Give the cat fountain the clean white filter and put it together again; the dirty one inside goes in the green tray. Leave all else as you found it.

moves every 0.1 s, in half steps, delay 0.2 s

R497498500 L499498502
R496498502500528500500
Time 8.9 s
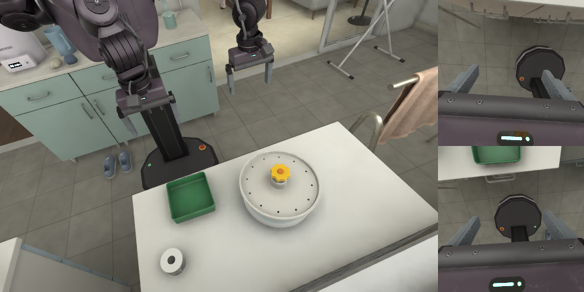C549 R444600360500600500406500466110e382484380 L511603401500600500406500467110e526506469

R497500503500572500500
R499500502500598500500 L496498502
R497498500500604500500
R497498500498604499500
R496498502498604499500
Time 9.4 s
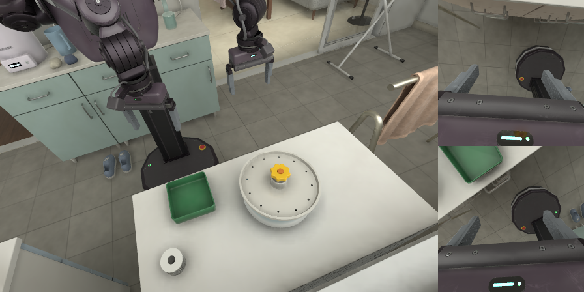C549 R444600360500600500405500531110e380488375 L511603401500600500406500467110e526506469

R496498502500604500500
R499500502500604500500
R499500502499604502500
R497498500499606502500
R496498502500606500500e497526482
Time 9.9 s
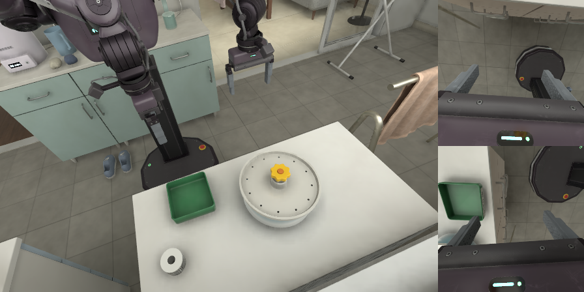C549 R444600360499600500486500599110e376495367 L511603401500600500406500467110e526506469

R496500502500604500500
R497500503498604499500
R497500503498604499500
R497498500500604500500
R497498500500604500500e502526488
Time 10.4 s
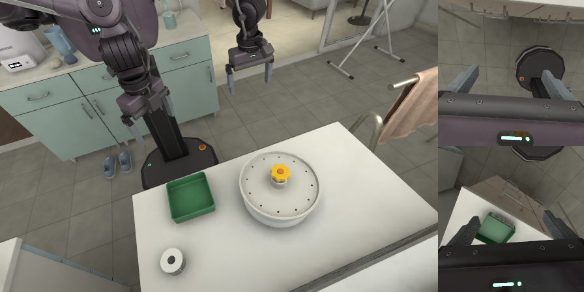C549 R444600360500600500576500565110e374503362 L511603401500600500406500467110e526506469

R497500503500604500500e504512495
R497498503500606500500e504508498
R497498503500606500500e504504501
R499500502500606500500e504502501
R497498500500604500500e504500501
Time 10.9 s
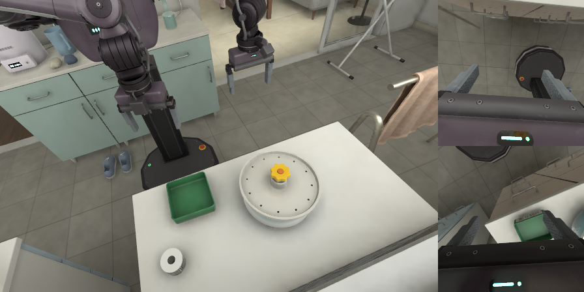C549 R444600360500600501598500480110e373507360 L511603401500600500406500467110e526506469

R496498502500604500500e503502500
R496500502499604502500e506498502
R499500502500604500500e506504500
R499498502500578500500
R496498502500534500500
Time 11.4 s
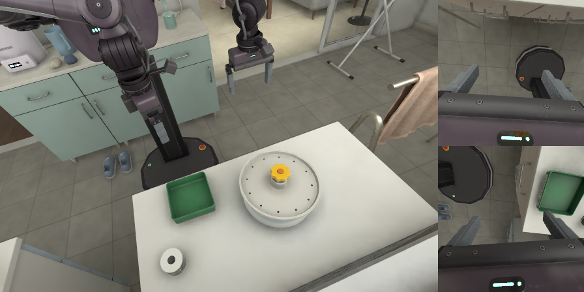C549 R444600360500600501535501406110e373507360 L511603401500600500406500467110e526506469

hold
hold
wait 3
R496498502
R495498503
hold
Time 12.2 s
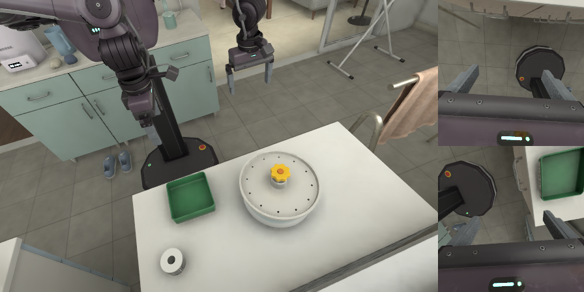C549 R444600360500600501521501402110e373508359 L511603401500600500406500467110e526506469

hold
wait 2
L500498503
L503496503500498500500
L505496504499496502500
L508496506497494503500
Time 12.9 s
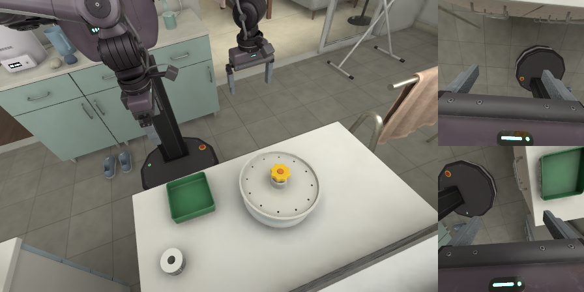C549 R444600361500600501521501402110e373508359 L512603401500600500406500466110e526506469

L510498506496492502500e500506513
L513498506496490502500e498502514
L513496509496490505500e500510516
R497498500 L513498509496490507500e502512520
L512500508495490506500e502514520
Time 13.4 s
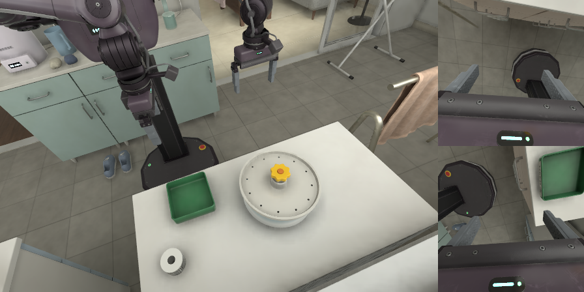C549 R444600361500600501521501402110e373508359 L515602403496600497409495459110e526509475

L512502508495488506500e503520521
L509504508495488509500e503524521
L506504505494490510500
L503506503492490512500
L497510500494490513500
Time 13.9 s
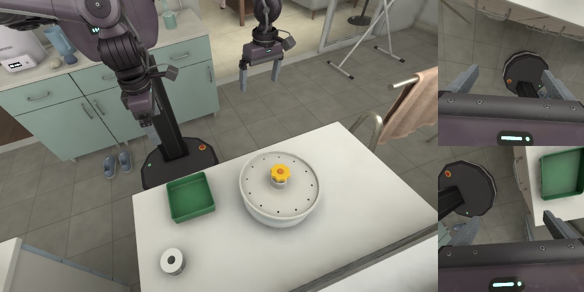C549 R444600361500600501521501402110e373508359 L519604404489599491415486450110e527516482

L491512498494492516500e505540512
L487514494493494518500e507554511
L481516489491496516500e505554504
L473516482494498516500e510554498
L467514477493500518500e509558487
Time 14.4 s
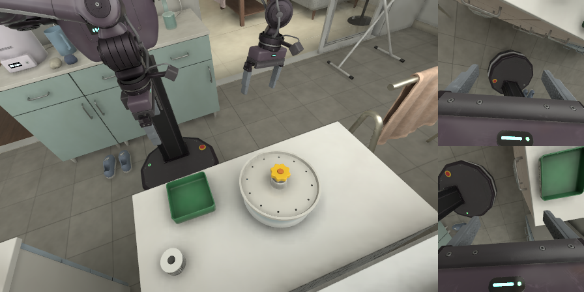C549 R444600360500600501521501402110e373508359 L517608401474595483422469446110e528526486

L462514473493502518500e506558484
L456510465491506516500e508556475
L452510464494510516500e508554462
L450506460494512513500e507544458
L447502457495514512500e506536450
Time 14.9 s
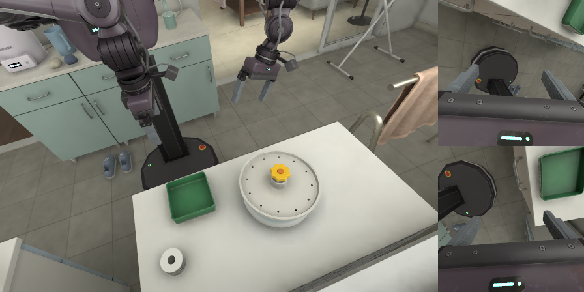C549 R444600360500600501521501402110e373507359 L506612393458588479426453451110e530540481

L446500459497516510500e504532446
L447498457496518507500e504520440
L449494459496518505500e502514439
L452490461497520500500e501504435
L456490465497522497500e500492432
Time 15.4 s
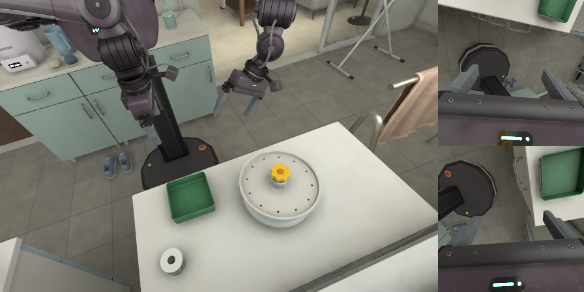C549 R444600360500600501521501402110e373508359 L492612380447583483424445465110e531547466

L463486466498520496500e498484435
L469484468499520492500e495480432
L475484471499520489500e492474435
L484484473500518487500e491462437
L494482476500518484500e490456441
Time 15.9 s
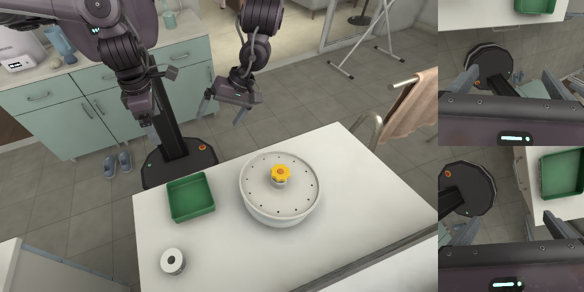C549 R444600360500600501521501402110e373508359 L483609370451587494415451484110e530542449

L501478477500516482500e487452447
L507478480500514482500e486452454
L513476482501512480500e484450460
L520474483500510479500e482448466
L524472484500508479500e481450470
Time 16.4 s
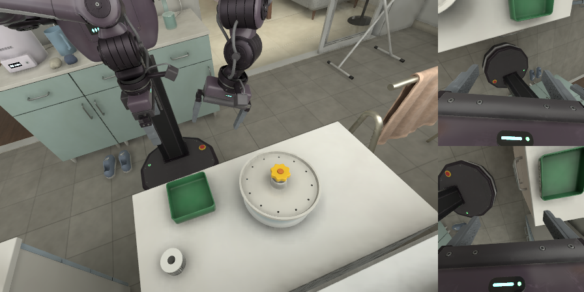C549 R444600360500600501521501402110e373508359 L485604364465594500407465495110e527528436

L527470487500506479500e480448475
L529470488500504479500e478454476
L530468489498504480500e479456482
L529470491499502483500e479460485
L528470492499502483500e480464486
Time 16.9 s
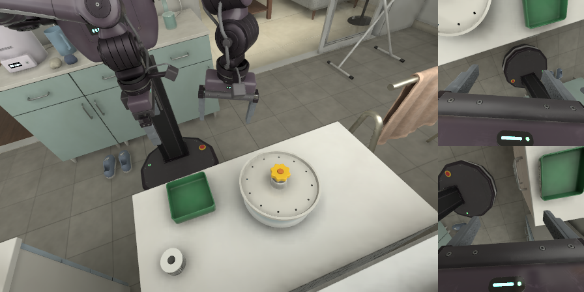C549 R444600360500600501521501402110e373508359 L493596360483599501401483501110e522515431

L526472494500502484500e480468486
L524474497500500487500e482472490
L518478497499500489500e485476493
L515480497499500492500e488482492
L511484499500500494500e490488494
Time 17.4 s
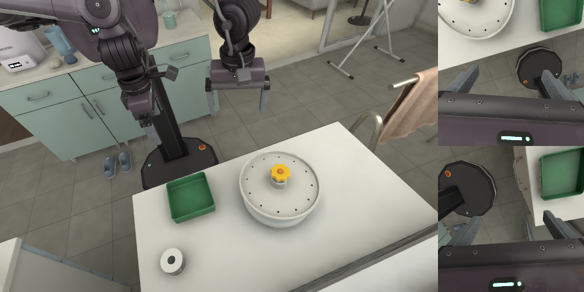C549 R444600360500600501521501402110e373508359 L501589358497600501400497502110e517506430

L504490501498500496500e492494494
L499496502
hold
hold
L497498500
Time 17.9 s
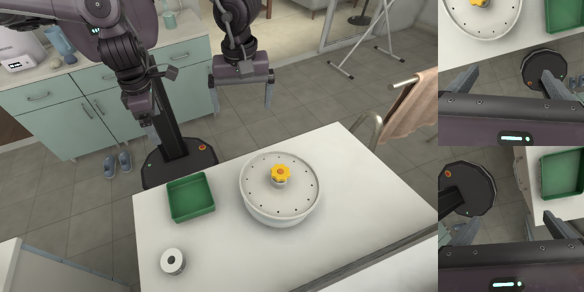C549 R444600361500600501521501402110e373508359 L503587358500600500400500502110e517504430

hold
R497498500498502499460
R496498499498506496500
R495498496498512490500
R495498493497518485500
R495496490496522480500
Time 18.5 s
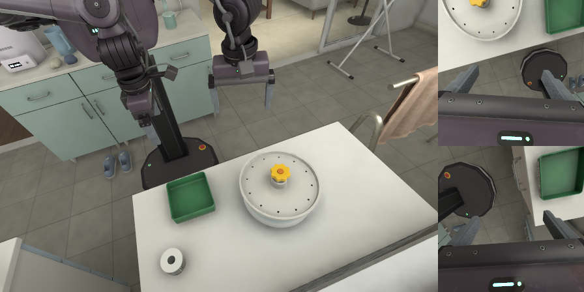C549 R444600360502600500518499402108e370508358 L503587358500600500400500502110e517504430

R493496489494524479500
R495496488494524479500
R495496488497524479500
R496496489497524479500
R495496488494524479500
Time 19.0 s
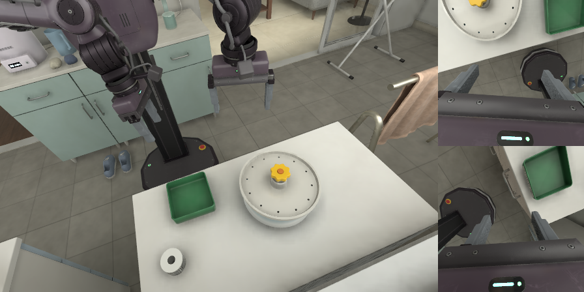C549 R443599356522597492493494400070e357512355 L503587357500600500400500502110e517504430

R495496488494526479500e464512496
R493496489494526479500e463510497
R492496488496524480500e463512497 L497498503
R493496486497524479500e463516497
R493496486495524478500
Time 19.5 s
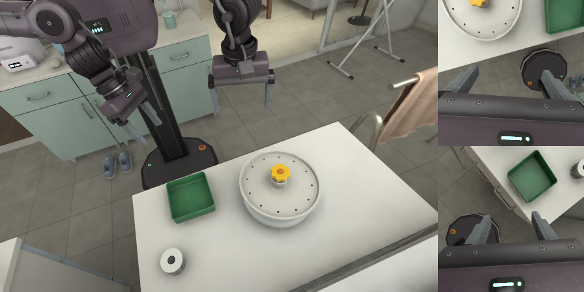C549 R442598353536592481470492405070e346515353 L503587358500600500400500502110e517504430

R493494486494524479500
R493494486494524479500
R495494488496524480500
R493496489496522483500
R494496492496516486500
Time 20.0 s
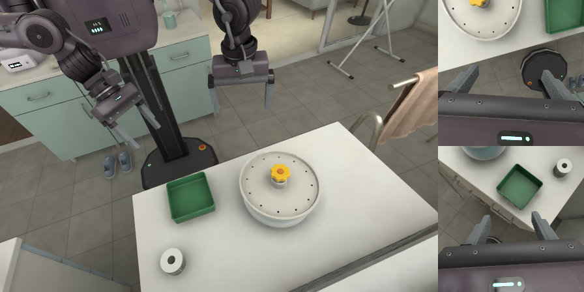C549 R441597349547582468447497415070e338519353 L503587358500600500400500502110e517504430

R495496496498510490500
R496498499498506496500
R497498500498502499500
hold
hold
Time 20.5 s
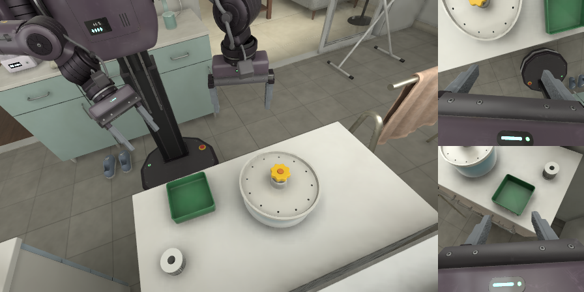C549 R440597347550577460438500422070e336521353 L503587358500600500400500502110e517504430

hold
B505504503
B513511507
B522519511
R510504498 B530525515
B536530518
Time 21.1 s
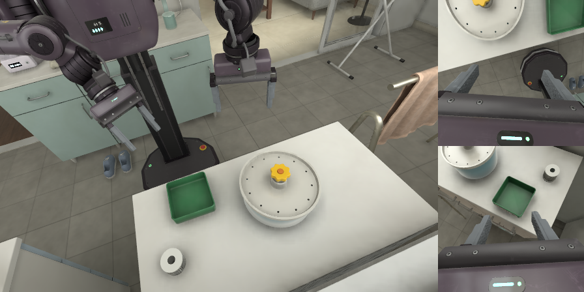C549 R447596344552576461439500421070e344521349 L509586357500600500400500500110e523504428

B540534520
B542537521
B543537522
B542536522
B540534521
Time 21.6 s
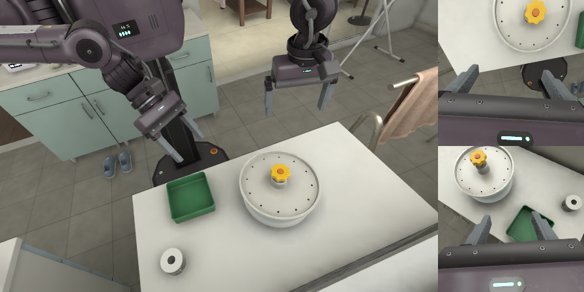C549 R479597335554577465445500417070e379521331 L540587351500600500400500493110e551504425

B536531519
B530526516
B524520512
B516512507
B507505503
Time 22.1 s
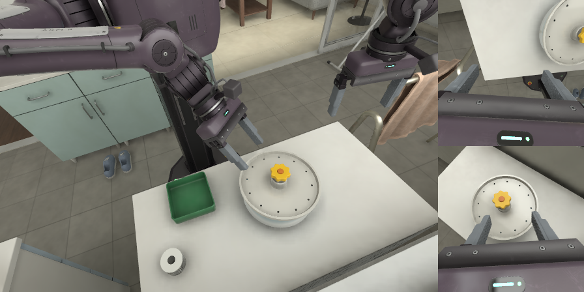C549 R513597328556577469451500413070e409521318 L573587349499600500401499485110e574504423

hold
hold
hold
hold
hold
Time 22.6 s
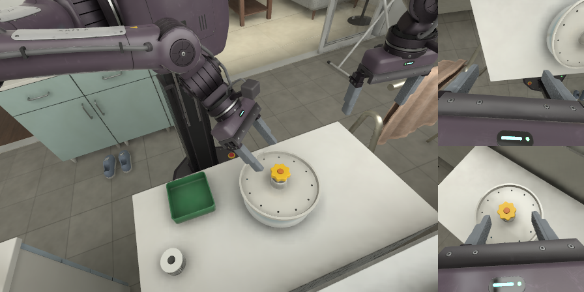C549 R514596328557576469452500412070e411521317 L574586349500600499401500485110e576504423

hold
hold
hold
R503512505500506500500
R512528508500514500500
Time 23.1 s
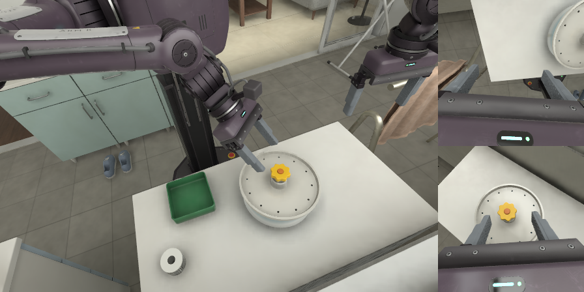C549 R515597328556577469452500412070e412521317 L575587349500600500401500485110e576504423

R518540507500518500500
R521544503500516500500
R521544497500510500500 L499500502
R519540490e528520501
R516534487
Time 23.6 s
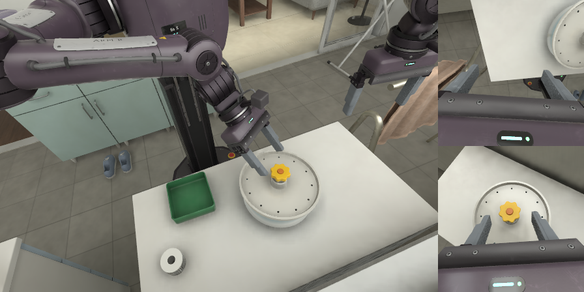C549 R520606328552577463442500419070e424527317 L575587349500600500401500485110e576504423

R513528488
R508516494
hold
hold
hold
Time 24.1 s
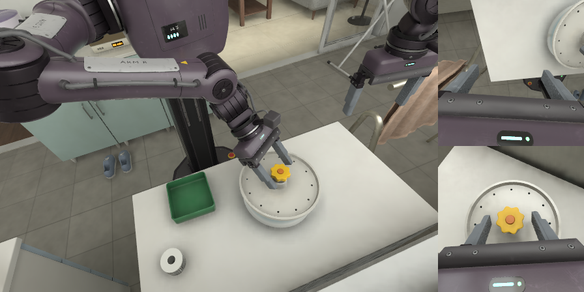C549 R524614325552577462441500419070e427530317 L575587349500600500401500485110e576504423

R497498500498500499468 L496498502500500500460
R497498500 L496498502500500500460
L497498500500500500460
L497498500500500500460
L496498502500500500467
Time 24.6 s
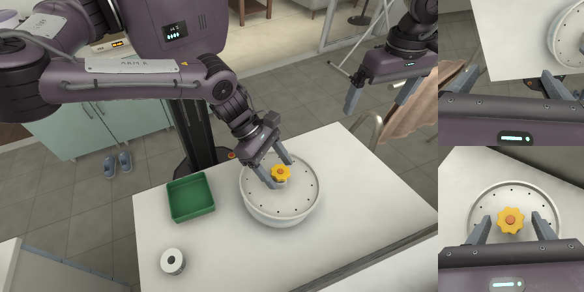C549 R524614325552576462441500419070e427530317 L575587349500600500401500485093e576504423

hold
hold
L499498502
hold
hold
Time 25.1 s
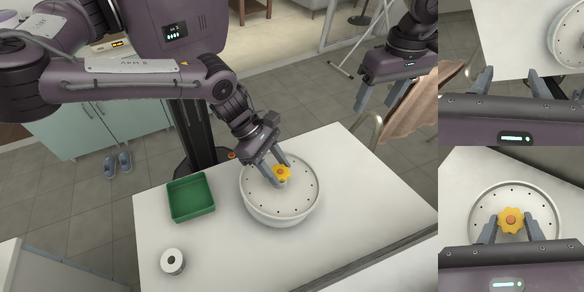C549 R524614326552576462441500419044e427530317 L575587349499600500401499485060e576504423

R497488500500500500492
R497468500
R496452502502500501500
R496446502505500507500e502466504
R488456495507500511500
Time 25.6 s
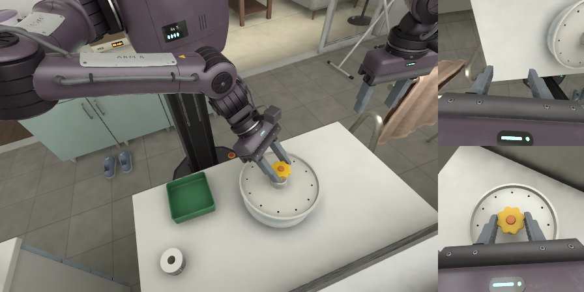C549 R524607326551577463441500419044e426528317 L575587349499600500401499485060e576504423

R479476485507502511500
R464498469511502512500
R444512449516500519500
R428520436517500523500e449502496 L485502495
R422522431517502523500e456498499 L469508490500502500500e487490478
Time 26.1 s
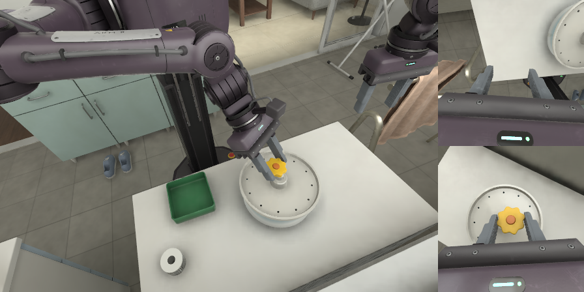C549 R514604316539588471440500420044e420523317 L575587349499600500401499484060e576504423

R421522430519502524500e466498500 L450518481500504500500e480488467
R418522430518502526500e479500500 L433524474498504499500
R419524431518502526500e494500500 L423530471501506498500
R424526432519502527500 L418532467500506500500
R433540443519502527500 L418532467500506500500
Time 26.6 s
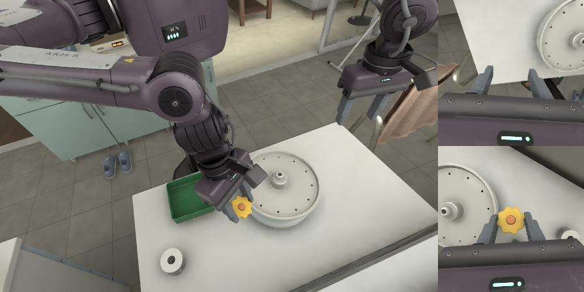C549 R495610299519597486439500421044e410523316 L561593343500600500401500488060e572503414

R447562460519502527500 L419532468500506500500
R466576479518500526500 L419532468500506500500e464514440
R483586496517500523500 L421532467500506500500e458512441
R493578505513502519500 L421530467497506500500
R498556506508502512500 L423530471497506500500
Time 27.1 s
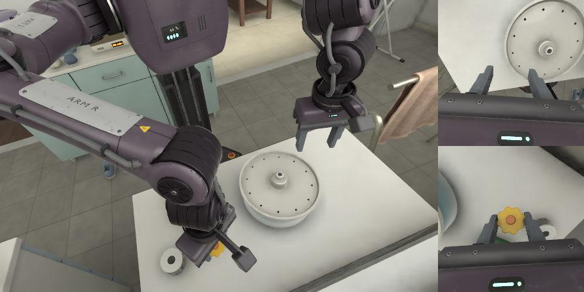C549 R482628289495600505438501421044e424531316 L538602333500600501400500494060e563507399

R496534505505500507500 L436524477500504500500
R496526505 L452518483500504500500
R497516503 L469510490
R500506503 L488504498
hold
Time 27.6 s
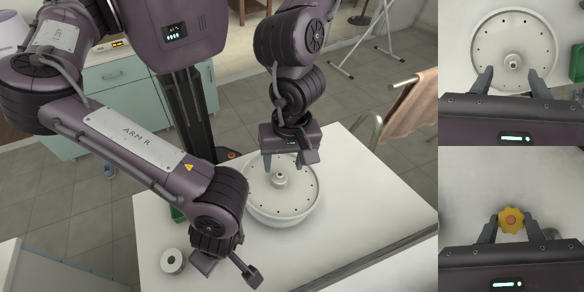C549 R482639289489599510438501422044e433538318 L523608326501600500400501498060e555512389

hold
hold
hold
hold
L499496504
hold
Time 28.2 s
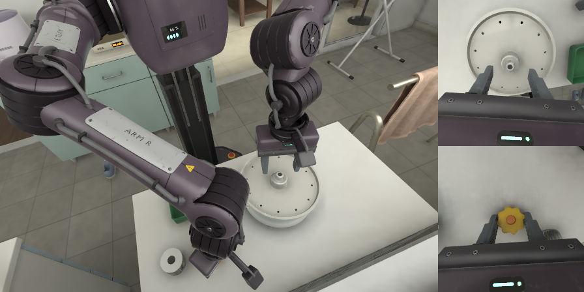C549 R482639289488599510438500422044e433538318 L523609326500600500400500498060e555512388

hold
hold
R499500504500500500526 L502516504
L502534504
L500542503
L500544503e493524486
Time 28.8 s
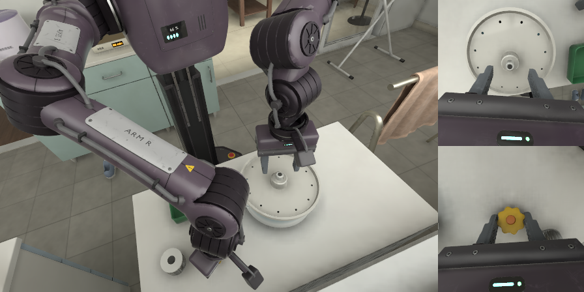C549 R482639289488599510438500422044e433538318 L523612327500600500400500498060e555514388

R499498502 L500540503e493520489
L500532503
L500518503
hold
hold
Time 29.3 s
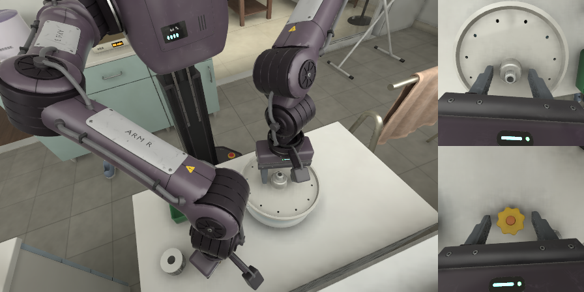C549 R482640289488599510438500422070e433538318 L523622327500600500400500498060e555519386

hold
hold
hold
R500498506
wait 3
L500498503500500500469
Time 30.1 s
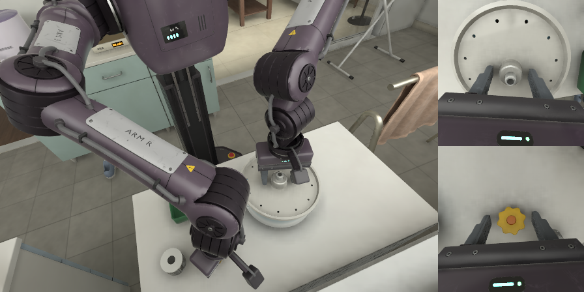C549 R482640289488599510438500422070e433538318 L523622327500600500400500498060e555519386

hold
hold
hold
hold
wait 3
L499488502
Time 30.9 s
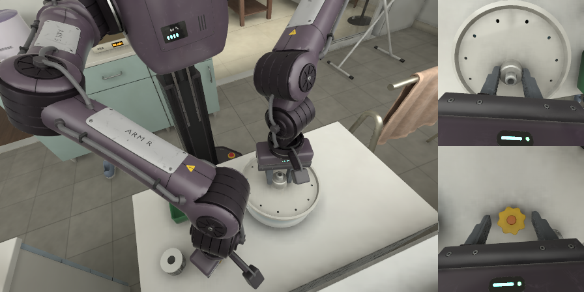C549 R482640289488599510438500422070e433538318 L523622327500600500400500498037e555519386

L499468502
R497486503 L500448503500500500490
R499464504498498499500 L500438503
R502438504497496497500e491462498 L500438503
R503416505495496496500e487442500 L502440504500498500500e497468510
R514408515497494495500e492436503 L514454512500496500500e505474515
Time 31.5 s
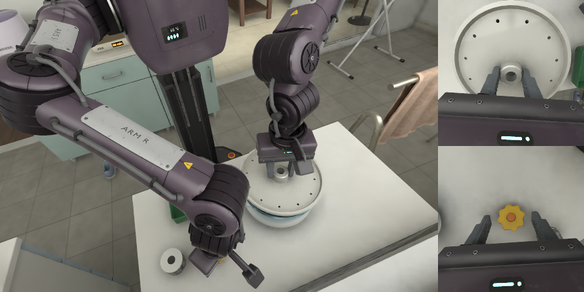C549 R482632289489599508439500421070e430533317 L523609327500600500400500498037e555513389

R528412529497492495500e502436510 L534476521e520488523
R545428543497492495500e517446514 L559492532500496500500e537498534
R561448558497492495500e531468513 L583498542500494500500e548500546
R569470567497492497500e541488514 L593500548500494500500e550498553
R572484570497494497500e549498513 L595502549500494500500e546498557
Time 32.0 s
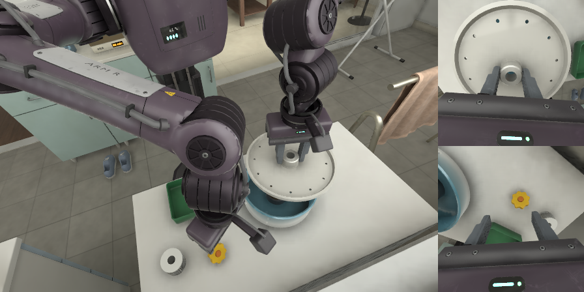C549 R490613296494600505444500417070e430517320 L532604332500600500400500495037e563509398

R572492570497494495500e555494518 L592502550500492500500e541502556
R571494571497494495500e560488525 L590500548500492500500e537504555
R569494570498494496500e560494528 L589500550500494500500e531506553
R568494566498494496500e557504525 L586500547498494499500e525508548
R557496557498496496500e549506523 L574500540e518506537
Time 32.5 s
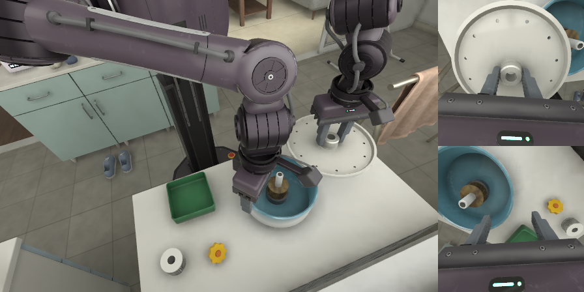C549 R511609315497600501450500414070e444514325 L559605345500600500401500488037e575509415

R540496542498496496500 L556500530501496498500
R523498525 L533496517
hold
R496498502
L496496502
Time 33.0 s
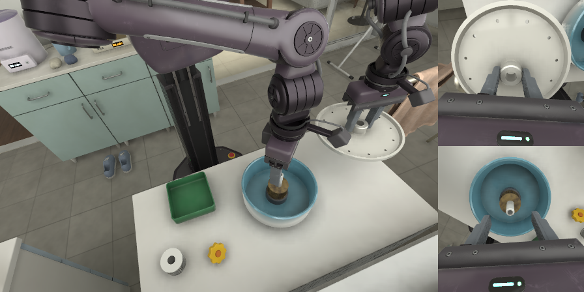C549 R523609327500600500453500412070e452515329 L575606353500600500401500485037e579510423

hold
R499498502
hold
L494496500
hold
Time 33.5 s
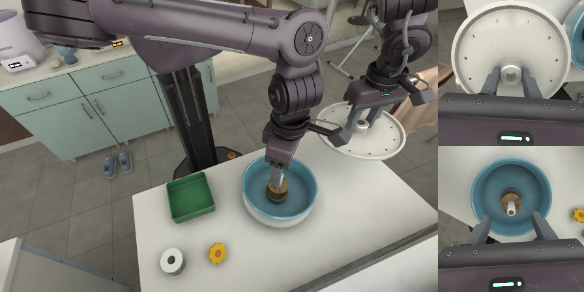C549 R523608327500600500453500412070e452515329 L575606353500600500401500485037e579510423

hold
hold
hold
R497516503
R496536502
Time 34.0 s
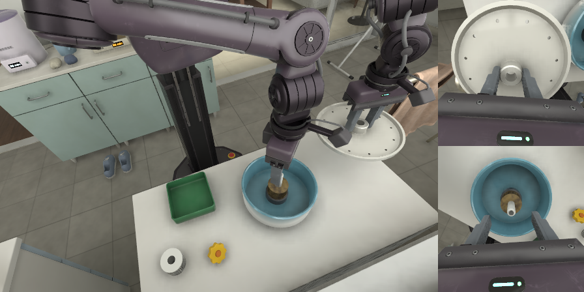C549 R523608327500600500453500412070e452515329 L575606353500600500401500485037e579510423

R496552502
R497558500
R496562502
R496558502e513532503
R497548500
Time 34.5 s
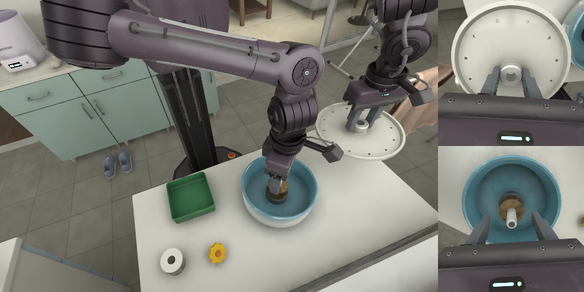C549 R523624327500600500452500412070e454523329 L575606353500600500401500485037e579510423

R497536500
R496518502
hold
hold
hold
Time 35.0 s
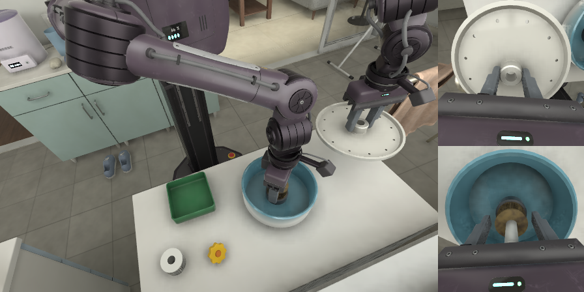C549 R523631327500600500453500412070e456528329 L575606353500600500401500485037e579510423

hold
hold
R494498500
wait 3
R497498500500500500473
hold
hold
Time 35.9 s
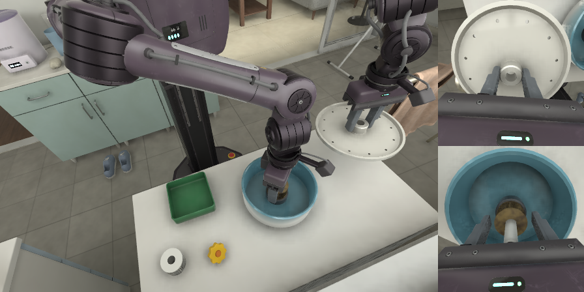C549 R523631326500600500452500412070e456528329 L575606353500600500401500485037e579510423

hold
hold
hold
hold
hold
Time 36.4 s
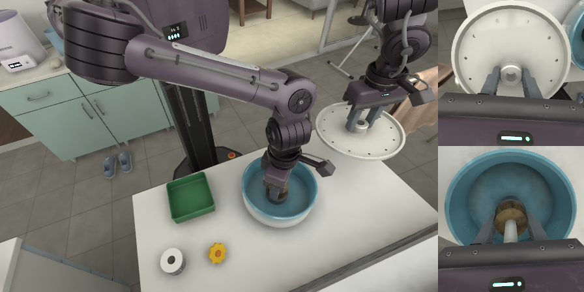C549 R523631326500600500453500412049e456528329 L575606353500600500401500485037e579510423

R496494502500500500493
R496488502
R499480502
R496476502
R496480502
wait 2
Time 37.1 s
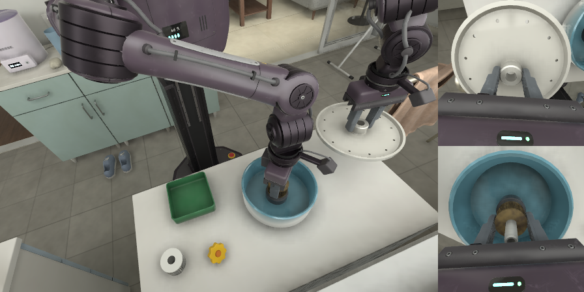C549 R523628326500600500453500412049e455526329 L575606353500600500401500485037e579510423

hold
R496474502
R496450502
R496432502
R496422502e493460505
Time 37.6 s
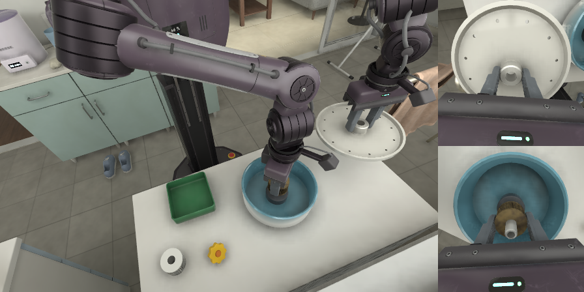C549 R523623326500600500453500412049e454523328 L575606353500600500401500485037e579510423

R496418502e494456508
R494424500e494462508
R486440501500502500500e489470504
R475464502500504500500e480480496
R452486501500506500500e460492482
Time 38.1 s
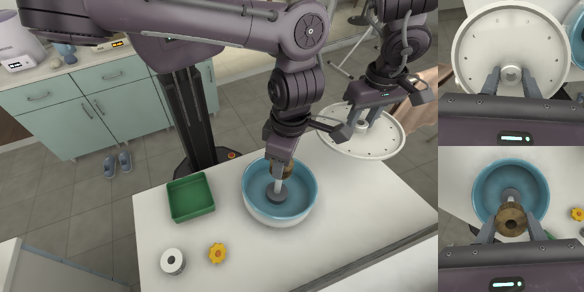C549 R522603326500600500452500412049e450512329 L575606353500600500401500485037e579510423

R425502502500506500500e438498471
R407508502500506500500e422502468
R398508502500506500500e417502471
R395510503500508500500e414504477
R395510503502508501500e412506483
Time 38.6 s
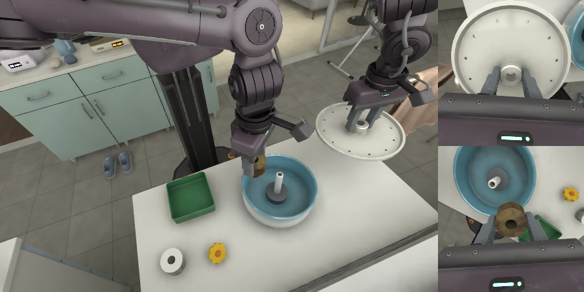C549 R502603327500600499447500415049e431510322 L575606353500600500401500485037e579510423

R397510504502508501500e411508490
R398512502500508500500e412512496
R401522502500508500500e413516500
R407536502500508500500e424522503
R428556501500508500500e449532501
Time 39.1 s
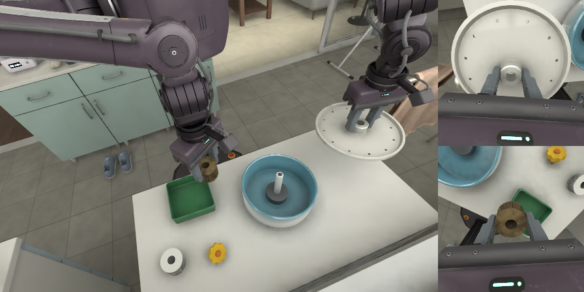C549 R472608327501600500440500420049e405513319 L575606353500600500401500485037e579510423

R449570501502508501500e474538496
R472564502500506500500e494534495
R490546502500504500500e505524494
R497524503e507514495
Re507506498
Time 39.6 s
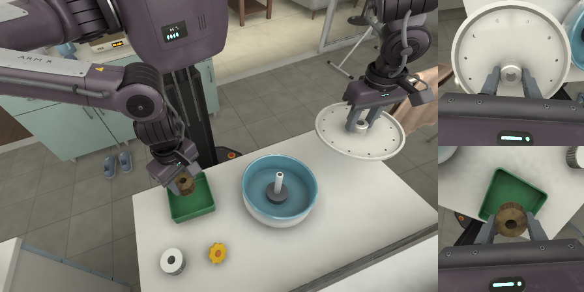C549 R462623327500600500436500424049e396521319 L575606353500600500401500485037e579510423

hold
hold
R499520502
R500542500
R497548500
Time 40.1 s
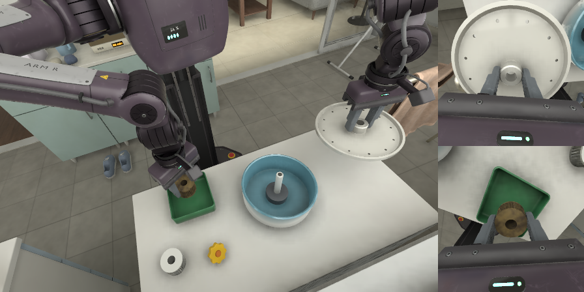C549 R462626327500600500435500424049e397523318 L575606353500600500401500485037e579510423

R497544500498500499500
R499534502e504532495
R499520502e500530497
R497508503e506518500
Re506504500
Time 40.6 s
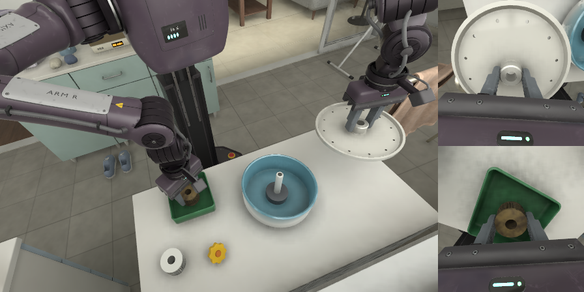C549 R462637327500600500436500424049e399530317 L575606353500600500401500485037e579510423

R499500502
hold
R497504500500500500520
hold
hold
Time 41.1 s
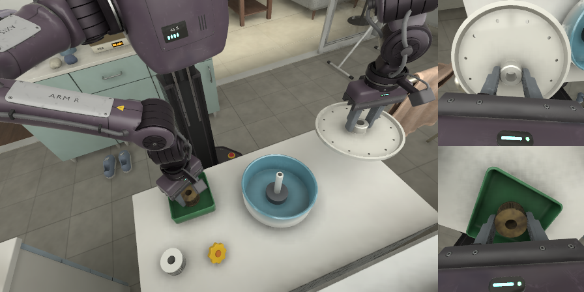C549 R462637327500600500436500423049e399531317 L575606353500600500401500485037e579510423

hold
R499500502
hold
R497494503
R499476502500502500500
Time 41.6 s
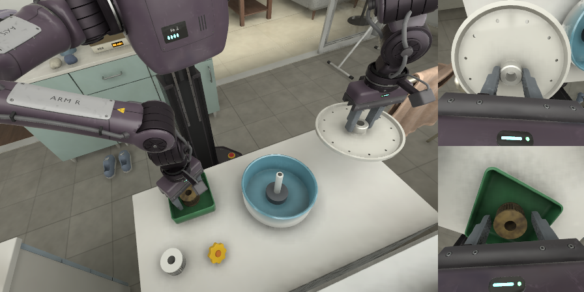C549 R462638327500600500436500423069e399531317 L575606353500600500401500485037e579510423

R499456502500504500500
R497440497500504500500
R496434489500506500500
R495450469500506500500e489474507
R492474448500506500500e493482505
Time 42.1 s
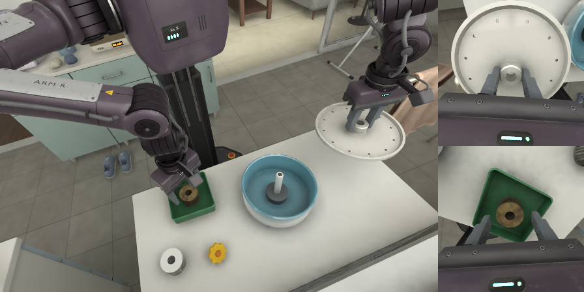C549 R462624325500600500432500426069e395526318 L575606353500600500401500485037e579510423

R487494426500506500500
R485506413500506500500
R484510410500506500500
R484510410500506500500
R486508415498506499500
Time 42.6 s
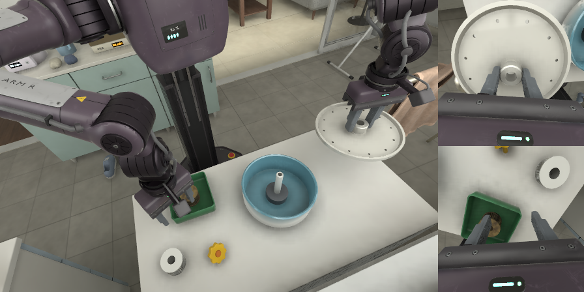C549 R459624305500600500429500430069e392525319 L575606353500600500401500485037e579510423

R488506421497506500500e524498494
R489506438
R492504457500504500500
R496502480
R498498496
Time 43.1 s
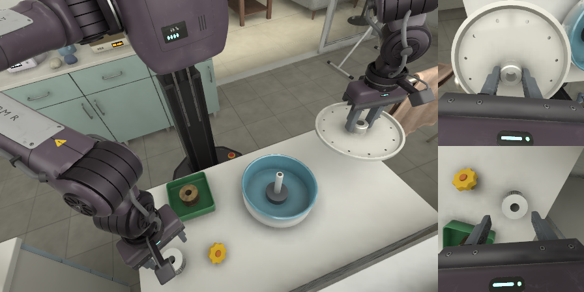C549 R456626285500600501425500433069e397525318 L575606353500600500401500485037e579510423

hold
hold
hold
hold
R500500503
hold
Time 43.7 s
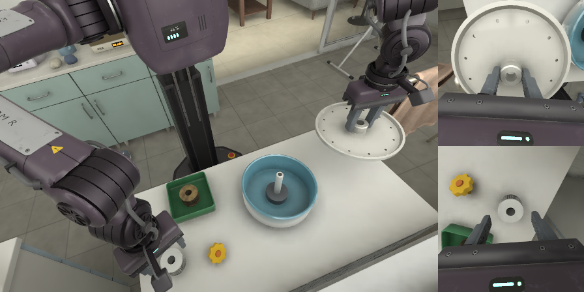C549 R456626284500600500425500434069e397525318 L575606353500600500401500485037e579510423

R500500503
hold
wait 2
R497512503
R497528503
R499538502
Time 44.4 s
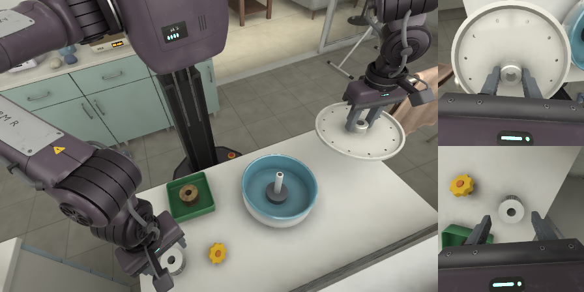C549 R457627285500600500425500434069e397526318 L575606353500600500401500485037e579510423

R499540502
R497534503
R496526502
R499514502
hold
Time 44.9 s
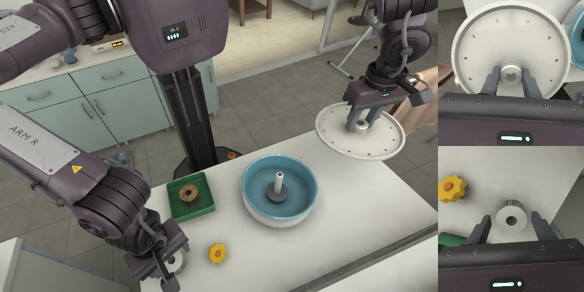C549 R456637285500600500425500434069e399531317 L575606353500600500401500485037e579510423

R499498502
hold
hold
hold
R499498502500500500474
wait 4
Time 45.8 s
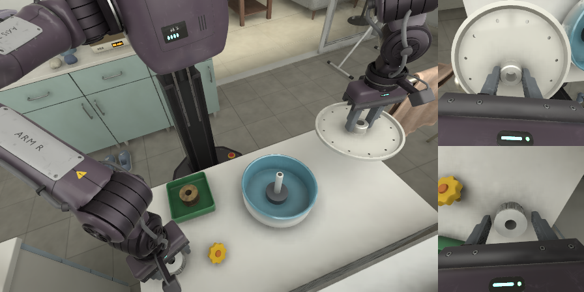C549 R456638284500600500425500434067e400532317 L575606353500600500401500485037e579510423

hold
R499486504498498499500
R499466504
R500440503500496500490e500466503
R502418504502492501500e499458504
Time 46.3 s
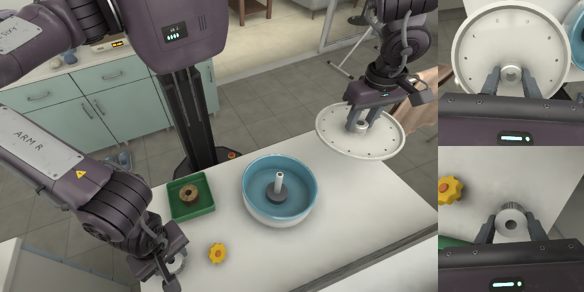C549 R456635285501600500426500433051e398530317 L575606353500600500401500485037e579510423

R512408510499490502500e500460506
R526410519500490500500e509460505
R542420528502490501500
R560434538500488500500
R572456548500488500500
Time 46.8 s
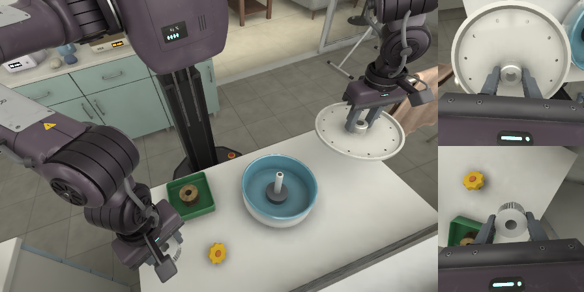C549 R461614287501600500431500428050e398518319 L575606353500600500401500485037e579510423

R578472553500490500500e569472499
R579486555500492500500e577472502
R581490553500492500500e577488502
R582494555500490500500e577500502
R582494555501490498500e579500507
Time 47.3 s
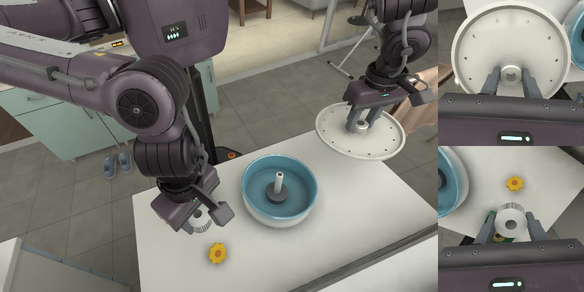C549 R482605300500600500439500421050e415512319 L575606353500600500401500485037e579510423

R581496553501492498500e577502511
R581494553498492499500e581504516
R581494553498492499500e581502522
R581494556501492498500e583494532
R573498550500492500500e581492538
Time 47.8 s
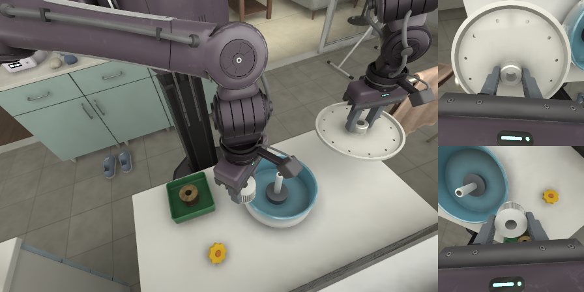C549 R505604315500600500446500416050e436512323 L575606353500600500401500485037e579510423

R561502542498492499500e568498534
R542512531500494497500
R520524514501496498500
R505524504500496500500
R499512502
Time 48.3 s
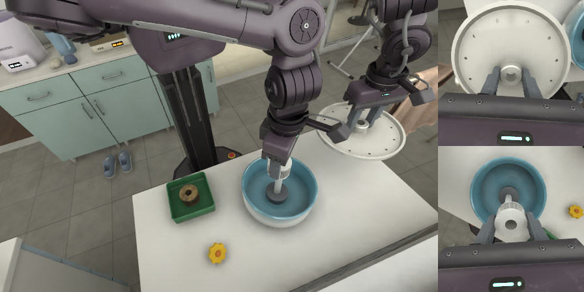C549 R523606326500600500451500413050e452512330 L575606353500600500401500485037e579510423

hold
hold
hold
hold
hold
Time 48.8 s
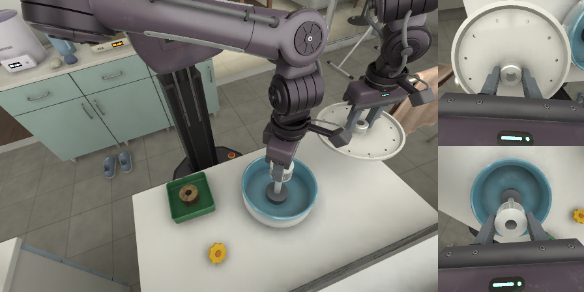C549 R523608326500600500453500412050e452513330 L575606353500600500401500485037e579510423

R493498499
hold
hold
hold
R499502502
R499508502
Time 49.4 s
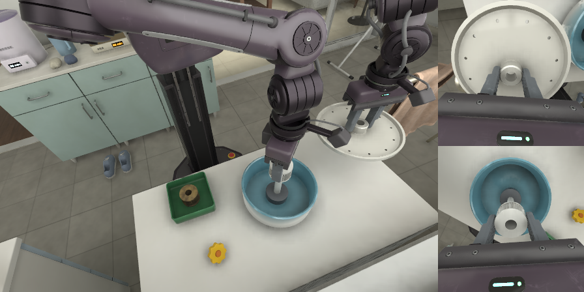C549 R523608326500600500453500412050e452513330 L575606353500600500401500485037e579510423

R496510502
R496510502
R496514502
R496516502
hold
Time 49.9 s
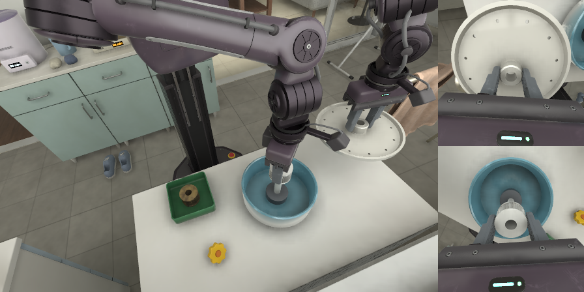C549 R523612326500600500453500412050e453515329 L575606353500600500401500485037e579510423

hold
hold
R497518500
R497536500
R497544500
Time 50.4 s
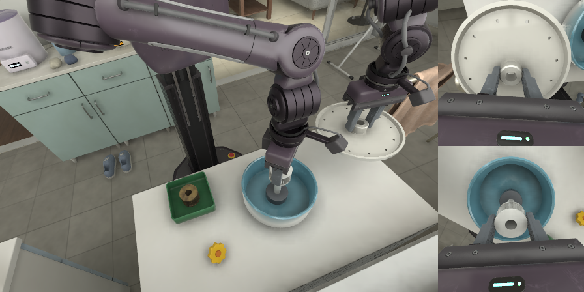C549 R523614326500600500453500412050e453517329 L575606353500600500401500485037e579510423

R496548502
R496548502
R496546502
R496538502e510520503
R496530502
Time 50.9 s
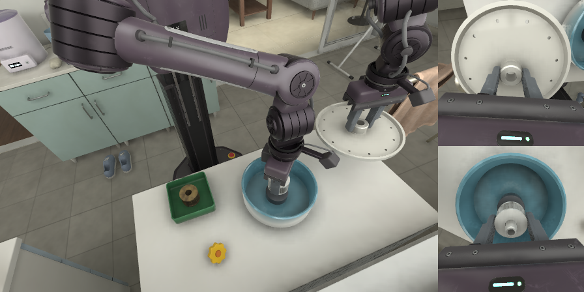C549 R523627326500600500453500412050e455525329 L575606353500600500401500485037e579510423

R496524502
R496522502
R497514500
hold
hold
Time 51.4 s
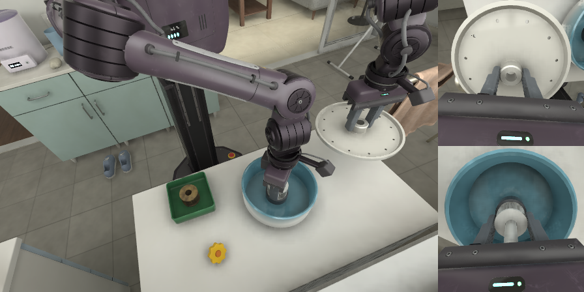C549 R523631326500600500453500412050e457527329 L575605353500600500401500485037e579510423

R497514500500500500519
hold
hold
hold
hold
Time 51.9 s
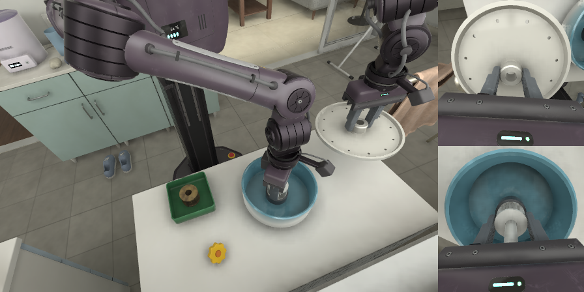C549 R523632326500600500453500412058e457528329 L575606353500600500401500485037e579510422

hold
R495490503
R495474503
R496454502
R497430500
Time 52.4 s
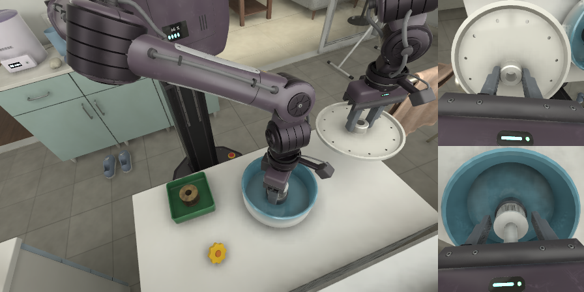C549 R523630327500600500453500412069e456527329 L575606353500600500401500485037e579510423

R497416500e489450504
R494414498
R487424494 L494496500
R470450480502502501500 L478496492
R454476461503506503500 L457494479500502500500
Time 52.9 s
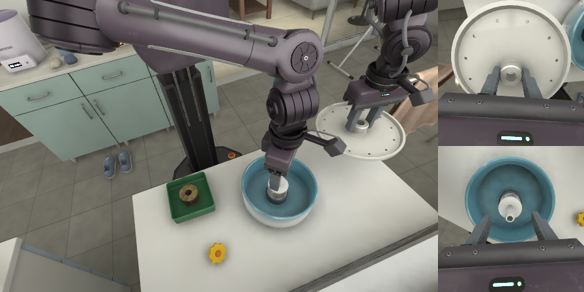C549 R522610326500600500453500412069e451514329 L575606353500600500401500485037e579510423

R439496445503506505500 L435494468500506500500
R427506438503506505500e462498483 L419496462500506500500e475496447
R424508435503508505500e459498483 L412496459498506499500e468494441
R425508436503508505500e463504484 L412494459498506499500e465498439
R426508439503506505500e468506486 L412494459499506502500e461502438
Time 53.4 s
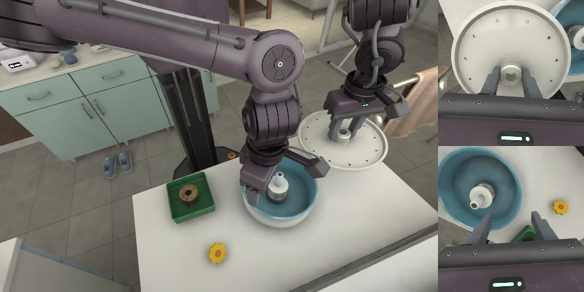C549 R506609310496600503447500415069e439512324 L557606344501600500401501489037e573509412

R427510438503506505500e471508488 L412494459499506502500e457504437
R429520439503508505500e478514489 L412494459500506500500e451504437
R433532443503508505500 L412496459500506500500e447506439
R447550457503508505500 L421500464500506500500e449508446
R465564473503508505500 L435502471e454508455
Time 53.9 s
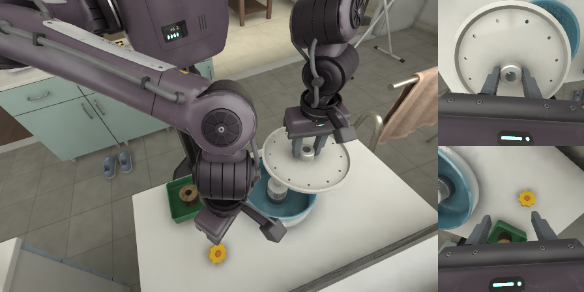C549 R487614293492599507442501419069e430515320 L533605332500600500400500495037e562509396

R483560489500506506500 L459514481499504502500
R493542499499504504500 L482522493
R499520504 L496514502
hold
L499496504
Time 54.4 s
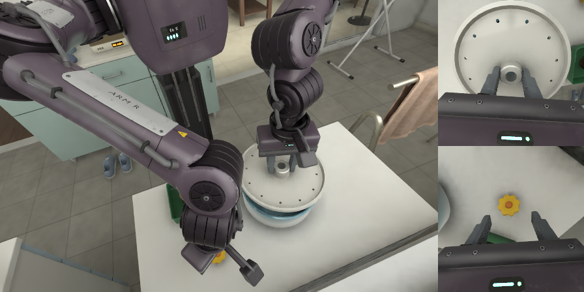C549 R481628289488599509438500422069e433523319 L523609326500600500400500497037e555512389

hold
hold
hold
R502498504
R503498505 L502498504
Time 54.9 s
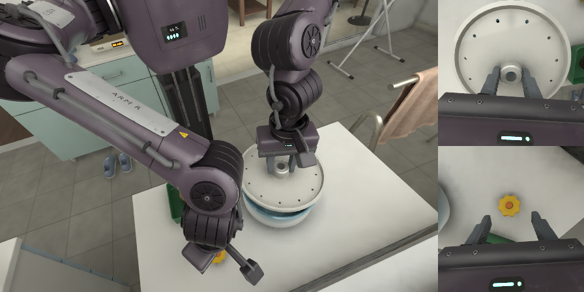C549 R482627289488599509438500422069e433523319 L523609326500600500400500498037e555512389

R502498504
hold
L499496502
hold
R499508502 L500498503
R499522504 L500504506
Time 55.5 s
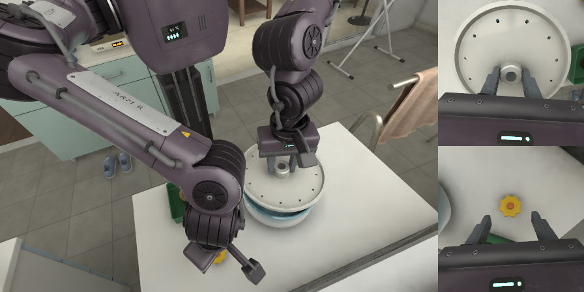C549 R482627289488599509438500422069e433523319 L523609326500600500400500498037e555512389

R499532504e511536499 L499508504
R500536503502500501500e514546496 L500508503
R497536503e514546499 L500510503
R497534503e517532504 L499514502
R499526504 L497524503
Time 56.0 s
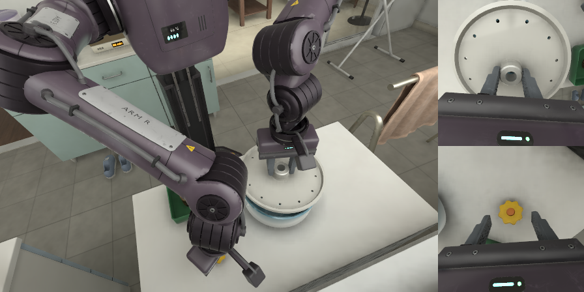C549 R482635289488599510438500422069e435532319 L523612327500600500400500497037e555513388

L500532503
L502536504
R499498502 L500530503
L499518502
L499506504
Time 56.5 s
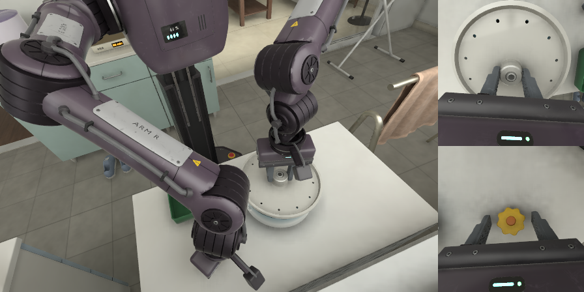C549 R482640289488599510438500422069e436534319 L523621327500600500400500498037e555519386

hold
hold
R499498502500500500468 L499504504500500500529
hold
hold
hold
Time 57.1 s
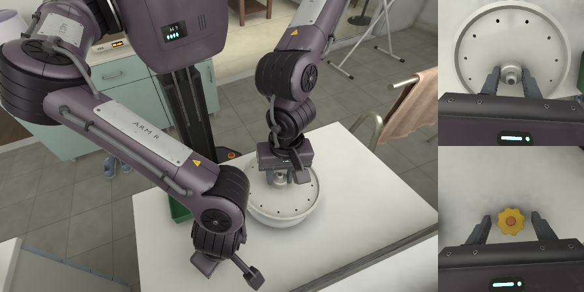C549 R482640289488599510438500422069e436534319 L523622327500600500400500497037e555519386

hold
L500498503
R499494504 L500494503
R500476503497498495492 L500476503
R502452501493498489500 L500454503500498500500
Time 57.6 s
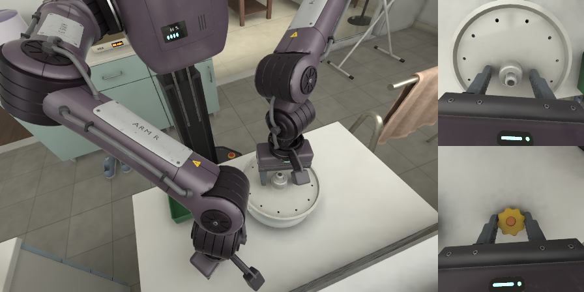C549 R482640289488599510438500422044e436533319 L523623327500600500400500497066e555520386

R503428503490496484500 L503436505e498462512
R507412504486494480500 L512432510500496500500
R517406511484494476500 L533446520500494500500
R527410521484494473500e438454505 L556468532500494500500
R542426534484494473500e452468507 L576482541500496500500
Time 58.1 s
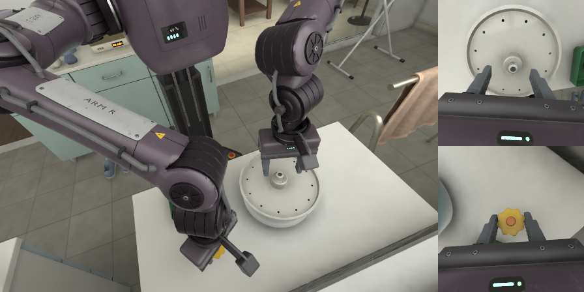C549 R484622289502600500441501419044e417522317 L525608328500600500400500495066e558511392

R556442548482494474500e468486504 L587488546500496500500
R564462560482494474500e486496501 L589490547500494500500
R570476565485494474500e503500500 L587488546
R574484571485494474500 L589488547501496498500
R572490572485496477500 L586488547501494498500
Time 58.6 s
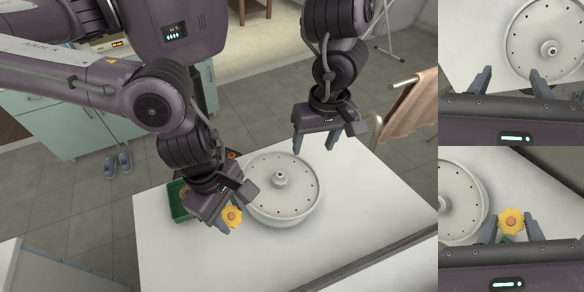C549 R500606303530594483447502416044e409516318 L550604340500600499401500490066e571508408

R574492571485496477500 L583488545500494500500e524498549
R572492570485494477500 L578488541500496500500e518496544
R562494563486494480500 L562490532500496500500e512500529
R548500552489496482500 L540494524
R531512532492496485500 L518496513
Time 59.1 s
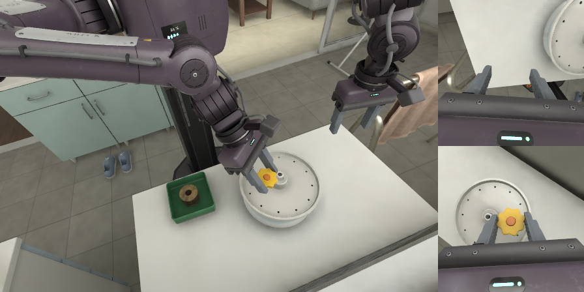C549 R518604320548584473450501413044e420519317 L570601351500600500401500486066e578508422

R512522513492498488500
R502516504 L496498499
hold
hold
hold
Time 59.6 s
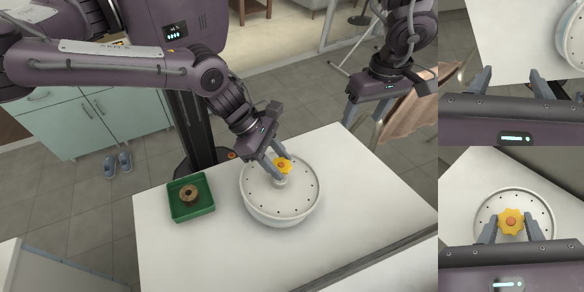C549 R525607326556576469452500412044e423523317 L574601352500600500401500485066e578508424

hold
hold
R496500499 L494498500
Re502496501
hold
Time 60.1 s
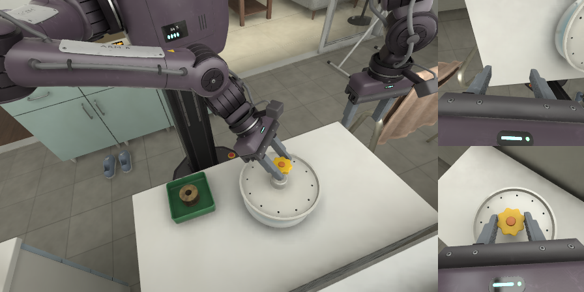C549 R525607326556577469452500412044e423523317 L574601352500600500401500485066e578508424

L497496500
hold
hold
R497500500
R499502502
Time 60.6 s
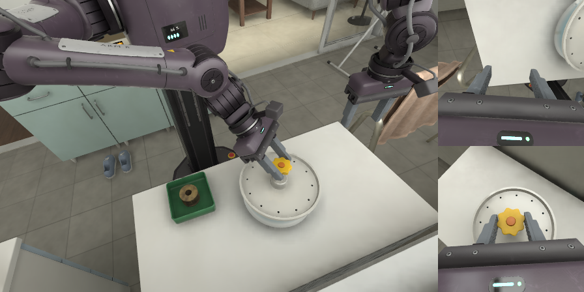C549 R525607326556577469452500412044e423522317 L574601352500600500401500485066e578508424

R499504502
R499504502
R497506500
R497508500
R497510500
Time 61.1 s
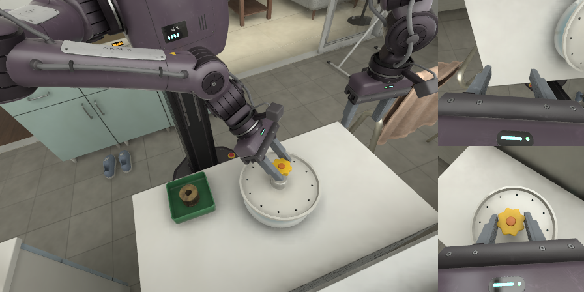C549 R525609326556577469452500412044e424523317 L574601352500600500401500485066e578508424

R497512500
R499508502
R499502502
hold
hold
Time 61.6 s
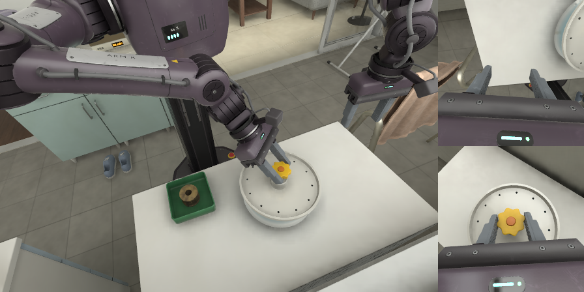C549 R525612325556577469452499412044e424525317 L574601352500600500401500485066e578508424

R497504500
R497510500
R497514500
R499512502
R499508502
R499504502500498500500
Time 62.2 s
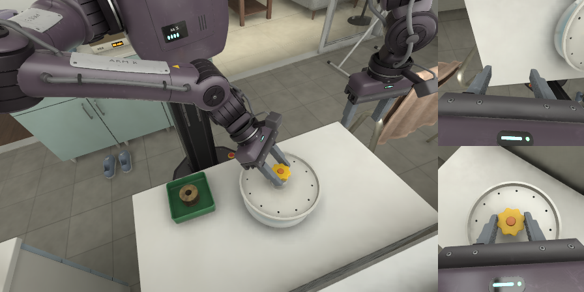C549 R525614325556576469452500412044e424526317 L574600352500600500401500485066e578508424

L499500502
hold
R499504502500500500536
hold
hold
R499504502
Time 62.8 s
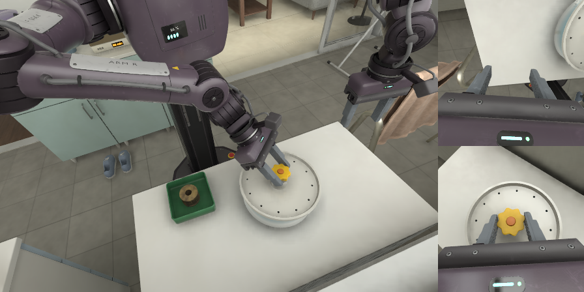C549 R525614325557576469452500412044e424527317 L574601352500600500401500485066e578508424

hold
hold
R496494502
R496476502503500503500e503480503
R493456502505500507500
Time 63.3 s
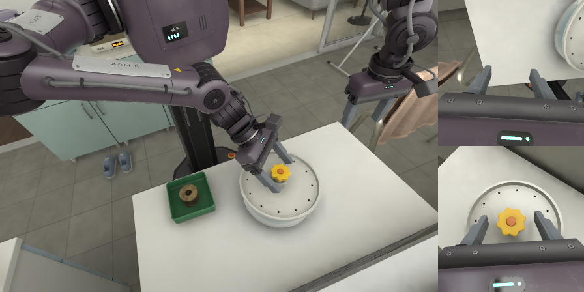C549 R525615326557576469453499412080e424527317 L574601352500600500401500485066e578508424

R482444500505500512500
R466442497508500515500
R440450493510500516500
R415464488510500516500e438470505
R407472486508500515500e431476507
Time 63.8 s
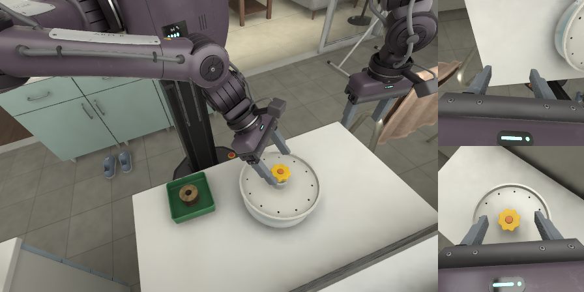C549 R520602325549583474453500412080e418517318 L574601352500600500401500485066e578508424

R411474487508500515500e434480509
R430478493507500514500e451488508
R451486495505500510500e468494507
R476494498
R492498501500500503500
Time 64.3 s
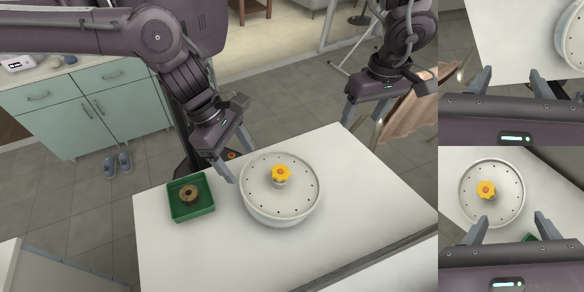C549 R498595322538591480453500412080e402512320 L574600352500600500401500485066e578508424

hold
hold
hold
hold
hold
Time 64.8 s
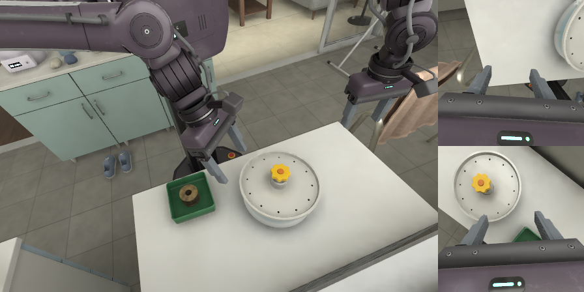C549 R496595322536591481453500412080e401512320 L574601352500600500401500485066e578508424

hold
hold
hold
hold
hold
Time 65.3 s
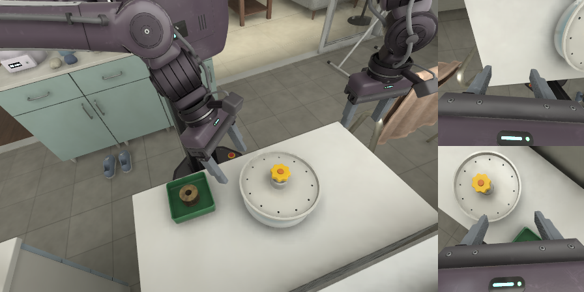C549 R496595322536591481453500412080e401512320 L574601352500600500401500485066e578508424

hold
hold
hold
hold
hold
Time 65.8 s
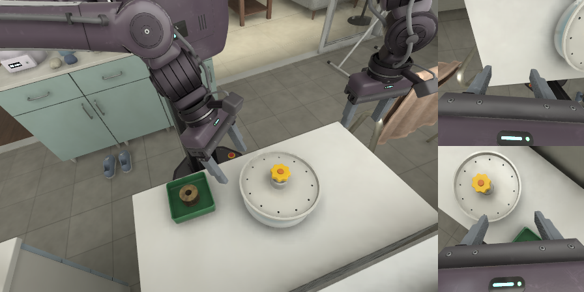C549 R496595322536591481453500412080e401512320 L574601352500600500401500485066e578508424

done
